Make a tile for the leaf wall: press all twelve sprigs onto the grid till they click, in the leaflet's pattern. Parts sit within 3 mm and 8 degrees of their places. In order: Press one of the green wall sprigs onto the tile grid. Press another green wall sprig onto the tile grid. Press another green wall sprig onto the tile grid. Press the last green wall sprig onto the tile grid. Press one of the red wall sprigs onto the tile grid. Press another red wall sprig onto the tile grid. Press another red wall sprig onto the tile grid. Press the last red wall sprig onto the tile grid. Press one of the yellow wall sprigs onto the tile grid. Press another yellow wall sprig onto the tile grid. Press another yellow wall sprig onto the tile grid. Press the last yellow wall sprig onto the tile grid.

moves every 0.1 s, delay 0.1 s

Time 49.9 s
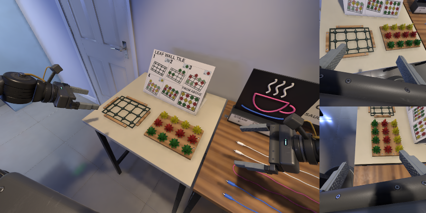C544 R563598308436563544542481589110e651577241 L432596359561562548563499422110e354577283

hold
R500497500 L500497500
R500490500e500491500 L500490500e500491500
R500482500e500482500 L500482500e500482500
R500475500e500476501 L500475499e500476500
R500473499e500475501 L500474499e500475501
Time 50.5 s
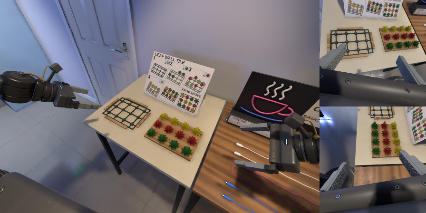C544 R563598308436563544542481589110e651576241 L432596359561562549563499422110e354577283

R500473500e500475501 L500473500e500475501
R500476500e500476500 L500476500e500476500
R500481500e500479499 L500481500e500478499
R500490500e500487498 L500489500e500486498
hold
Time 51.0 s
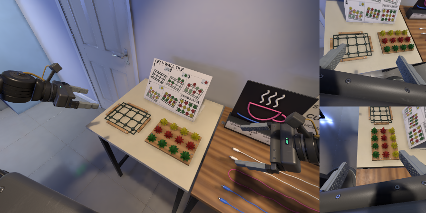C544 R563598308436563544542481589110e651577242 L432596359561562548563499422110e354578283

hold
hold
R500499500
hold
hold
L501500500
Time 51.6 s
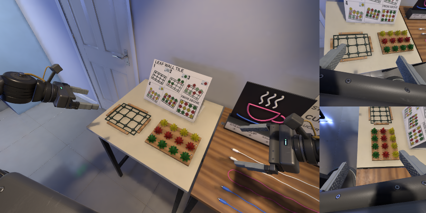C544 R563598308436563544542481589110e651577241 L432596359561562548563499422110e354577282

L502502500499499499500
L503505501
L504507501498498498500e503507502
L505509501497498498500e504509504
L507511501496497497500e505511505
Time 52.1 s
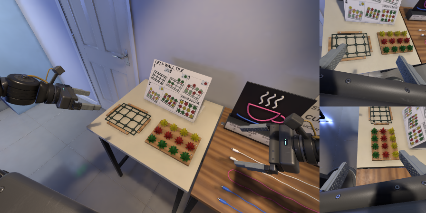C544 R563598308436563544542481589110e651577241 L433598360562562548564497423110e354578283

L510513502495497496500e505511505
L513515502494497496500e506512507
L515517502494497496500e508513509
L518518502493496495500e509515510
L521519502493496495500e510515511
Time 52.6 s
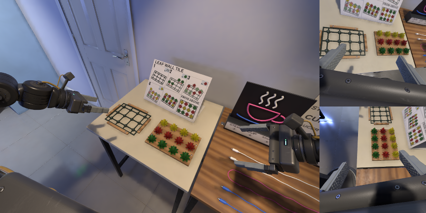C544 R563598308436563544542481589110e651577242 L439605360563563546567486427110e357584286

L525520501492497495500e512515514
L528520500492497495500e514515516
L532520499492497496500e516515518
L535521498492498496500e518514520
L537520497492499497500e519512522
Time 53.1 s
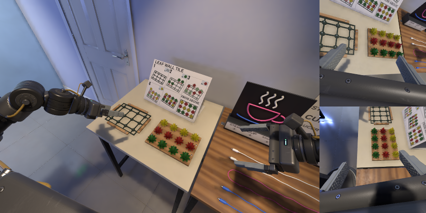C544 R563598308436563544542481589110e651577242 L454617361566563540570469435110e364592294

L539520496492499498500e520510524
L540518495492499498500e522508526
L540517493492500499500e522505527
L541517492493501501500e524502529
L540516491494501502500e525499529
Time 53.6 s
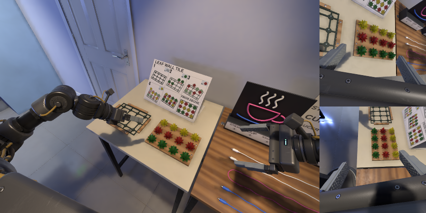C544 R563598308436563544542481589110e651577242 L474626358567567532569458442110e375597306

L537515490495501503500e525497528
L534514490496500504500e525492529
L531513491497500505500e526488530
L526513492498501506500e525485528
L522514493499501507500e525483527
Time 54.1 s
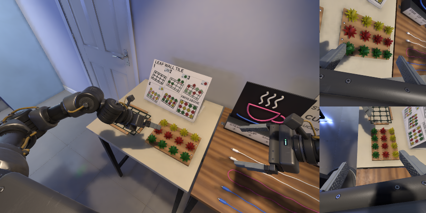C544 R563598308436563544542481589110e651577242 L492634354563573526572458444110e388594322

L516513495501500508500e524481525
L511512497502499509500e523479524
L507510500502499509500e522477522
L503509502503499509500e521475520
L499508505504499509500e519474518
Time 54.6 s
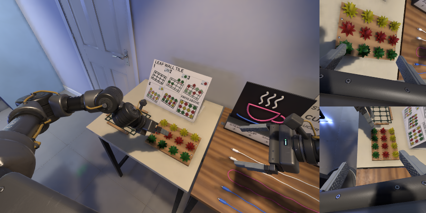C544 R563598308436563544542481589110e651577242 L499641353551581528577470444110e400585334

L495507507505498509500e516475516
L493505509505498508500e516475513
L491504510506498507500e514476510
L490502510506497507500e512478510
L490501510505497506500e511480508
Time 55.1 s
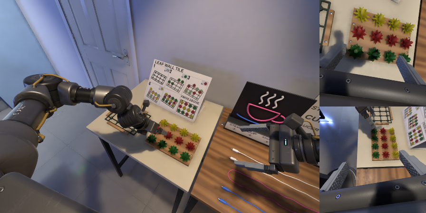C544 R563598308436563544542481589110e651577241 L496644357539584538582487445110e408572342

L490500510504498505500e509482505
L491500510504498505500e509485505
L492499509504498504500e508487504
L493499507503499503500e505490502
L495499504502499502500e503493502
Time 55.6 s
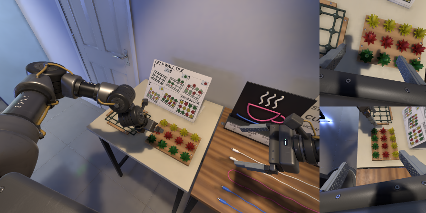C544 R563598308436563544542481589110e651577241 L491644362530584545585498447110e413564344

L497499502
hold
hold
hold
L500504500500500500460
L500509500500500500460
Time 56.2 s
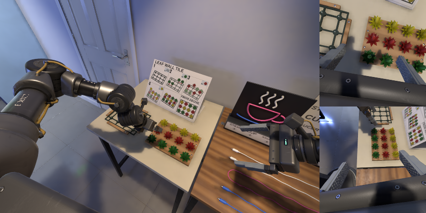C544 R563598308436563544542481589110e651577242 L490643363529584547585500448110e413562345

L501515500500500500460
L501518500500501501460
L501520500500501500460
L500520500500500500460
L500520500500500500471
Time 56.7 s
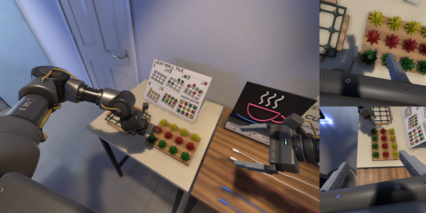C544 R563598308436563544542481589110e651577241 L490652363529584546585500447056e413567344

L501520500
L501521500
L501520500e501511498
L500520500
L500519500500500500488
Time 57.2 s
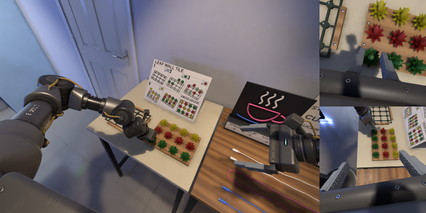C544 R563598308436563544542481589110e651577242 L491661363528584546585500447034e414575343

L499515500
L500509500
hold
hold
hold
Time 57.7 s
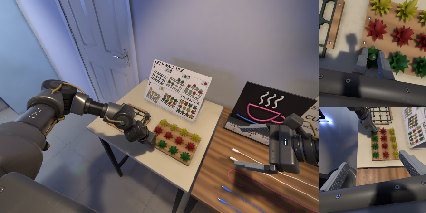C544 R563598308436563544542481589110e651577241 L491668363528584546585500447022e414579342

L500500499501500500478
hold
hold
hold
hold
hold
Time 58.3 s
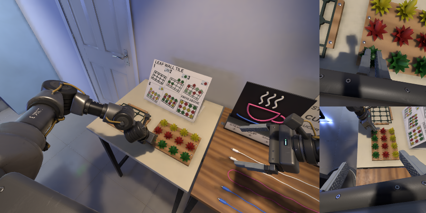C544 R563598308436563544542481589110e651577241 L491668363528584547585501447011e414579342

L500497500
L500491500
L500482501
L499473501
L493465504
L484460510
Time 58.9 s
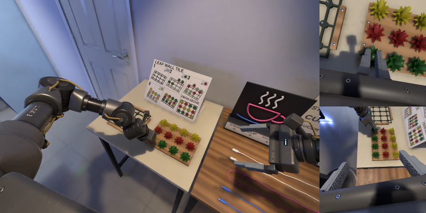C544 R563598308436563544542481589110e651577241 L491661363528584547585501447011e413575343

L472465518
L462477524e461479487
L456488528e458486482
L453496530e458493479
L453499530e464495479
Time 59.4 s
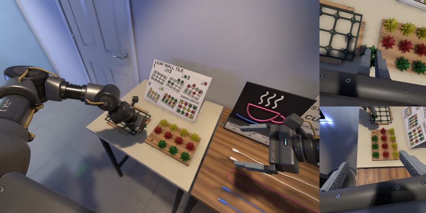C544 R563599308436563544542481589110e651577241 L476647373528584547585501447011e398564338

L453500530
L453499530
L454500530
L453500530
L453500530
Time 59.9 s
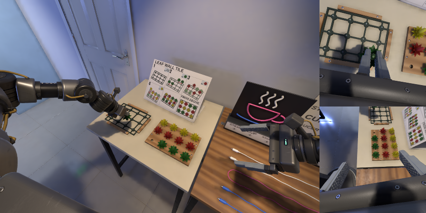C544 R563598308436563544542481589110e651577242 L452647388528584546585501447011e382562328

L453500530
L454502529
L457510527e499502499
L463522524e505507503
L473530518e509513506
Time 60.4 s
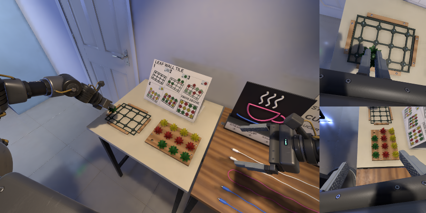C544 R563598308436563544542481589110e651577242 L428648403529584546585500447011e378562324

L486532508
L496527502
L500518499
L501509499
hold
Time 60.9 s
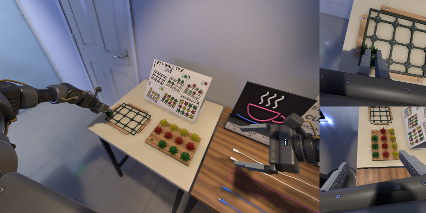C544 R563598308436563544542481589110e651577241 L421662408528584547585501447011e382569327

L500501500
hold
hold
L500500499
L500501498
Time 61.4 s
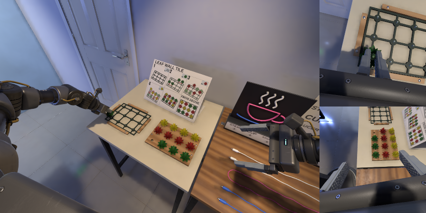C544 R563598308436563544542481589110e651577241 L421663408528584547585501447011e382569327

L500503499
L500504500
L500506500
L500507499
L500509499
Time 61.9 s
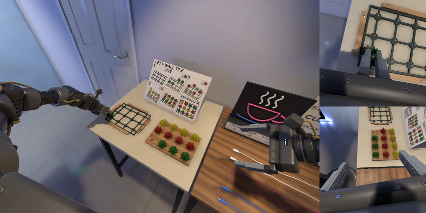C544 R563598308436563544542481589110e651577241 L421665407528584547585501447011e382570327

L500511499
L500513499
L500516500499500500500
hold
hold
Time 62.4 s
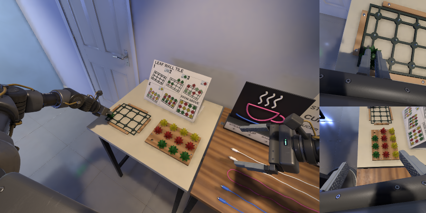C544 R562598308436563544542480588110e650577243 L421667409529583548585501448011e383572329

L500509499
L500504499
L500500499
L500497499
hold
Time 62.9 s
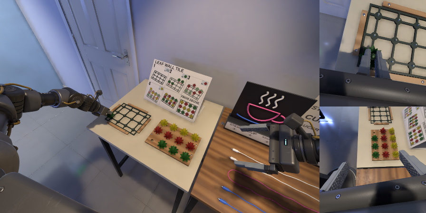C544 R563598308436563544542481589110e651577241 L421666407529583547585500448011e383571326

hold
hold
L500499500
hold
L500499500
hold
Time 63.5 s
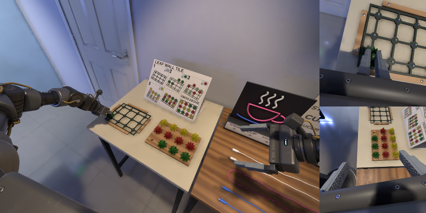C544 R563598308436563544542481589110e651577241 L421666407528584547585500447011e383571327

L500498500
hold
hold
hold
L500502499
L500504499500500500523
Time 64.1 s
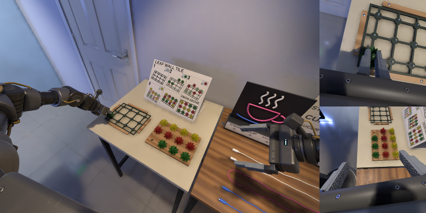C544 R563598308436563544542481589110e651577241 L421665407528584547585501447011e383571327

L500504500
L500502500
hold
L500499500
L500493500
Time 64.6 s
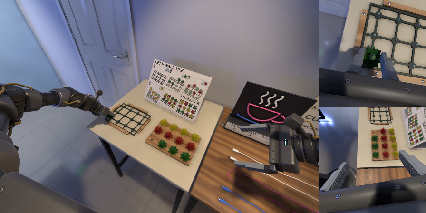C544 R563598308436563544542481589110e651577241 L421667407528584547585501447034e383571327

L501485499
L504474497
L509469494
L523474486
L536485477e497490499
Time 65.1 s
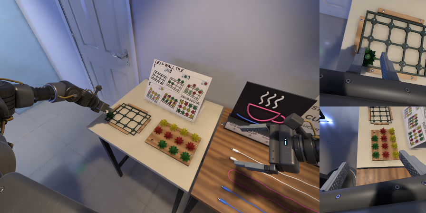C544 R563598308436563544542481589110e651577241 L424656406528584547585501448034e380567325

L545494472e503496503
L546499471e507499506
L547500471
L546501471
L546500471
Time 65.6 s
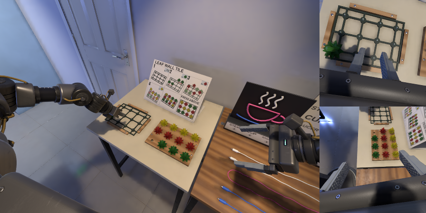C544 R563599308436563544542481589110e651577241 L446654391528584547585501448034e381565327

L546501470499500500500
L546500471
L546500472e529502519
L546500471
L547500471
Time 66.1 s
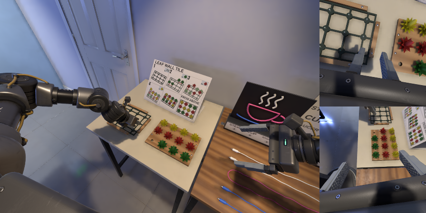C544 R563599308436563544542481589110e651577241 L470654376528584546585501448034e392567334

L546501470
L546501470
L545501471
L545501472e556503516
L540503475
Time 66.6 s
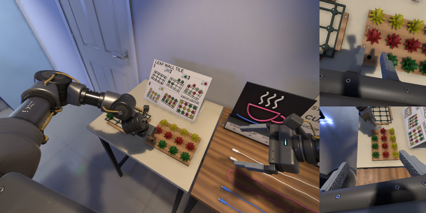C544 R563599308436563544542481589110e651577241 L493654361528584546585500448034e414571344

L533505480
L520509487
L510509493499500500500
L503506497
hold
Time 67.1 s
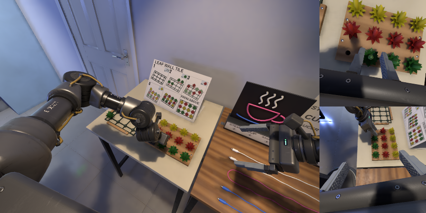C544 R562599308436563544542481589110e651577242 L505658354528584546585500448034e432574347

hold
hold
hold
hold
hold
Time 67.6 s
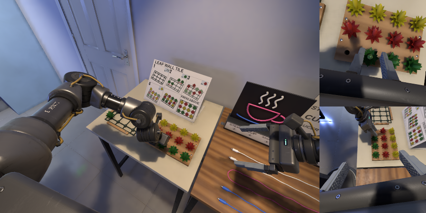C544 R562599308436563544542481589110e651577242 L505658354528584546585500448034e432574347

L499501500
hold
hold
hold
L500507501
L500514501
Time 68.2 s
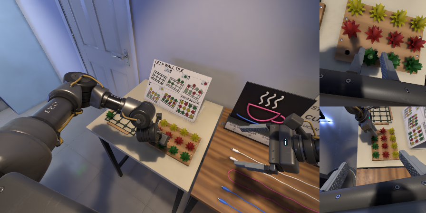C544 R563599308436563544542481589110e651577241 L505658354528584546585500448034e432574347

L499520501
L499520501501500500488
L499516500
L500510499
hold
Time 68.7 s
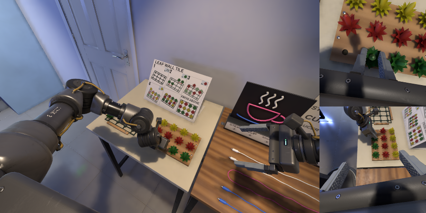C544 R563598308436563544542481589110e651577241 L505667354528584546585501448022e431581345

L500501500
hold
L500500500500500500478
hold
hold
hold
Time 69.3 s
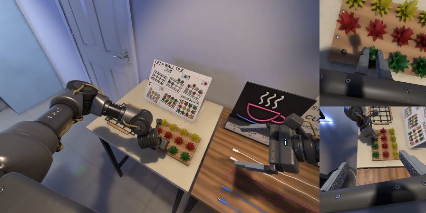C544 R563598308436563544542481589110e651577241 L505668354528584546585501448012e431582345

hold
hold
L500497500
L500491500
L500482500
L500472500
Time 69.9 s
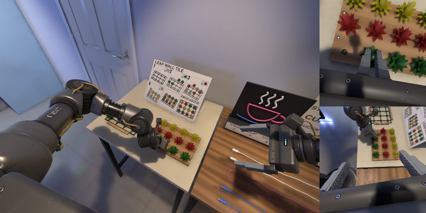C544 R563599308436563544542481589110e651577241 L505666354528584546585500448011e431581345

L493465504e497471507
L483460511
L471465519
L460477525499500500500
L454489529
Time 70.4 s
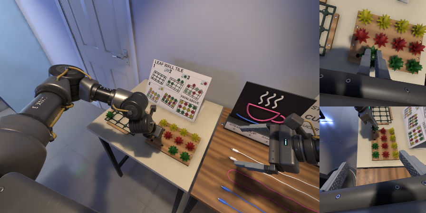C544 R562598308436563544542481589110e650577242 L497648360528584546585501448011e424568347

L452496530
L452498530
L453499530e454496478
L453499530e460495478
L453500530e464495479
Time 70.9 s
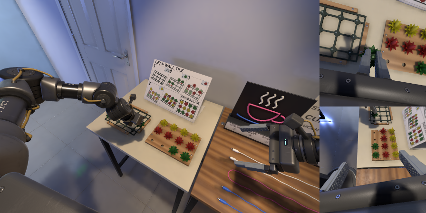C544 R563598308436563544542481589110e651577241 L475647373528585546585500448011e397564338

L452500530e468495480
L452500530
L452500531
L452502531
L456510528
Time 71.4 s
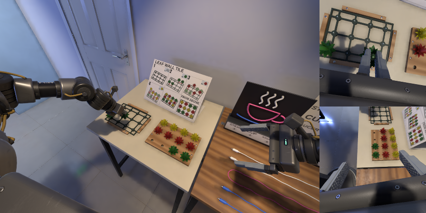C544 R563598308436563544542481589110e651577241 L448647391528584545585500447011e382562328

L462522524
L473531517
L487533508
L497527502
L500518499
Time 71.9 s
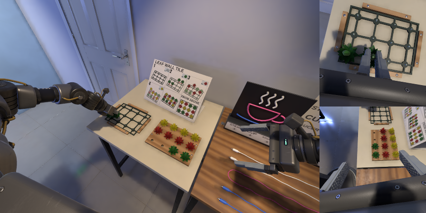C544 R563598308436563544542481589110e651577241 L434659399528585545585500447011e381567326

L501509499e504502503
L501504499
L500501500
hold
hold
L500500499
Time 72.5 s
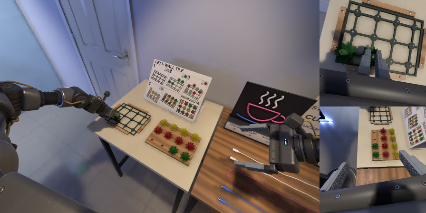C544 R563598308436563544542481589110e651577241 L434663399528584546585500448011e382569327

L500501498
L500503498
L500504499
L500505500
L500507500
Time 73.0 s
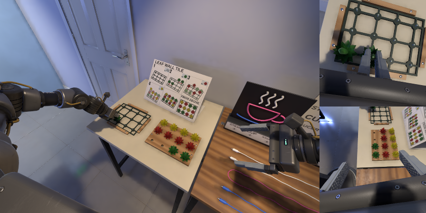C544 R563598308436563544542481589110e651577242 L434664399528584546585500448011e382570327

L500510500
L500511500
L499513499
L499516499
L499516500
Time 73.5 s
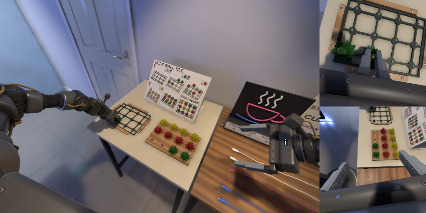C544 R562598308436563544542480588110e650577243 L434666400528584547585501448011e383572328

hold
L499510499
L499504499
L499501499
L499498499
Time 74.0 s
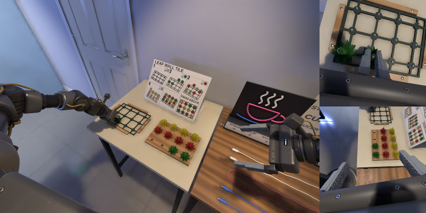C544 R562598308436563544542481589110e651577242 L434666400528584547585500448011e382571327

L500497499
hold
hold
hold
hold
L499500500
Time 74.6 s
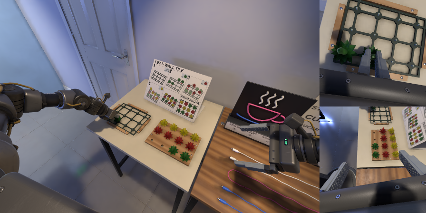C544 R563598308436563544542481589110e651577241 L434666399528584546585500448011e383571327

L499501500500500500523
hold
hold
L500500499
hold
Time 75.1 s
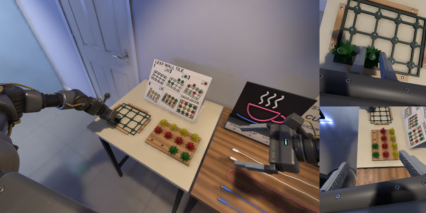C544 R563598308436563544542481589110e651577242 L434666399528584546585500448034e383571327

hold
L500499500
L500493500
L501485499
L505475497
L511471493
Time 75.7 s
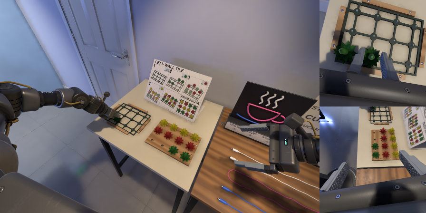C544 R563598308436563544542481589110e651577241 L434662399528584546585500448034e382569326

L525476485500501500500
L537487476
L545495472500501500500e511500509
L547499471500502500500e516502512
L548500470e519504514
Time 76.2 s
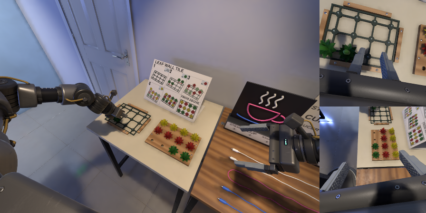C544 R563598308436563544542481589110e651577242 L448654390528584546585500447034e382566327

L547500470500502500500e522505515
L546500471500502500500e525506516
L547500471500502499500e530506517
L547501470500503499500e532507517
L547500471e536506518
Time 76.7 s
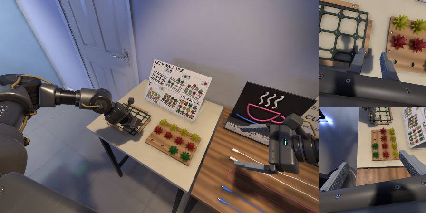C544 R563598308436563544542481589110e651577242 L475654374531584545583500444034e394569335

L546500470500502500500e541506518
L547500470500502500500e545506518
L547501470500503500500e549506516
L547500471
L546501471501502500500
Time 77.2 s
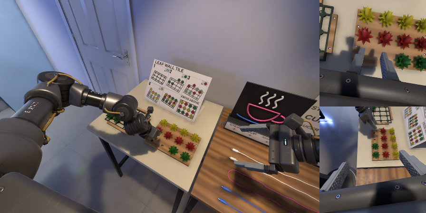C544 R563599308436563544542481589110e651577242 L498654359533584544580500440034e415572344

L545501471501502500500
L540504474
L532506479500501500500
L521508486
L510508494
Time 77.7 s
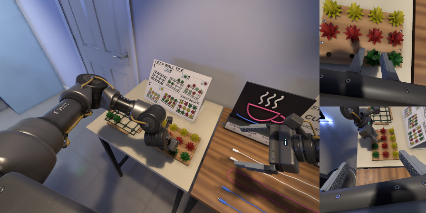C544 R562599308436563544542481589110e650577242 L518656346534583544578500438034e441576347

L503505498
hold
hold
hold
L500508500
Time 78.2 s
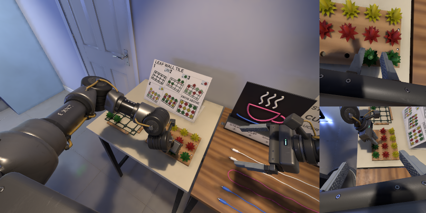C544 R563598308436563544542481589110e651577241 L520658345534583544578500438034e445578346

L500516500e497508499
L499521500e496512497
L500520501500501500488
L500516500
L500510500
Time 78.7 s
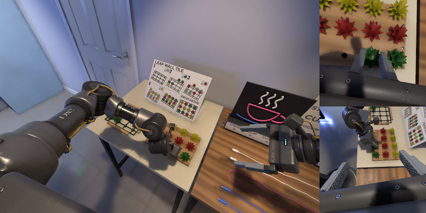C544 R563599308436563544542481589110e651577241 L520666345534583543578500438023e444583345

hold
L500501500
hold
L500500500500500500478
hold
hold
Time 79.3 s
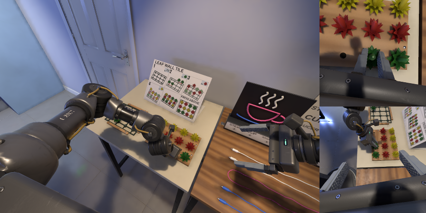C544 R563599308436563544542481589110e651577241 L520668345534583543578500437022e443584344

hold
L500499500
L500494500
L500488500
L499478500
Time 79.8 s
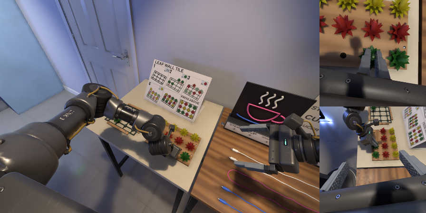C544 R563599308436563544542481589110e651577241 L520667345534583543578500437011e443584345

L498470501
L493462510
L485461520
L476470531
L470482538
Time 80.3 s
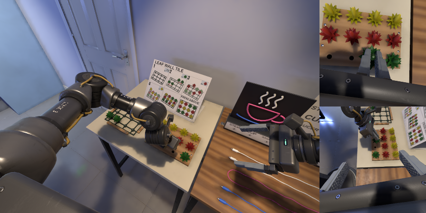C544 R562599308436563544542481589110e650577242 L517652349535583544578500437011e440573348

L467493542e451488497
L466497543e454493493
L466499543e457497491
L467500543e462497491
L467500542
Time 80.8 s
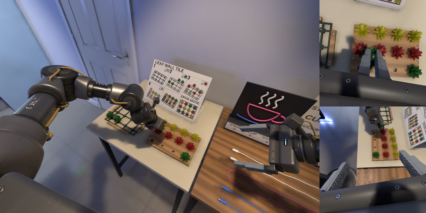C544 R563598308436563544542481589110e651577241 L501647370534583543578500437011e418567345

L466500543
L466500543
L466500543
L466499543
L467499542
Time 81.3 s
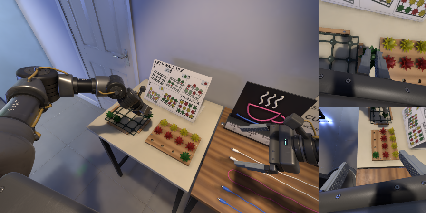C544 R563598308436563544542481589110e651577241 L486647390534583543578500437011e405566341

L468501542
L468506542
L471517537
L476528529
L486533517
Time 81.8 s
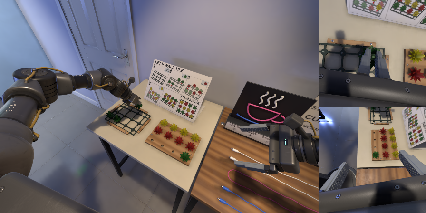C544 R563598308436563544542481589110e651577242 L469649411535583543578500437011e405567341

L495532506
L500523500
L501513499
hold
L501502499
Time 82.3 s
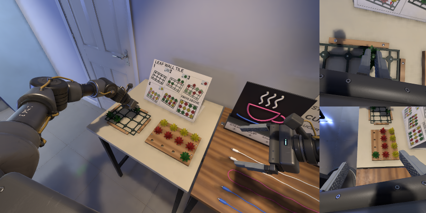C544 R563598308436563544542481589110e651577241 L464663417534583543578500437011e409575341

hold
hold
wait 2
L499500500
L499502500
L499504500
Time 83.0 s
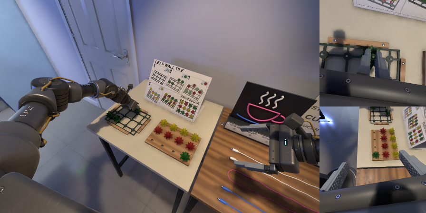C544 R563598308436563544542481589110e651577242 L464663417534583543578500437011e410576341

L500505500
L500506500
L500509500
L499511500
L499513499
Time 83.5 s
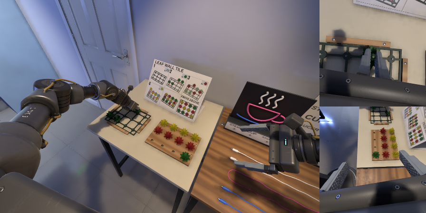C544 R563598308436563544542481589110e651577242 L464666418535583543578500437011e411577341

L499516500
L499516500
hold
L499510500
L499504499e501496502
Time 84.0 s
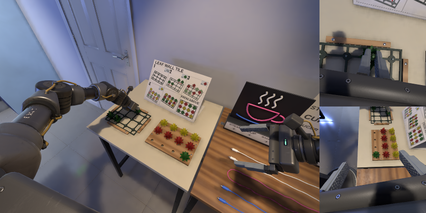C544 R562598308436563544542480588110e651577243 L464667419535582544578500437011e411579342

L499500499
L500497499
hold
L500497500
hold
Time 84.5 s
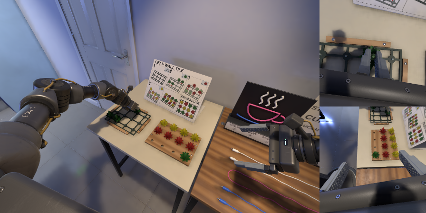C544 R563599308436563544542481589110e651577241 L464666417535583543578500437011e411576341

hold
hold
L500501499
L500502499500500500523
L500502499
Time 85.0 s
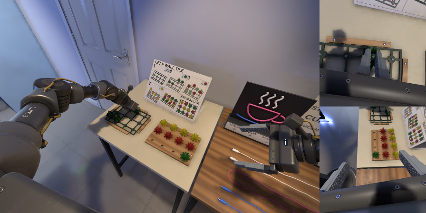C544 R563598308436563544542481589110e651577241 L464666417535583543578500437011e411576341

hold
hold
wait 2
L500499500
L500492500
L501484499
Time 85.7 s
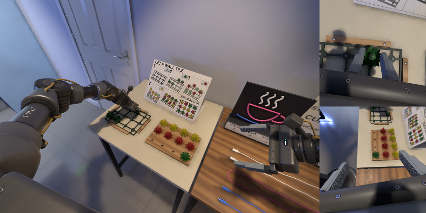C544 R563599308436563544542481589110e651577241 L464666417535583543578500437034e411577341

L504474495
L510470489
L521476476
L532487464500501500500
L538496457500502500500
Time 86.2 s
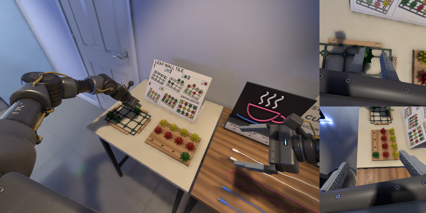C544 R563599308436563544542481589110e651577241 L468655413535583544578500438034e406570341

L539499456
L538501456499502500500e510501504
L538501456499502500500e513502505
L538500456499502500500e517503506
L538500456500503500500e521505506
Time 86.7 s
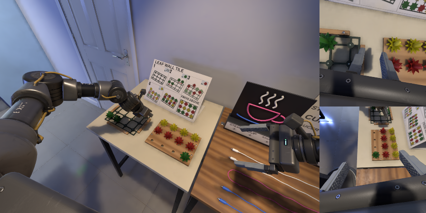C544 R563598308436563544542481589110e651577241 L487654390536583542576500435034e408570342

L539500456500503500500e525505507
L538501456500502500500e529506507
L539500456499502500500e534507507
L539500456499503500500e538505507
L539500456
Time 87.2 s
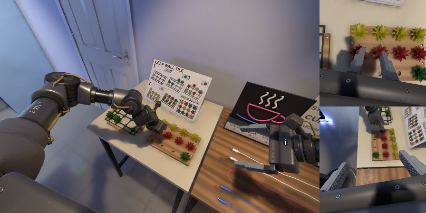C544 R563599308436563544542481589110e651577241 L507654368537583541574500432034e422573345

L538500456500502500500
L538501455500502500500
L538501457500502500500
L533503462
L526506470500501501500
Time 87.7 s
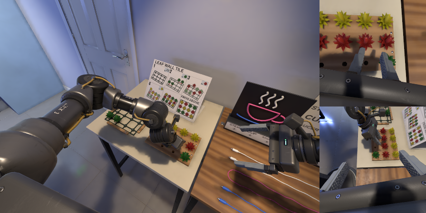C544 R563598308436563544542481589110e651577242 L527654345539583539571500429034e446577347

L516509480
L509509489500501500500
L503506496
hold
hold
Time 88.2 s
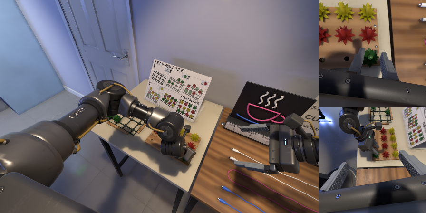C544 R562598308436563544542481589110e651577242 L535658336539583539570500428034e457581344

hold
hold
L500507500
L499515500
L499520500
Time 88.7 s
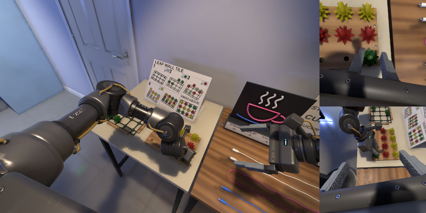C544 R562598308436563544542481589110e651577242 L535659336540583539570500428034e457582344

L499520501500500500488e497511496
L499516500e498508497
L500510500e499505498
hold
hold
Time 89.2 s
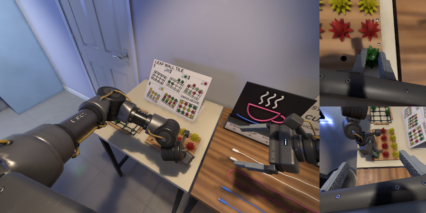C544 R563598308436563544542481589110e651577241 L535667336539583539570500429026e456587342

L500500499
L500500499500500500478
hold
hold
hold
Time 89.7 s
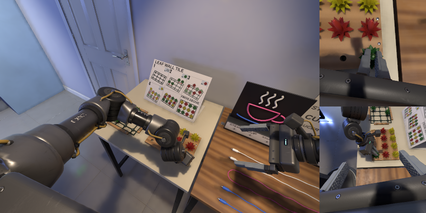C544 R563598308436563544542481589110e651577242 L535668336539583539570500429011e456587342

L500497500
L500492500
L500483500
L500473501
L496464506
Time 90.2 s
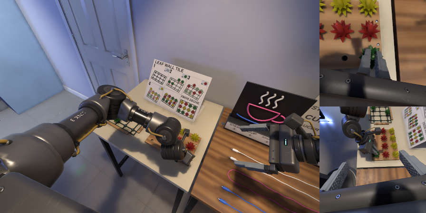C544 R563598308436563544542481589110e651577241 L535664336539583539570500429011e456585343

L488460515
L479465526
L472477536
L467488542
L466496543e448492501
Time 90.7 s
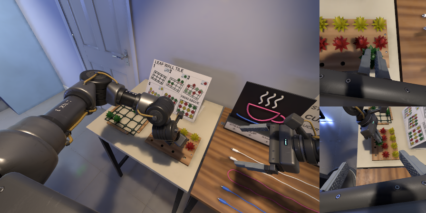C544 R562598308436563544542481589110e651577242 L525647348539584539570500429011e447573348

L466499543e450494498
L466499543e453494496
L466499543
L466499543
L465500544
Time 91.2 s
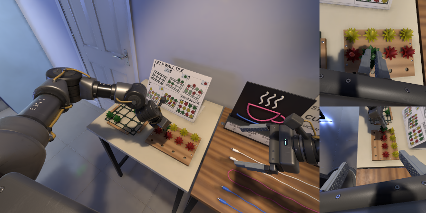C544 R563598308436563544542481589110e651577242 L508647370539584538570500428011e423569346

L465500544
L466500543
L466500543
L466501543
L466502543
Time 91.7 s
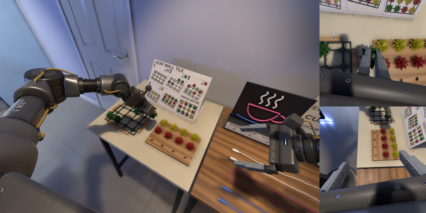C544 R563598308436563544542481589110e651577241 L491647392539584538570500428011e410568343

L468510539
L473523534
L481532524
L491533512
L497527502
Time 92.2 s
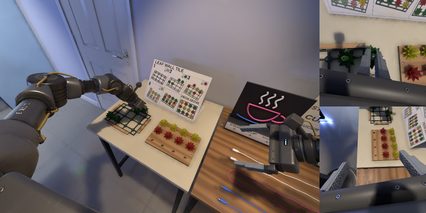C544 R563598308436563544542481589110e651577241 L477657409539584538570500428011e410572342

L500518499
L500508499
hold
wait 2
L500501501
L500502501
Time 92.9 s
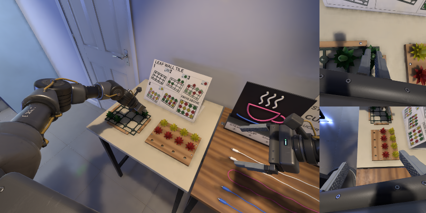C544 R563598308436563544542481589110e651577241 L477663409539584538570500429011e412577342

L500503500
L501503500
L501505500e502500500
L500507500e504501501
L500509500
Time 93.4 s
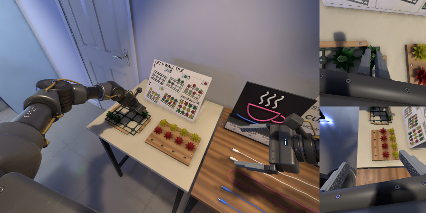C544 R563598308436563544542481589110e651577242 L477665409539584539570500429011e413577342

L500510500
L499514499
L499517499
hold
hold
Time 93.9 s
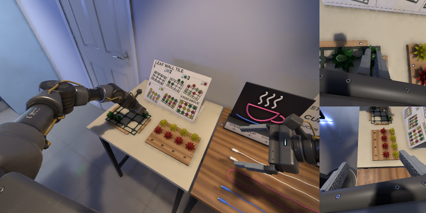C544 R563599308436563544542480588110e651577243 L477667411540583540570501429011e413579343

L499510499
L499505499
L499501499
L499498499
hold
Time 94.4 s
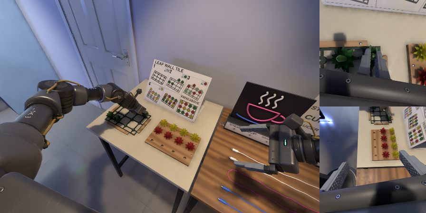C544 R563599308436563544542481589110e651577241 L477666409540583539570500429011e413578342

L500498499
hold
hold
hold
L500500500
L500501500500500500523
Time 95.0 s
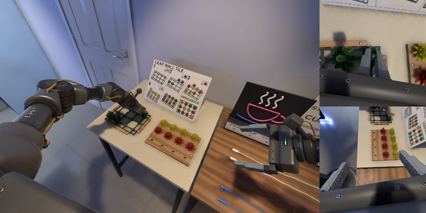C544 R563599308436563544542481589110e651577241 L477666409540583538570500428011e413578342

hold
hold
hold
L500499500
L500494500
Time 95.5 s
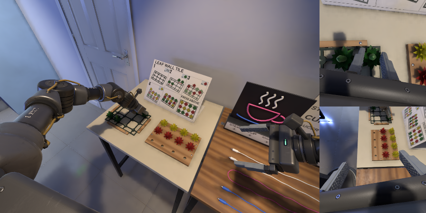C544 R563599308436563544542481589110e651577241 L477666409540583538570500428034e413578342

L500486499
L502477497500499500500
L506471492500498500500
L514476480500496500500
L522485468501494500500
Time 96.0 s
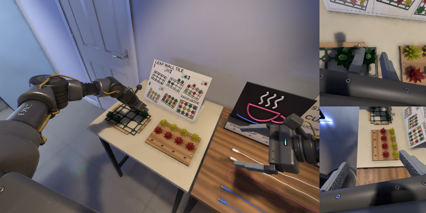C544 R563599308436563544542481589110e651577241 L478658408539583539571500429034e410573342

L527494461501493500500
L528498461500492499500
L529501461500492499500
L528503461500492500500e517506505
L525504466500493500500e521505506
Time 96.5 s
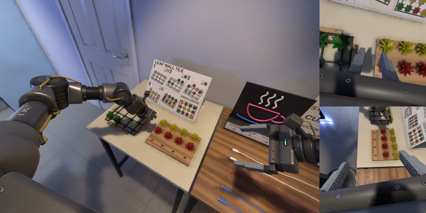C544 R563599308436563544542481589110e651577241 L491654390534583545579500439034e411574342

L520505473500494500500
L512508483500495500500
L506509491500497500500
L502506496
hold
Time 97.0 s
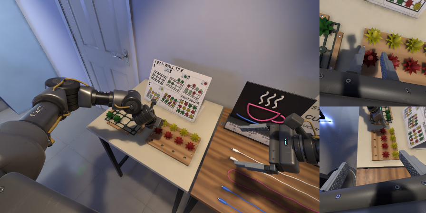C544 R562598308436563544542481589110e651577242 L500657377530582548585500447034e419577344

hold
L500500500
hold
L500504500
L499511500
L499518500501499500500
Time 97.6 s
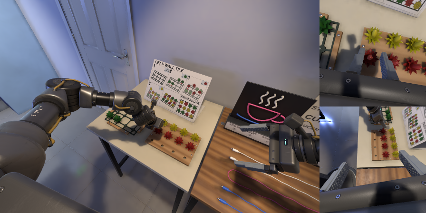C544 R562598308436563544542481589110e651577242 L500658377530582548585500447034e419578344

L499522501
L500520500500500500488
L500513500
L500507499
hold
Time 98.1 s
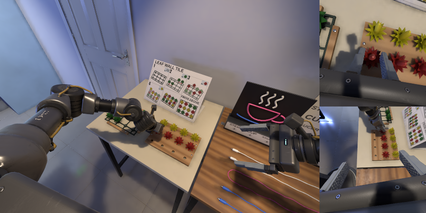C544 R563598308436563544542481589110e651577241 L500667377529582549585500448027e420583342

hold
hold
L500500500500500500478
hold
hold
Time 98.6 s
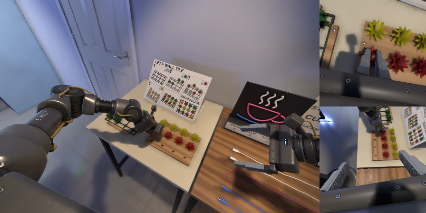C544 R563598308436563544542481589110e651577242 L500668377530582549585500448012e420584342

hold
L500497500
L500492500
L500483500
L499473500
L493464504
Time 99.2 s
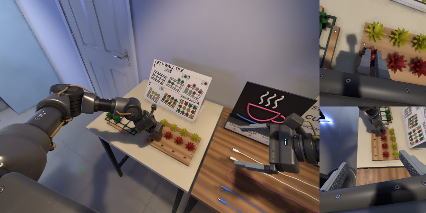C544 R563598308436563544542481589110e651577241 L500666377530582549585500448011e419582342

L483459510
L472465517e474471499
L461478524
L454490527
L452496529
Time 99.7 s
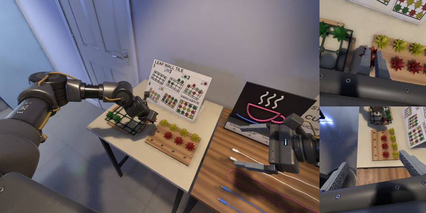C544 R562599308436563544542481589110e651577242 L489648384529582549585500448011e409570342

L452498529
L453500529
L452500529
L452500529
L452499529
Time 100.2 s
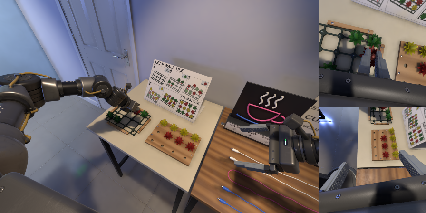C544 R563599308436563544542481589110e651577241 L468647397530582548585500448011e394568335

L452499529
L452500529e491495495
L453502528
L457510526
L462522523
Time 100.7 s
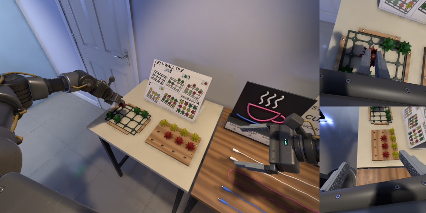C544 R563598308436563544542481589110e651577242 L443647412530582548585500448011e388566332

L472532516
L486534508
L496528502501499500500
L501518500
L501508499
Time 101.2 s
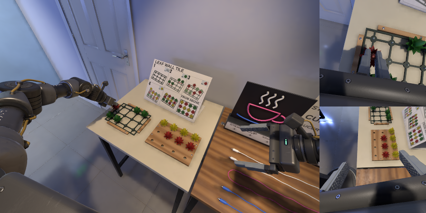C544 R563598308436563544542481589110e651577241 L429661420530582549585500448011e392574333

L501503499
hold
L500500500
hold
hold
L501500500
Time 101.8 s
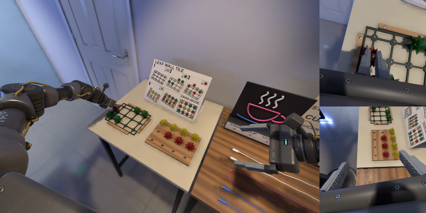C544 R563598308436563544542481589110e651577241 L429663420530582549586500448011e393575333

L502501500
L502503500
L500504500
L500506500
L500507500
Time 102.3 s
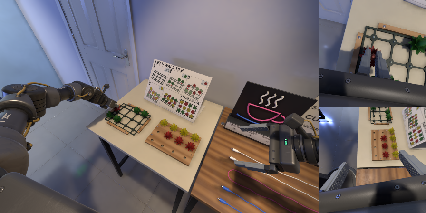C544 R563598308436563544542481589110e651577241 L429664420530582549586500448011e394576333

L500509500
L500510500
L500513499
L499517499
hold
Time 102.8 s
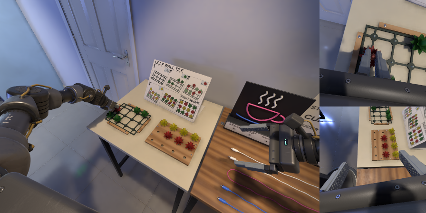C544 R562598308436563544542480588110e650577243 L429666422530581551586501448011e395578335

hold
L499510499
L500505499
L500501499
L500498499
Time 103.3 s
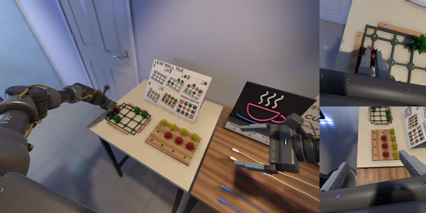C544 R563598308436563544542481589110e651577242 L429666421530581550586500448011e394578333

hold
hold
L500498500
hold
hold
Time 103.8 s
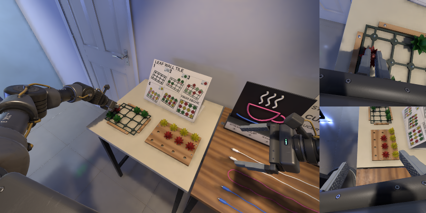C544 R562598308436563544542481589110e651576242 L429665420529582549586500448011e394577333

hold
hold
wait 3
L500501499500500500523
hold
hold
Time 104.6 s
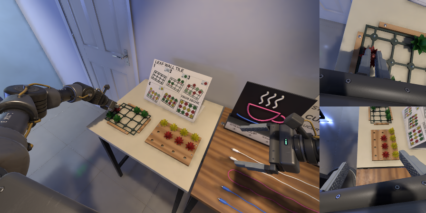C544 R563598308436563544542481589110e651577241 L429666420529582549586501448011e394577333

hold
L500500500
hold
L500499500
L500493500
L501485499
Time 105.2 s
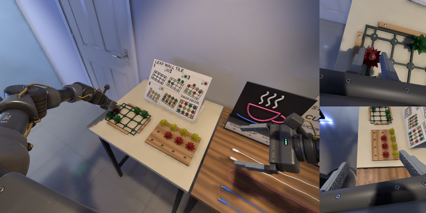C544 R563598308436563544542481589110e651577241 L429665420529582549586500448034e394577333

L505475497
L511471492
L525476485
L538487477
L545495473e501494502
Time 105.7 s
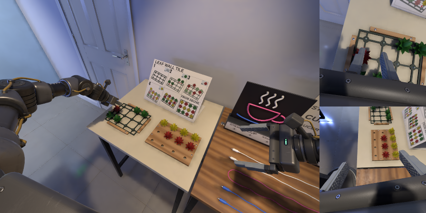C544 R563598308436563544542481589110e651577242 L434655417529582550586501448034e389571332

L547499472e506499504
L547500472e508500505
L546501471e511504506
L546500472
L546500472
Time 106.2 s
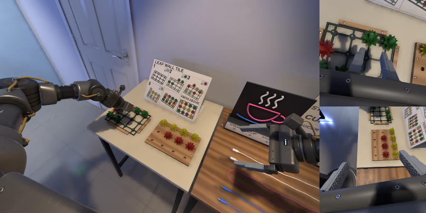C544 R563598308436563544542481589110e651577241 L460654402529582550586501448034e392571334

L547500472
L547500472
L547500472
L547501471e532506513
L546500471e535504513
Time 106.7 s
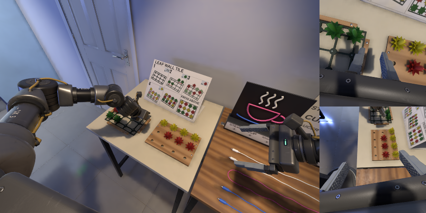C544 R563599308436563544542481589110e651577241 L483654387529582549586501448034e403574339

L545500472e537505512
L546501472e541507511
L546502472e542508510
L540503476e540507507
L532506480
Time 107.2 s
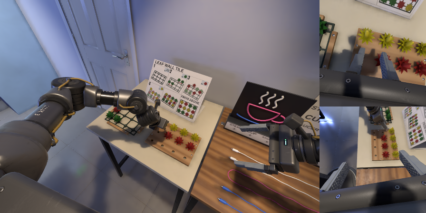C544 R563598308436563544542481589110e651577242 L505654374530582549586500448034e423577345

L520508487500500500500
L510509493
L503505498
hold
L500500500
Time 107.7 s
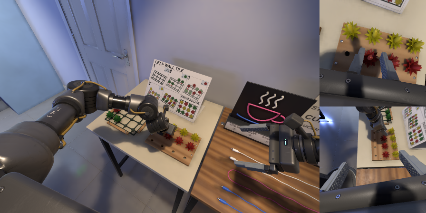C544 R562598308436563544542481589110e651577242 L514657368530582549586500448034e434581345

hold
hold
hold
hold
L499501500
hold
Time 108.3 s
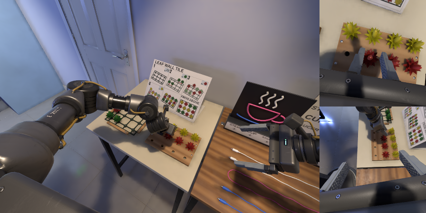C544 R563598308436563544542481589110e651577241 L514657368530582549585500448034e434581345

hold
hold
L500507500
L500515500
L500520500
L500520501500501499488
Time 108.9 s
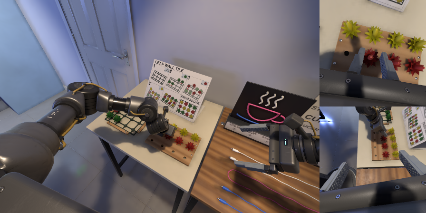C544 R563598308436563544542481589110e651577242 L514661368529582549585500448034e433583345

L499516500
L499510500500500500500
L500504499
hold
hold
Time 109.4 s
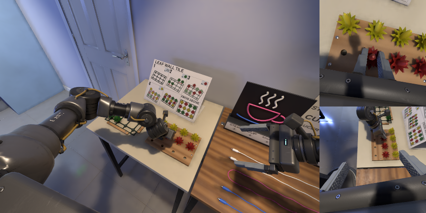C544 R563598308436563544542481589110e651577241 L514668369530582549585500448022e433587343

L500500500500500500478
hold
hold
hold
L500499500
L500494500
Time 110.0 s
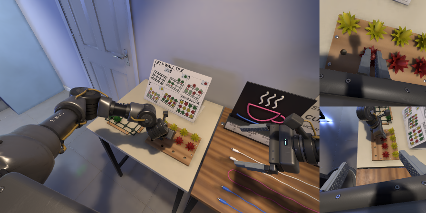C544 R563598308436563544542481589110e651577242 L514668368530582549585500448011e433587343

L500487501
L499477501
L497468502
L490461509
L480460518
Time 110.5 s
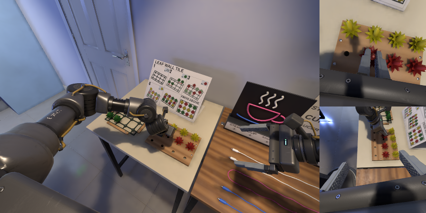C544 R563598308436563544542481589110e651577241 L514659369530582549585500448011e432582345

L469471528e468474502
L461484534
L457494537
L457498538
L458500539
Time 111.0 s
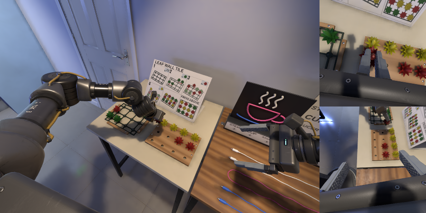C544 R563598308436563544542481589110e651577241 L498647383530582549585500448011e417572344

L458499539
L458499537
L457499538
L457500537
L457500538e489493496
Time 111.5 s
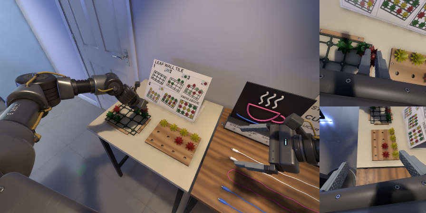C544 R563598308436563544542481589110e651577241 L476647403530582549585500448011e403570340

L457502538
L459504537
L463516533
L469527527
L482534516
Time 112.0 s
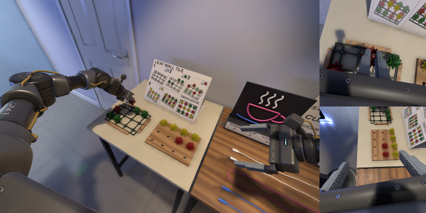C544 R563598308436563544542481589110e651577242 L455649421530582549585500448011e402570339

L492533507
L499524501
L501513499
L501506498
L500502499
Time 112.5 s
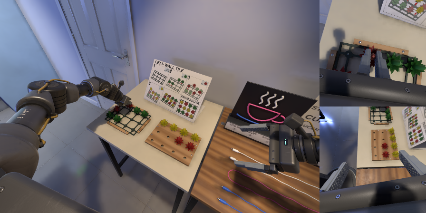C544 R563598308436563544542481589110e651577241 L451663426530582549585500448011e408578340

hold
hold
L500502500
L499504500
L500506500
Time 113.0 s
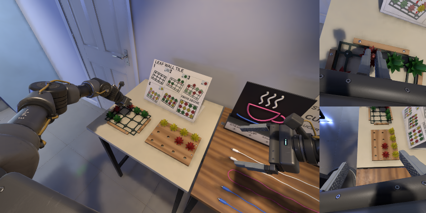C544 R563598308436563544542481589110e651577241 L450664426530582549585500448011e408578340

L500507500
L500510499
L500512499
L500513499
L500516499
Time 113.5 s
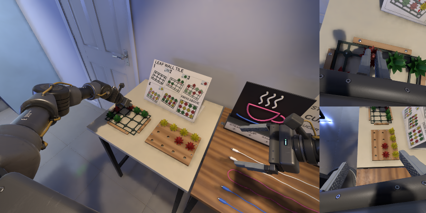C544 R562598308436563544542480588110e651577242 L450666427530581550585500448011e409580341

L500517500
L500515500
L500510499
L500504499
L500501499
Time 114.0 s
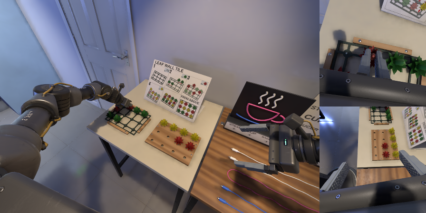C544 R562598308436563544542481588110e651577242 L450666427530581550585500448011e409581340

L500498499
L500497499
hold
hold
hold
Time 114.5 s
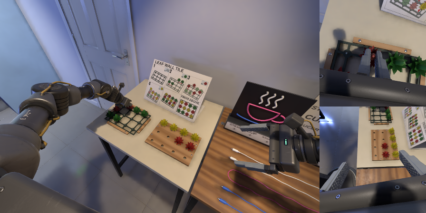C544 R563598308436563544542481589110e651577242 L450665426530582549585500448011e409580340

hold
L500501500
L500502500500500500523
L500502499
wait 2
L500499500
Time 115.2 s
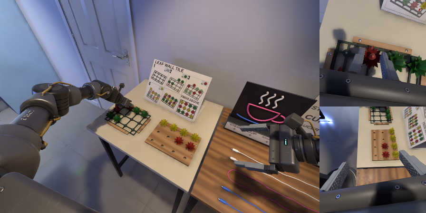C544 R563598308436563544542481589110e651577242 L450666426530582549585500448034e409580340

L500493500
L501485500
L504475496
L510470491
L523476481
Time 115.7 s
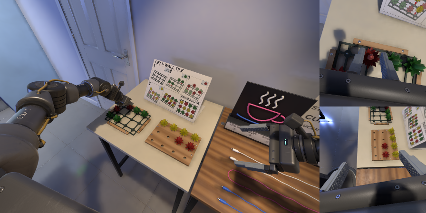C544 R563598308436563544542481589110e651577241 L451661425530582549585500448034e406577340

L535487471499501500500
L542495465499502500500
L543498464
L543501464499502500500e507499503
L542501464499502500500
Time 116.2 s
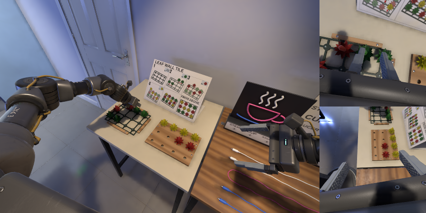C544 R563598308436563544542481589110e651577241 L468654411530582548585500447034e403573339

L543500464499503500500
L543500464
L543500464499503501500
L543500464
L543500464499503500500
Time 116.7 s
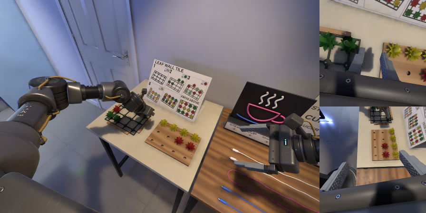C544 R563598308436563544542481589110e651577241 L489654393532583546582500443034e411575342

L543501464499503500500
L543500464
L543500464500502501500
L542500464500502501500e543503505
L542501465499502500500
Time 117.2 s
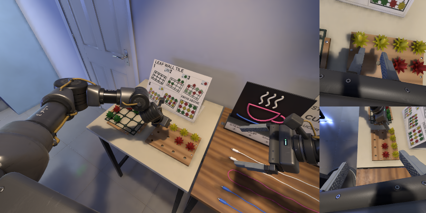C544 R563598308436563544542481589110e651577241 L511654374533583544580500440034e427578345

L537503469499502500500
L530507475
L518508484
L510509491
hold
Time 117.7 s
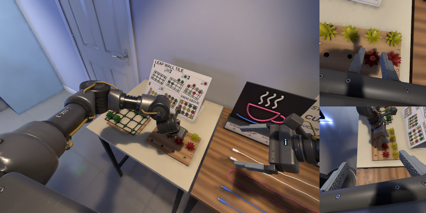C544 R562598308436563544542481589110e651577242 L528656360534584543578500438034e445582345

L500503499
hold
hold
L500499500
L500503500
L500510501
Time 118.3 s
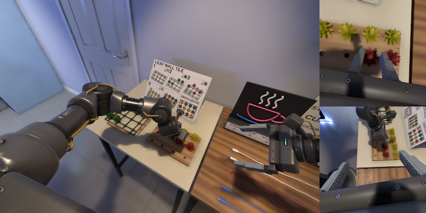C544 R563598308436563544542481589110e651577241 L529658359534584543578500438034e446583345

L499518501
L499521500500501500500
L499519500500501500488
L500513500
L500507500
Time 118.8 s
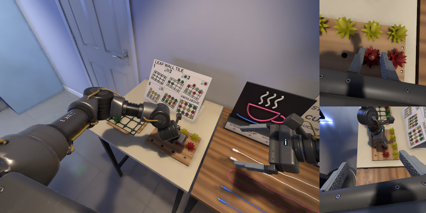C544 R563598308436563544542481589110e651577241 L529666360534584542578500437034e445587343

hold
hold
hold
L500500500500500500478
hold
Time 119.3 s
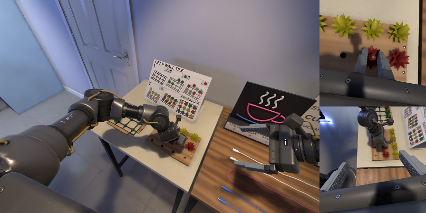C544 R563598308436563544542481589110e651577241 L529668360534584542578500437022e445589343

hold
hold
L500497500
L500491500
L499481500
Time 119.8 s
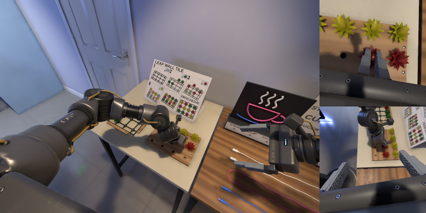C544 R563598308436563544542481589110e651577241 L529667360534584542578500437011e445588343

L499472500
L492464503
L480460508
L466465514
L454477518e455479502
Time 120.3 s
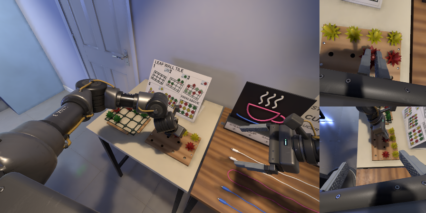C544 R562599308436563544542481589110e650577242 L523651362534584543578500437011e441580346

L448490520e447486497
L445497521e443491492
L446500521
L446500521
L447499520
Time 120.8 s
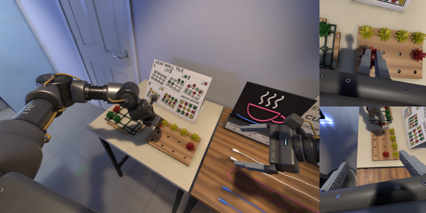C544 R563598308436563544542481589110e651577241 L500647371534584542578500437011e416573344

L446500520
L446500521
L446500521
L445500522
L446502521e468492479
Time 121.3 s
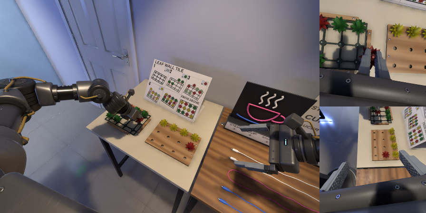C544 R563598308436563544542481589110e651577241 L470647383534584542578500437011e392570334

L449510520501499500500e475495482
L456522517
L469531512
L484533506
L495528502
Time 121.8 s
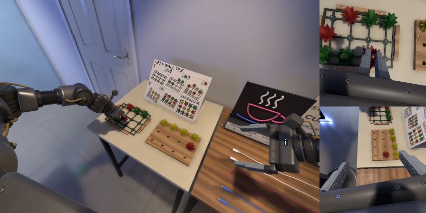C544 R563598308436563544542481589110e651577242 L448656391534584543578500438011e381571326

L500518500
L501509499
hold
hold
L500500500
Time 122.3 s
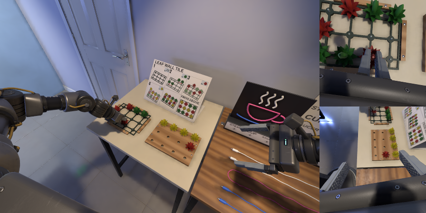C544 R563598308436563544542481589110e651577242 L448663391534584543578500438011e382575326

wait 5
L501499500
hold
hold
hold
L499502499
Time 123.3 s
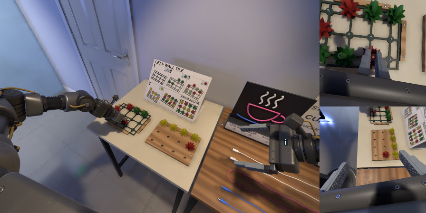C544 R563598308436563544542481589110e651577241 L448663391534584543578500438011e382575326

L498503499
L498504500
L499504500
L500505500
L500507500
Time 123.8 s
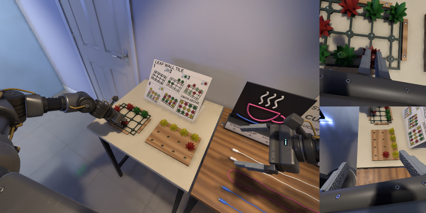C544 R563598308436563544542481589110e651577241 L448665391534584543578500438011e382575325

L500509500
L500511499
L500514499
L500517499
L500517500
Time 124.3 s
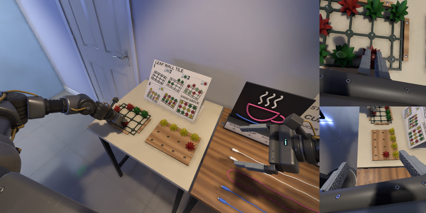C544 R562598308436563544542480588110e651577243 L447666392534583544578501438011e383577327

L500516500
L499511499
L499505499
L500501499
L500499499
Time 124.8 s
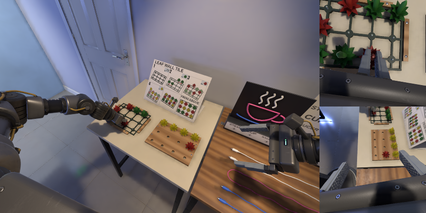C544 R562598308436563544542481589110e651577242 L447666391535583544578500438011e382577325

L500498499
hold
hold
L500500500
L500501500500500500523
hold
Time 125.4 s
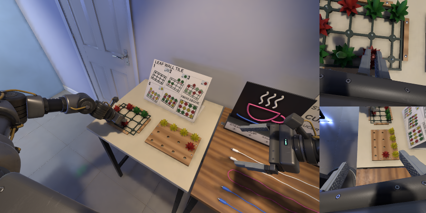C544 R563598308436563544542481589110e651577241 L447666391534584543578500438011e383576325

hold
hold
L500498500
L500492499
L501485499
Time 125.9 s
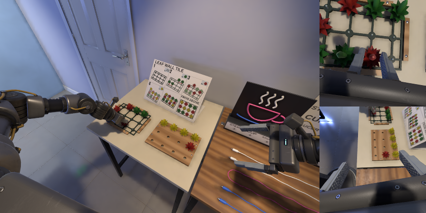C544 R563598308436563544542481589110e651577241 L447666391534584543578500438034e383577325

L505475498
L513470495
L528476488
L543487482e517498514
L551496479e525504518
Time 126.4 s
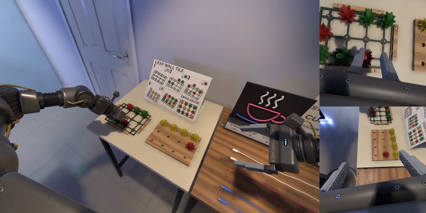C544 R563598308436563544542481589110e651577242 L453655389534583543578500438034e382572326

L553499479e528506519
L553501477e534508520
L552500478
L552500477
L552499478
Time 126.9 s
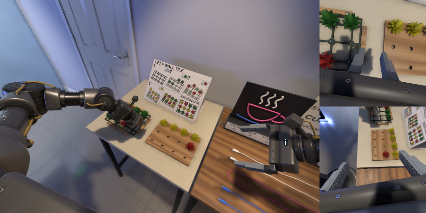C544 R563598308436563544542481589110e651577241 L479654377534584543578500438034e397575336

L552500478
L553500478
L552500478
L551499479
L551500478e557504507
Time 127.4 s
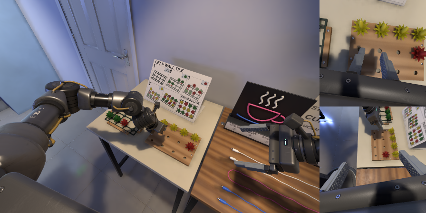C544 R563598308436563544542481589110e651577241 L506654366534583543578500438034e421580343

L552500477e558504504
L552500478e558504500
L551501478e556504497
L544504481
L536506484
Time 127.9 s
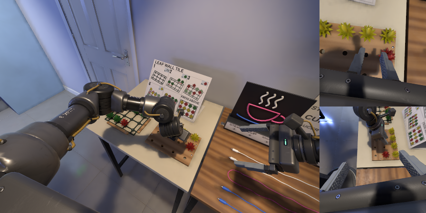C544 R562599308436563544542481589110e651577241 L533654355534583543578500438034e450582345

L522508490
L512508495
L504505498501501499500
hold
hold
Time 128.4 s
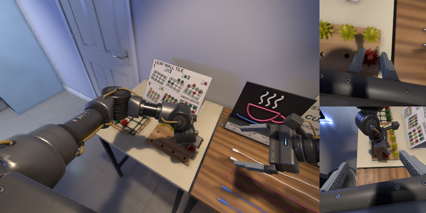C544 R562598308436563544542481589110e651577242 L544657351534583543578500438034e462585342

L500500500
hold
L499504500
L499511500499499500500
L499518500
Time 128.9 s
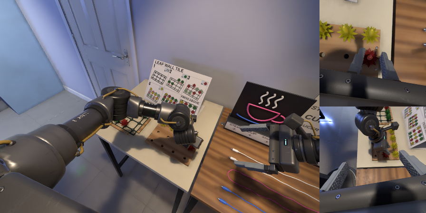C544 R562598308436563544542481589110e651577242 L544658351535583544578500437034e461586342

L499522500
L499519500500500500488
L499514500
L500507500
L500503500
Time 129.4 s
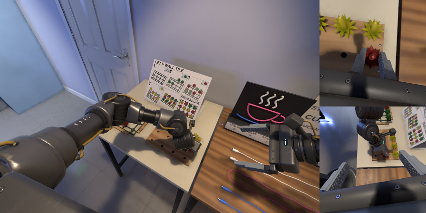C544 R563598308436563544542481589110e651577241 L543667351534584543579500438029e461591340

hold
hold
L500499500500500500478
hold
hold
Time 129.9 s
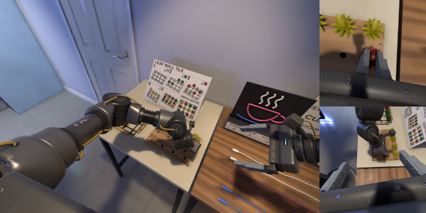C544 R563598308436563544542481589110e651577241 L543668351534583543578500438012e461591340

hold
L500497500
L500491500
L499482500
L499472500
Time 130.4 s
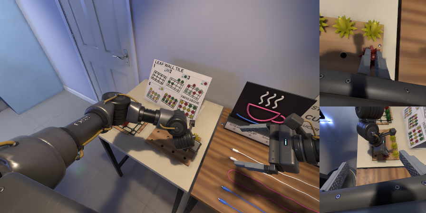C544 R563598308436563544542481589110e651577241 L543665351534583543578500438011e461590340

L492464505
L481459512
L469466519
L458478526
L452491529
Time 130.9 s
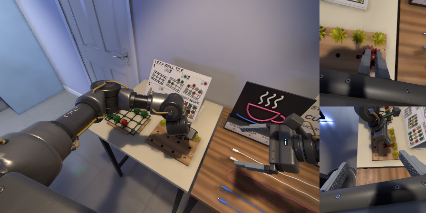C544 R562598308436563544542481589110e650577242 L534648356535583543578500438011e454580345

L450497530
L449499531e443493499
L449500530e444494495
L450500530e448494492
L451500530e450494490
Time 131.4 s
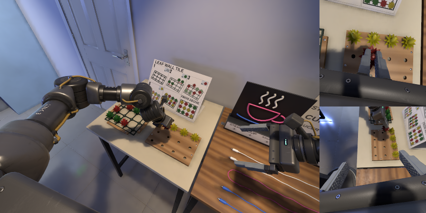C544 R563598308436563544542481589110e651577241 L512647370534584543578500438011e427576346

L450500530e453494488
L450500530e457493487
L450501530
L451502530501500500500
L454509528
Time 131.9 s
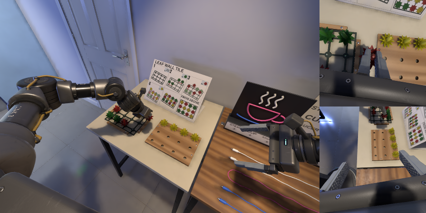C544 R563598308436563544542481589110e651577241 L484647387534584543578500438011e404573340

L459522524
L470531518
L485534509
L496528503
L500518500
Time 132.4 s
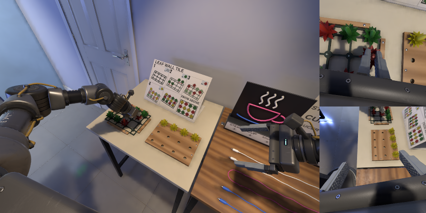C544 R563598308436563544542481589110e651577241 L469660396534583543578500438011e396577334

L501509499
hold
hold
hold
hold
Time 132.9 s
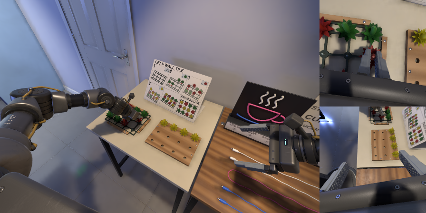C544 R563598308436563544542481589110e651577242 L469663396534583544578500438011e397580334

L500500500
L500500501
L500502501
L500504500
L500506499
L500506500
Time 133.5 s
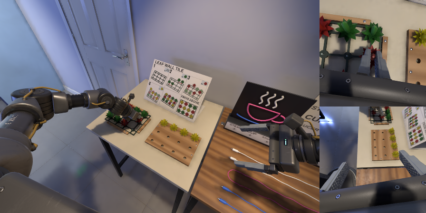C544 R563598308436563544542481589110e651577241 L469665396534583543578500438011e397581334

L500509500
L500511500
L499512499
L499516499
hold
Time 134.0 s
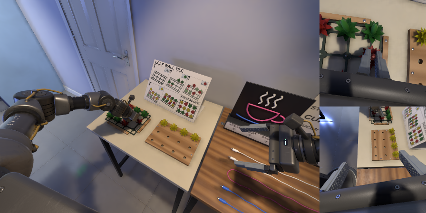C544 R562598308436563544542480588110e651577243 L469667398535582545578501438011e398582335

hold
L499509500
L499504499
L499500499
L499497499
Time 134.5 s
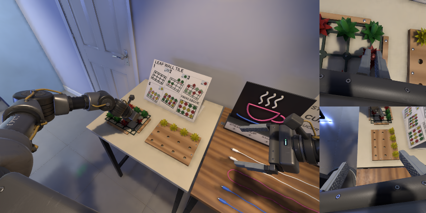C544 R562598308436563544542481589110e651577242 L469666396535583544578500438011e397582334

hold
L500497500
hold
hold
hold
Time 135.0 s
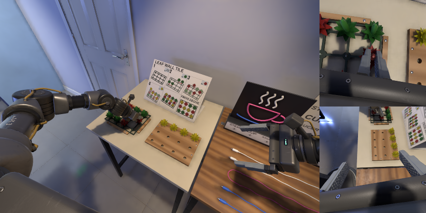C544 R563598308436563544542481589110e651577241 L469666396535583543578500438011e397582334

L500501499
L500502499500500500523
hold
L499501500
hold
hold
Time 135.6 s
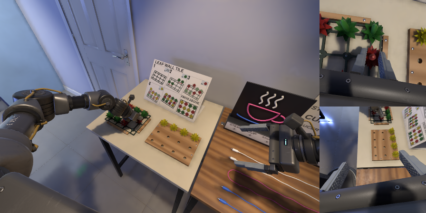C544 R563598308436563544542481589110e651577242 L469666396535583543578500438034e398582334

hold
L500499500
L501493500
L501486500
L504476499500499500500
L510471499501498500500
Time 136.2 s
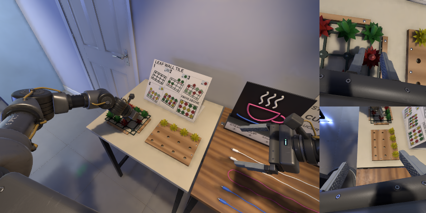C544 R563598308436563544542481589110e651577241 L469665396535583543578500438034e397581334

L525475497501496500500e513489510
L540486496501494500500e527496515
L549494495501493499500
L550499495501492499500
L550500494501492499500
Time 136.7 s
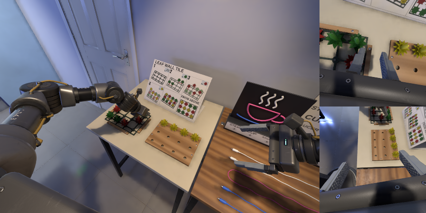C544 R563598308436563544542481589110e651577242 L483654395532582547583500444034e406577339

L548502494501492500500
L541503495501493500500
L534505496502493499500
L522508497501495499500
L512509498501497500500
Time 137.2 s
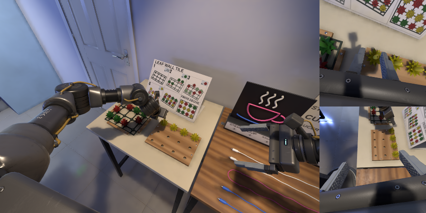C544 R562598308436563544542481589110e651577242 L505655392526581553590500456034e427582344

hold
hold
hold
L500500500
hold
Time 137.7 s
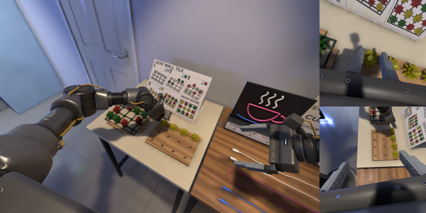C544 R563598308436563544542481589110e651577242 L509658392525580554591500458034e431584344

L500504500
L500511500
L500518500500499499500
L499522499
L499519499500500500488
L500514499
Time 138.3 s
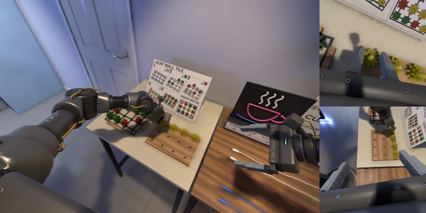C544 R563598308436563544542481589110e651577242 L509664392525580554591500459034e431588343

L501506500
hold
L500500500
L500500500500500500478
hold
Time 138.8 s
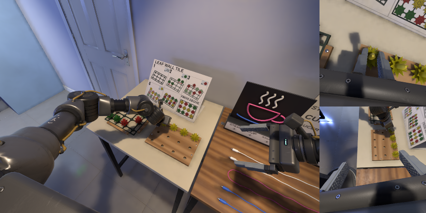C544 R563598308436563544542481589110e651577242 L509668392525580554591500459022e432590342

L500500500
hold
L500499500
L500494500
L500488500
L499477500
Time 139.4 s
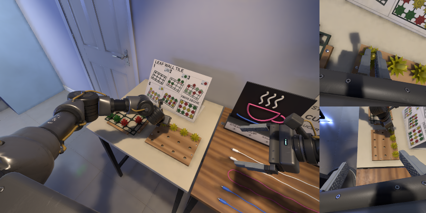C544 R563598308436563544542481589110e651577241 L509668392524580554591500459011e432589342

L497468501
L488461507
L477461514
L465471520
L457484525e466484497
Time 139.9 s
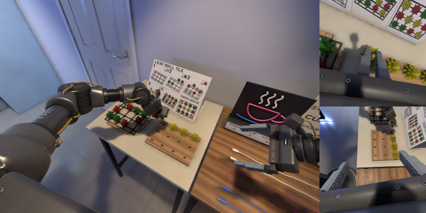C544 R562598308436563544542481589110e651577242 L505653394525580554591500459011e426581344

L452494528e466486495
L451498528e468490493
L452500528
L452500528
L452500528
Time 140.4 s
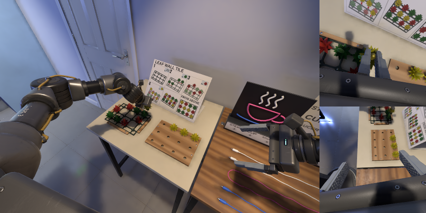C544 R563598308436563544542481589110e651577241 L481647408525581554591500459011e410575342

L451499528
L452499528
L451500528
L452502528
L453505527
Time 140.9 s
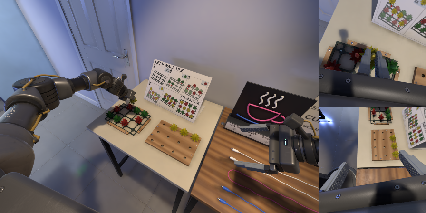C544 R563598308436563544542481589110e651577241 L456647423525581554591500459011e402573339

L458516524
L466527520
L480533512
L492532504
L499524500
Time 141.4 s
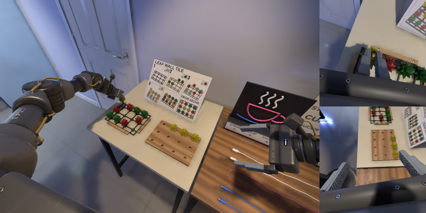C544 R563598308436563544542481589110e651577241 L437657434525581554591499458011e407577339

L500514499
hold
hold
L500500500
hold
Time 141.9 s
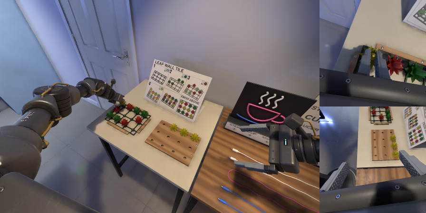C544 R563598308436563544542481589110e651577242 L437663434525580554591500459011e410582340

hold
L501500500
hold
L501502500
L500504500
L500506500
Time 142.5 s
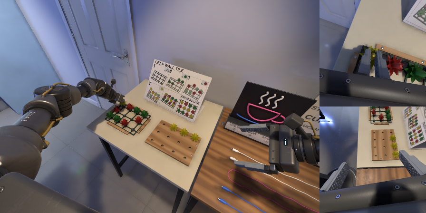C544 R563598308436563544542481589110e651577241 L437664434525580554591500459011e410582340

L500506500
L501509499
L500511499
L500513499
L500516499
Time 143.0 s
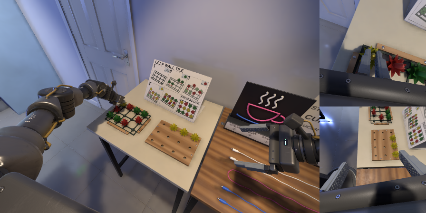C544 R562598308436563544542481589110e651577242 L437666435525580555591500459011e412584340

L500517500
L500515500
L500510499
L500504499
L500500499
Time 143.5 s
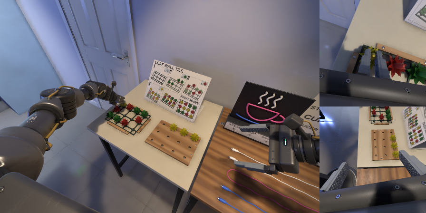C544 R562599308436563544542480588110e650577243 L437667435525579556591500459011e412585341

L500498499
L500497499
hold
hold
hold
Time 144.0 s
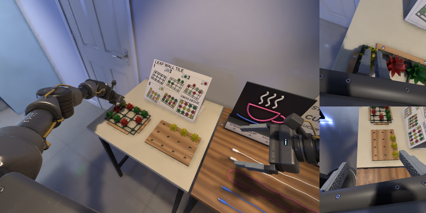C544 R563598308436563544542481589110e651577241 L437666434524580554591500459011e411583340

hold
L500501499
L500502499500500500523
hold
hold
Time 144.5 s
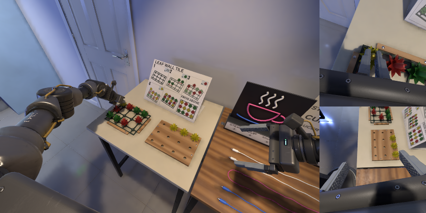C544 R563598308436563544542481589110e651577241 L437666434524580554591500459011e412584339

L500500500
L500499500
L500493500
L501485499
L505476497
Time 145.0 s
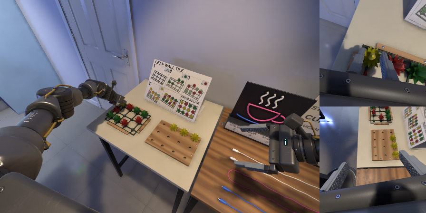C544 R563598308436563544542481589110e651577241 L437666434524580554591500459034e411583339

L511471493
L525477485500501499500
L538486478
L546495473499502500500
L547499473
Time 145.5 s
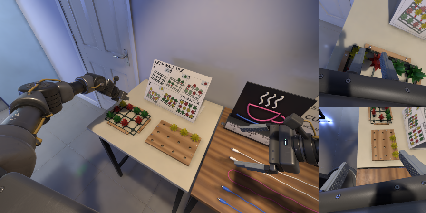C544 R563598308436563544542481589110e651577242 L447655428525580554591500458034e403577338

L547500473499502500500
L546500472499502500500e509499504
L547500472500503500500
L547500472
L547501472499502500500
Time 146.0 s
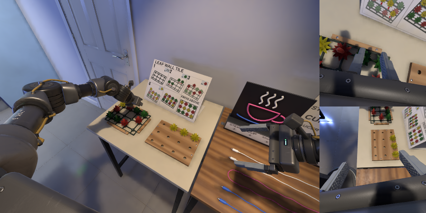C544 R563598308436563544542481589110e651577241 L468654416526581553590500456034e406577339

L547500473499503500500
L548500472499503500500
L547500472499502500500
L547500472499502500500
L546500473500502501500
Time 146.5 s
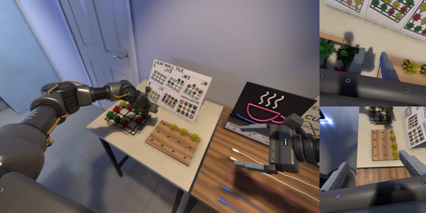C544 R563598308436563544542481589110e651577241 L495654400529581551587499451034e418581342

L547500473500502501500
L546501473500502500500
L540503477
L532506481499501500500
L521508487
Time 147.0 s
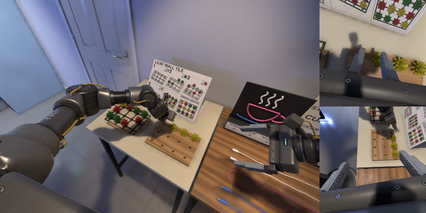C544 R562599308436563544542481589110e651577242 L517655387530581550586500449034e435584344

L510509493
L503506497
hold
hold
hold
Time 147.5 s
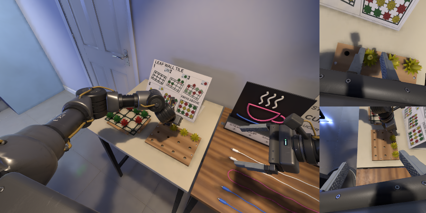C544 R563598308436563544542481589110e651577241 L523658383530582549586500448034e441587344

L500507500
L500515500501501500500
L499521500
L499520500500500500488
L499516499500500500500
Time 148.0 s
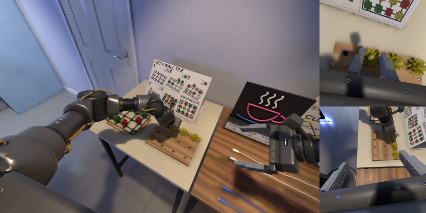C544 R563598308436563544542481589110e651577241 L523663383530582549585500448034e440589343

L500510500
hold
hold
hold
L500500500500500500478
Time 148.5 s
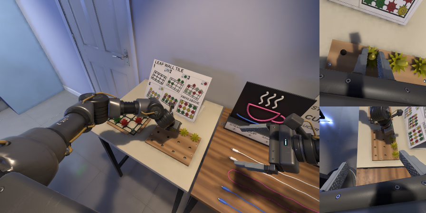C544 R563598308436563544542481589110e651577241 L523668383530582549585500448022e441592342

hold
hold
hold
L500497500
L499492500
L499482500
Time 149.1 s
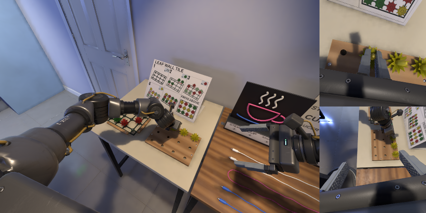C544 R563598308436563544542481589110e651577241 L523668383530582549585500448011e441591342

L499472500
L493463503e493478508
L480459507e481472509
L466465512e469477505
L455478516e459484500
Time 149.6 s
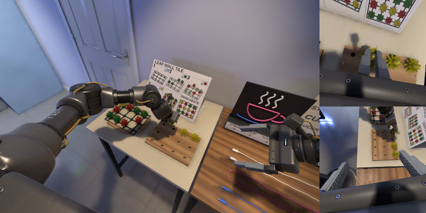C544 R562599308436563544542481589110e650577242 L518651385530581550585500448011e436583345

L448490519
L445496521
L446499520
L447500519
L447500519
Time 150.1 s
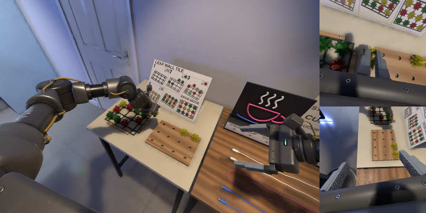C544 R563599308436563544542481589110e651577241 L494647393530582549585500448011e414577342

L446500520
L446500520
L446500520
L446501519
L447502519
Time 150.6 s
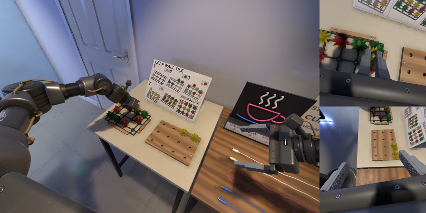C544 R563599308436563544542481589110e651577241 L464647405530582549585500448011e396575335

L450509518
L455521516
L469531512
L484534506
L496528502e506512500
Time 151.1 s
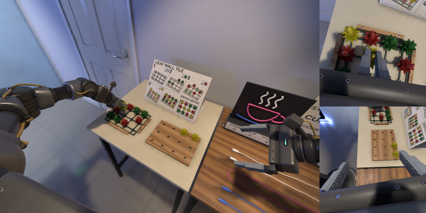C544 R563599308436563544542481589110e651577242 L444655412531582549585500447011e389576330

L500518500e505506501
L501509499
hold
hold
hold
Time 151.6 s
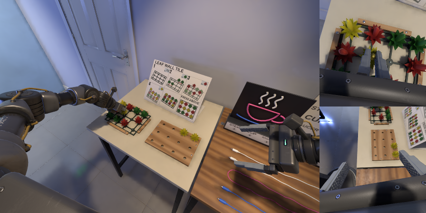C544 R562599308436563544542481589110e651577241 L442664412530582549585500448011e391580331

hold
L500501501
L500503500
L500506500
L499508500
L500510500
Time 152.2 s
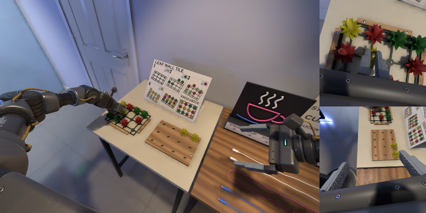C544 R563599308436563544542481589110e651577241 L442665413530582549585500448011e391581331

L500511500
L500513499
L500516499
hold
hold
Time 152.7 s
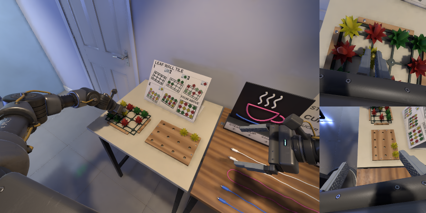C544 R562599308436563544542480588110e650577243 L442667414531581551585500448011e392582332

L500510500
L499504499
L500500499
L500498499
L500497499
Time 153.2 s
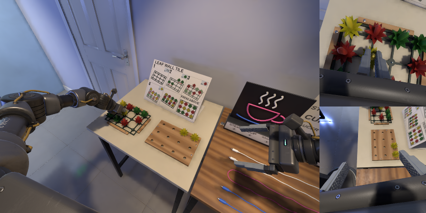C544 R563599308436563544542481589110e651577241 L442666413531581550585500448011e391582330

hold
hold
hold
L500499500
L500500500
L500501500
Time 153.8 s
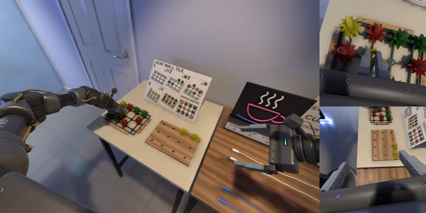C544 R563599308436563544542481589110e651577241 L442666412530582549585500448011e392581330

L500501500500500500523
L500501500
hold
hold
hold
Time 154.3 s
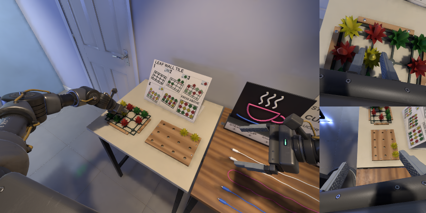C544 R563599308436563544542481589110e651577241 L442666413530582549585500448034e392581331

hold
L500496500
L500489500
L503480498
L508472496
L520473492
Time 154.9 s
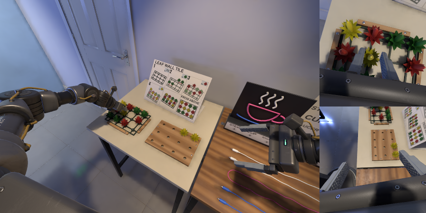C544 R563599308436563544542481589110e651577241 L443661412530582549585500448034e391579330

L537482485
L549492481
L553498479
L552500479
L552500479
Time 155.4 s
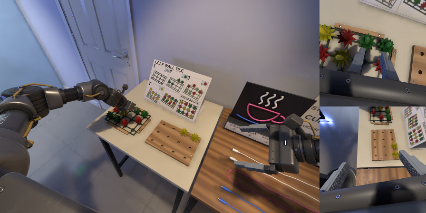C544 R562599308436563544542481589110e651577241 L464654404530582549585500448034e394578333

L551500479e529504514
L551500479
L552500479
L553500479
L552500479
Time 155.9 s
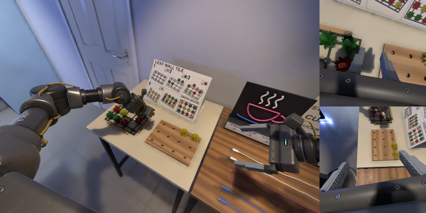C544 R563598308436563544542481589110e651577242 L490654393530582549585500448034e409580340

L551500479
L551500479
L551500479
L552500478
L552500479
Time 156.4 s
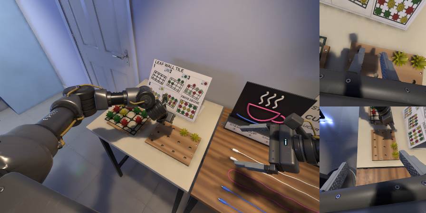C544 R563598308436563544542481589110e651577242 L516654383530582549585500448034e431585344

L548502481
L540505483
L529507487
L516508493
L507507497
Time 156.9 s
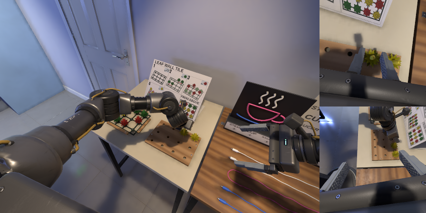C544 R562598308436563544542481589110e650577242 L536656374530582549585500448034e452588343

hold
L500501500
hold
hold
L499507500499500500500
L499515501
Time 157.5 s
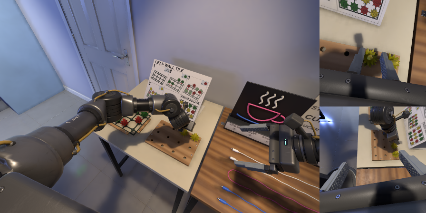C544 R562598308436563544542481589110e651577242 L538658374530582549585500448034e454589342

L499521501
L499521500500500500488
L499516500
L500509499
L500504499
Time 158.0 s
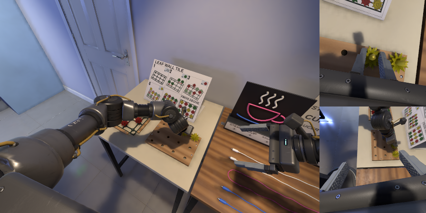C544 R563598308436563544542481589110e651577241 L537667374530582548585500448027e454593340

hold
hold
L500499500500500500478
hold
hold
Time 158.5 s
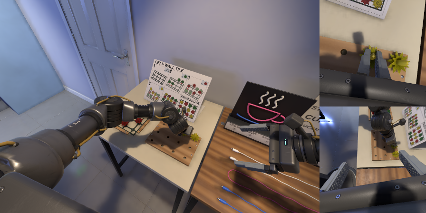C544 R563598308436563544542481589110e651577241 L537668374530582548585500448011e454594340

L500500500
L500499500
L500495500
L500487500
L499476500
L496468501
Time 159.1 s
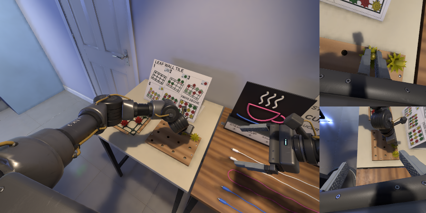C544 R563598308436563544542481589110e651577241 L538664374530582548585500448011e454593340

L486461506e488478510
L473461510e477475511
L459471515
L450485518
L445495521
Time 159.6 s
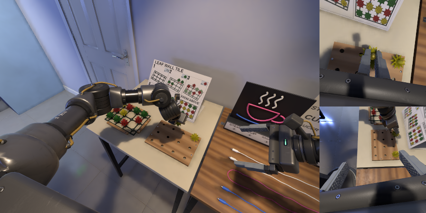C544 R562599308436563544542481589110e650577242 L528648378530582549585500448011e444583345

L445498521
L444500520
L445500520
L445500520
L445500520
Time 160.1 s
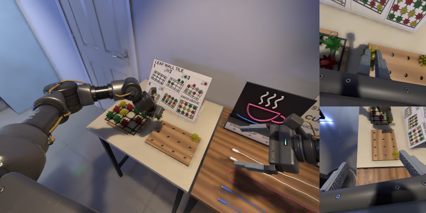C544 R563599308436563544542481589110e651577241 L497647389530582548585500448011e418580343

L445500520
L445500520
L445501520
L446505519
L452516517
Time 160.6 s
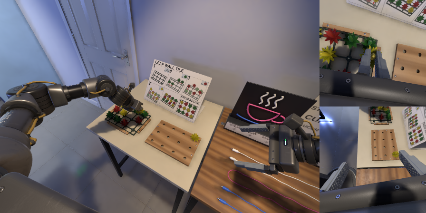C544 R563599308436563544542481589110e651577241 L472647398530582548585500448011e398577335

L460526515
L476533509
L490532504
L499523500e504508500
L501513499
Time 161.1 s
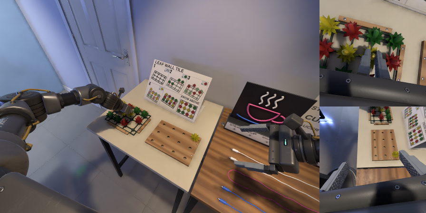C544 R563599308436563544542481589110e651577241 L455661404530582548585500448011e392581330

L500505499
L500502499
hold
hold
hold
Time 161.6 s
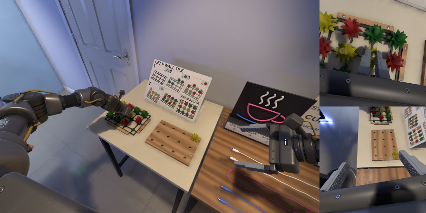C544 R563598308436563544542481589110e651577242 L455663404530582548585500448011e393582331

L501502500
L501505500
L500507500
L500507500
L500510500
L500511500
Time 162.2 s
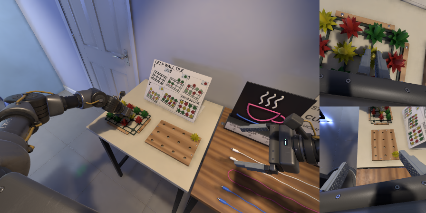C544 R563598308436563544542481589110e651577242 L456666404530582548585500448011e393583331

L499513499
L499516499
L499517499
L499515499
L499510499
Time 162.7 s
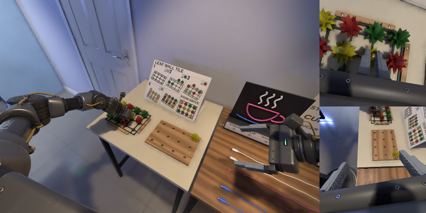C544 R562598308436563544542480588110e651577243 L455667406530581550585500448011e393585332

L499504499
L499501499
L500498499
L500497499
hold
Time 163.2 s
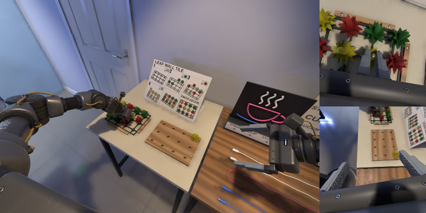C544 R563598308436563544542481589110e651577241 L456666404530582549585500448011e393584330

hold
hold
L499501500
L499502500500500500523
hold
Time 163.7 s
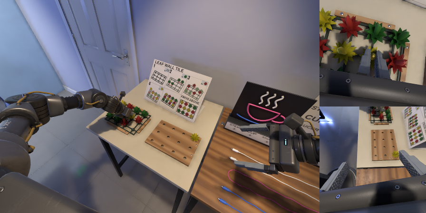C544 R563598308436563544542481589110e651577241 L456666404530582548585500448011e393583331

L500501499500500500500
hold
L500499500
L500492500
L501484500
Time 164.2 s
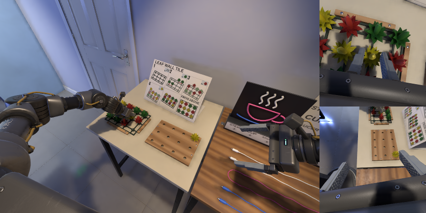C544 R563598308436563544542481589110e651577241 L455666404530582548585500448034e393584331

L505475498
L514471494
L529476489500501500500
L543487483
L552495480
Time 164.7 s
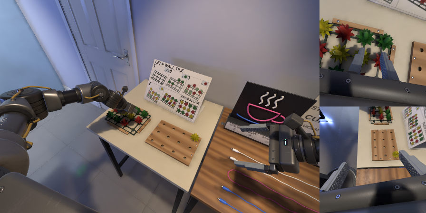C544 R563598308436563544542481589110e651577242 L464655401530582548585500447034e393579332

L554499479500502500500
L553500479
L552500478499502501500e536505514
L552500478499502501500e539504514
L552500479500502500500e540505512
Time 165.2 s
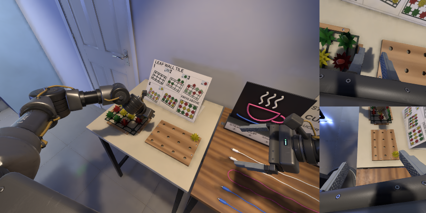C544 R563598308436563544542481589110e651577241 L490654390531583547583500445034e408583338

L553501478500503500500
L553500479
L552499479499502500500
L553499478499502500500
L553500478500503500500
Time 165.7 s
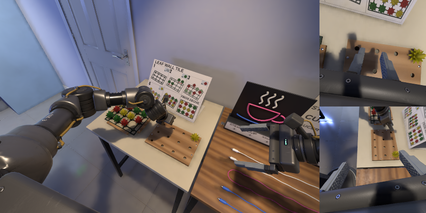C544 R563598308436563544542481589110e651577242 L517654379533583545581500441034e430586343

L552500479
L552500478500502500500
L551501479
L544503482500501501500
L536505485500501500500
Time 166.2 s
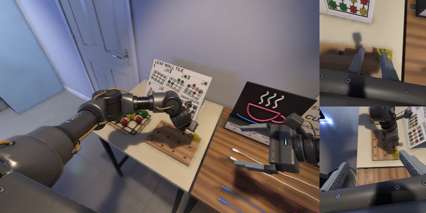C544 R562598308436563544542481589110e651577242 L544654369534583544579500439034e455588342

L523508490500501500500
L512509494
L504506498
hold
hold
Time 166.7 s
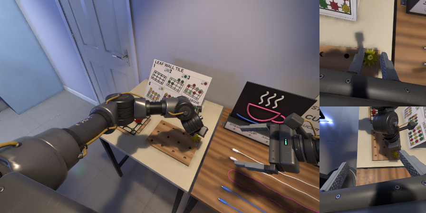C544 R563598308436563544542481589110e651577242 L553658365534583544578500438034e466590339

hold
L500507499
L499515499
L499520500
L499521500500501500488
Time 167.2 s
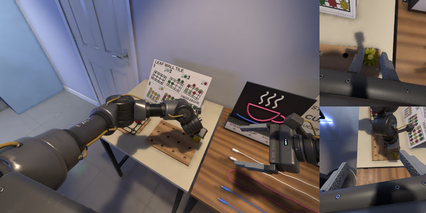C544 R562598308436563544542481589110e651577242 L552662365534583544578500438034e466591338

L500516500
L500510500
L500504499
hold
hold
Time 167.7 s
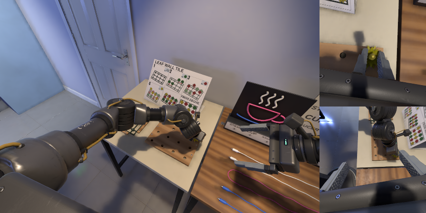C544 R563598308436563544542481589110e651577242 L552668365535583543578500437022e466594337

L500499500500500500478
hold
hold
L500500500
L500499500
L500495500
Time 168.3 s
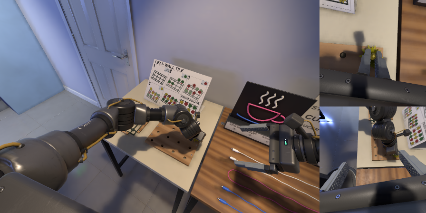C544 R562598308436563544542481589110e651577242 L552668365535583543578500437011e466594337

L500488500
L499478500
L497469501
L487461503
L474461505
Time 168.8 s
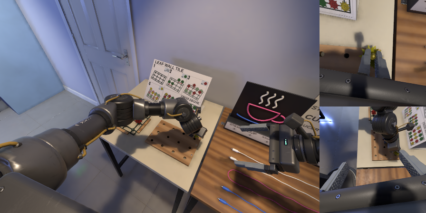C544 R562598308436563544542481589110e651577242 L551657365535583543578500437011e465591339

L461470508
L451483510
L446493511
L445498511
L445501511
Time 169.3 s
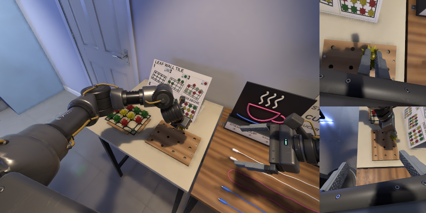C544 R563598308436563544542481589110e651577241 L532646369535583544578500437011e446584344

L446501511
L445500511
L445500510
L445500510
L446500510
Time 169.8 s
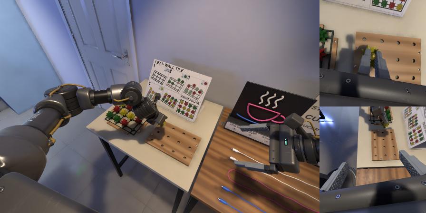C544 R563598308436563544542481589110e651577241 L502646375535583543578500437011e418583342

L446500511e450491482
L446500511e453489480
L446502510e455490478
L447506510e459492477
L453517509
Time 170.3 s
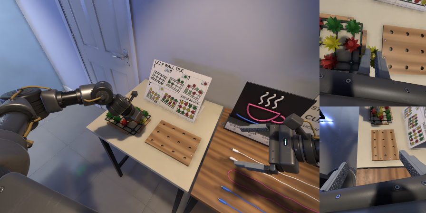C544 R563599308436563544542481589110e651577241 L474647380535583543578500437011e393579332

L462528508
L477534505
L491531502
L499522500
L500514499
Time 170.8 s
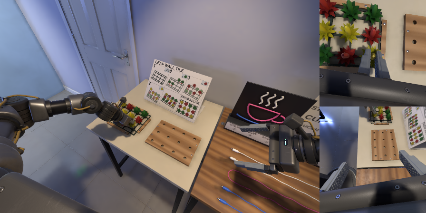C544 R563598308436563544542481589110e651577241 L461661383535583543578500437011e384582325

hold
L500502499
hold
hold
hold
L500501500
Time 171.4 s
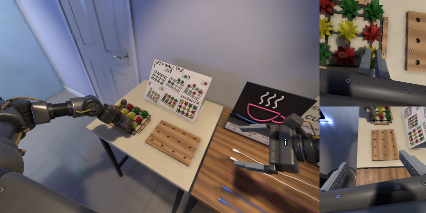C544 R563598308436563544542481589110e651577241 L461664383535583543578500437011e385584324

L500504500
L500506500
L500507500
L500509500
L500511500
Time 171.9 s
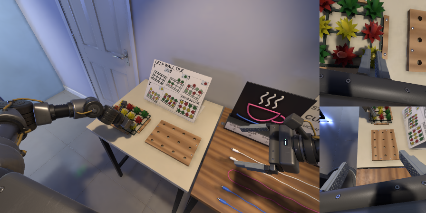C544 R563598308436563544542481589110e651577241 L461666383535583543578500437011e385585324

L500513499
L500516499
hold
hold
L499510499498500501500
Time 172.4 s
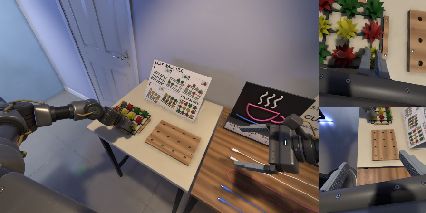C544 R562598308436563544542480588110e651577243 L461667384535582545578500438011e385586325

L499504499
L499500499
L500497499
hold
hold
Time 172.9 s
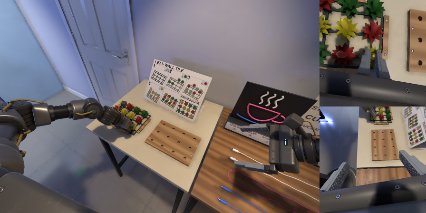C544 R563598308436563544542481589110e651577241 L461666383535583543578500437011e385585323

L500499500
hold
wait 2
L500500500
L500502500500500500523
hold
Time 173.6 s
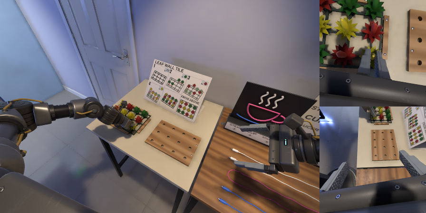C544 R563598308436563544542481589110e651577241 L461666383535583543578500437011e385585324

hold
hold
L500499499
L500494499
L500487500501500499500
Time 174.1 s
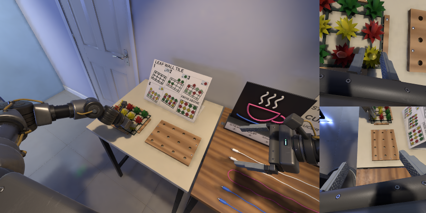C544 R563598308436563544542481589110e651577241 L461666383535583543578500438034e385585324

L500479500
L499472500502500499526
L499463499502500498500
L498458498502500498500
L498456497502500498500
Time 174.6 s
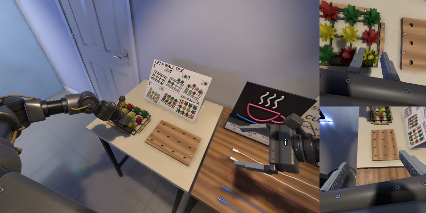C544 R563598308436563544542481589110e651577241 L460654383536581545578500438044e381580323

L497458496502500498500
L497463496502500498500
L497470497502500499500
L498479498
L499487498e497490500
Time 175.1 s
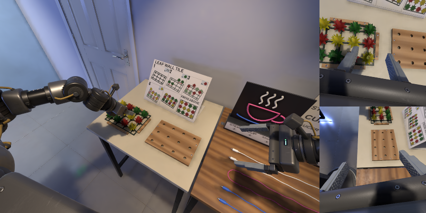C544 R563598308436563544542481589110e651577242 L459634381539578548578500438060e376571321

L500493499
hold
L500500500
hold
hold
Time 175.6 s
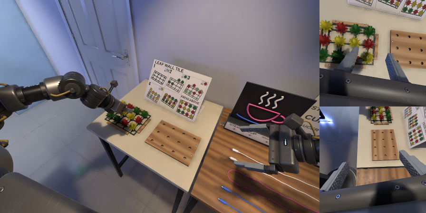C544 R563599308436563544542481589110e651577241 L459631381539578549578500438060e376569321

hold
hold
hold
hold
hold
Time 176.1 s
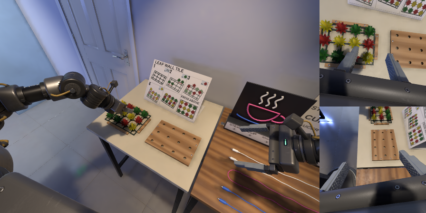C544 R563599308436563544542481589110e651577241 L459631381539578549578500438060e376569321

done
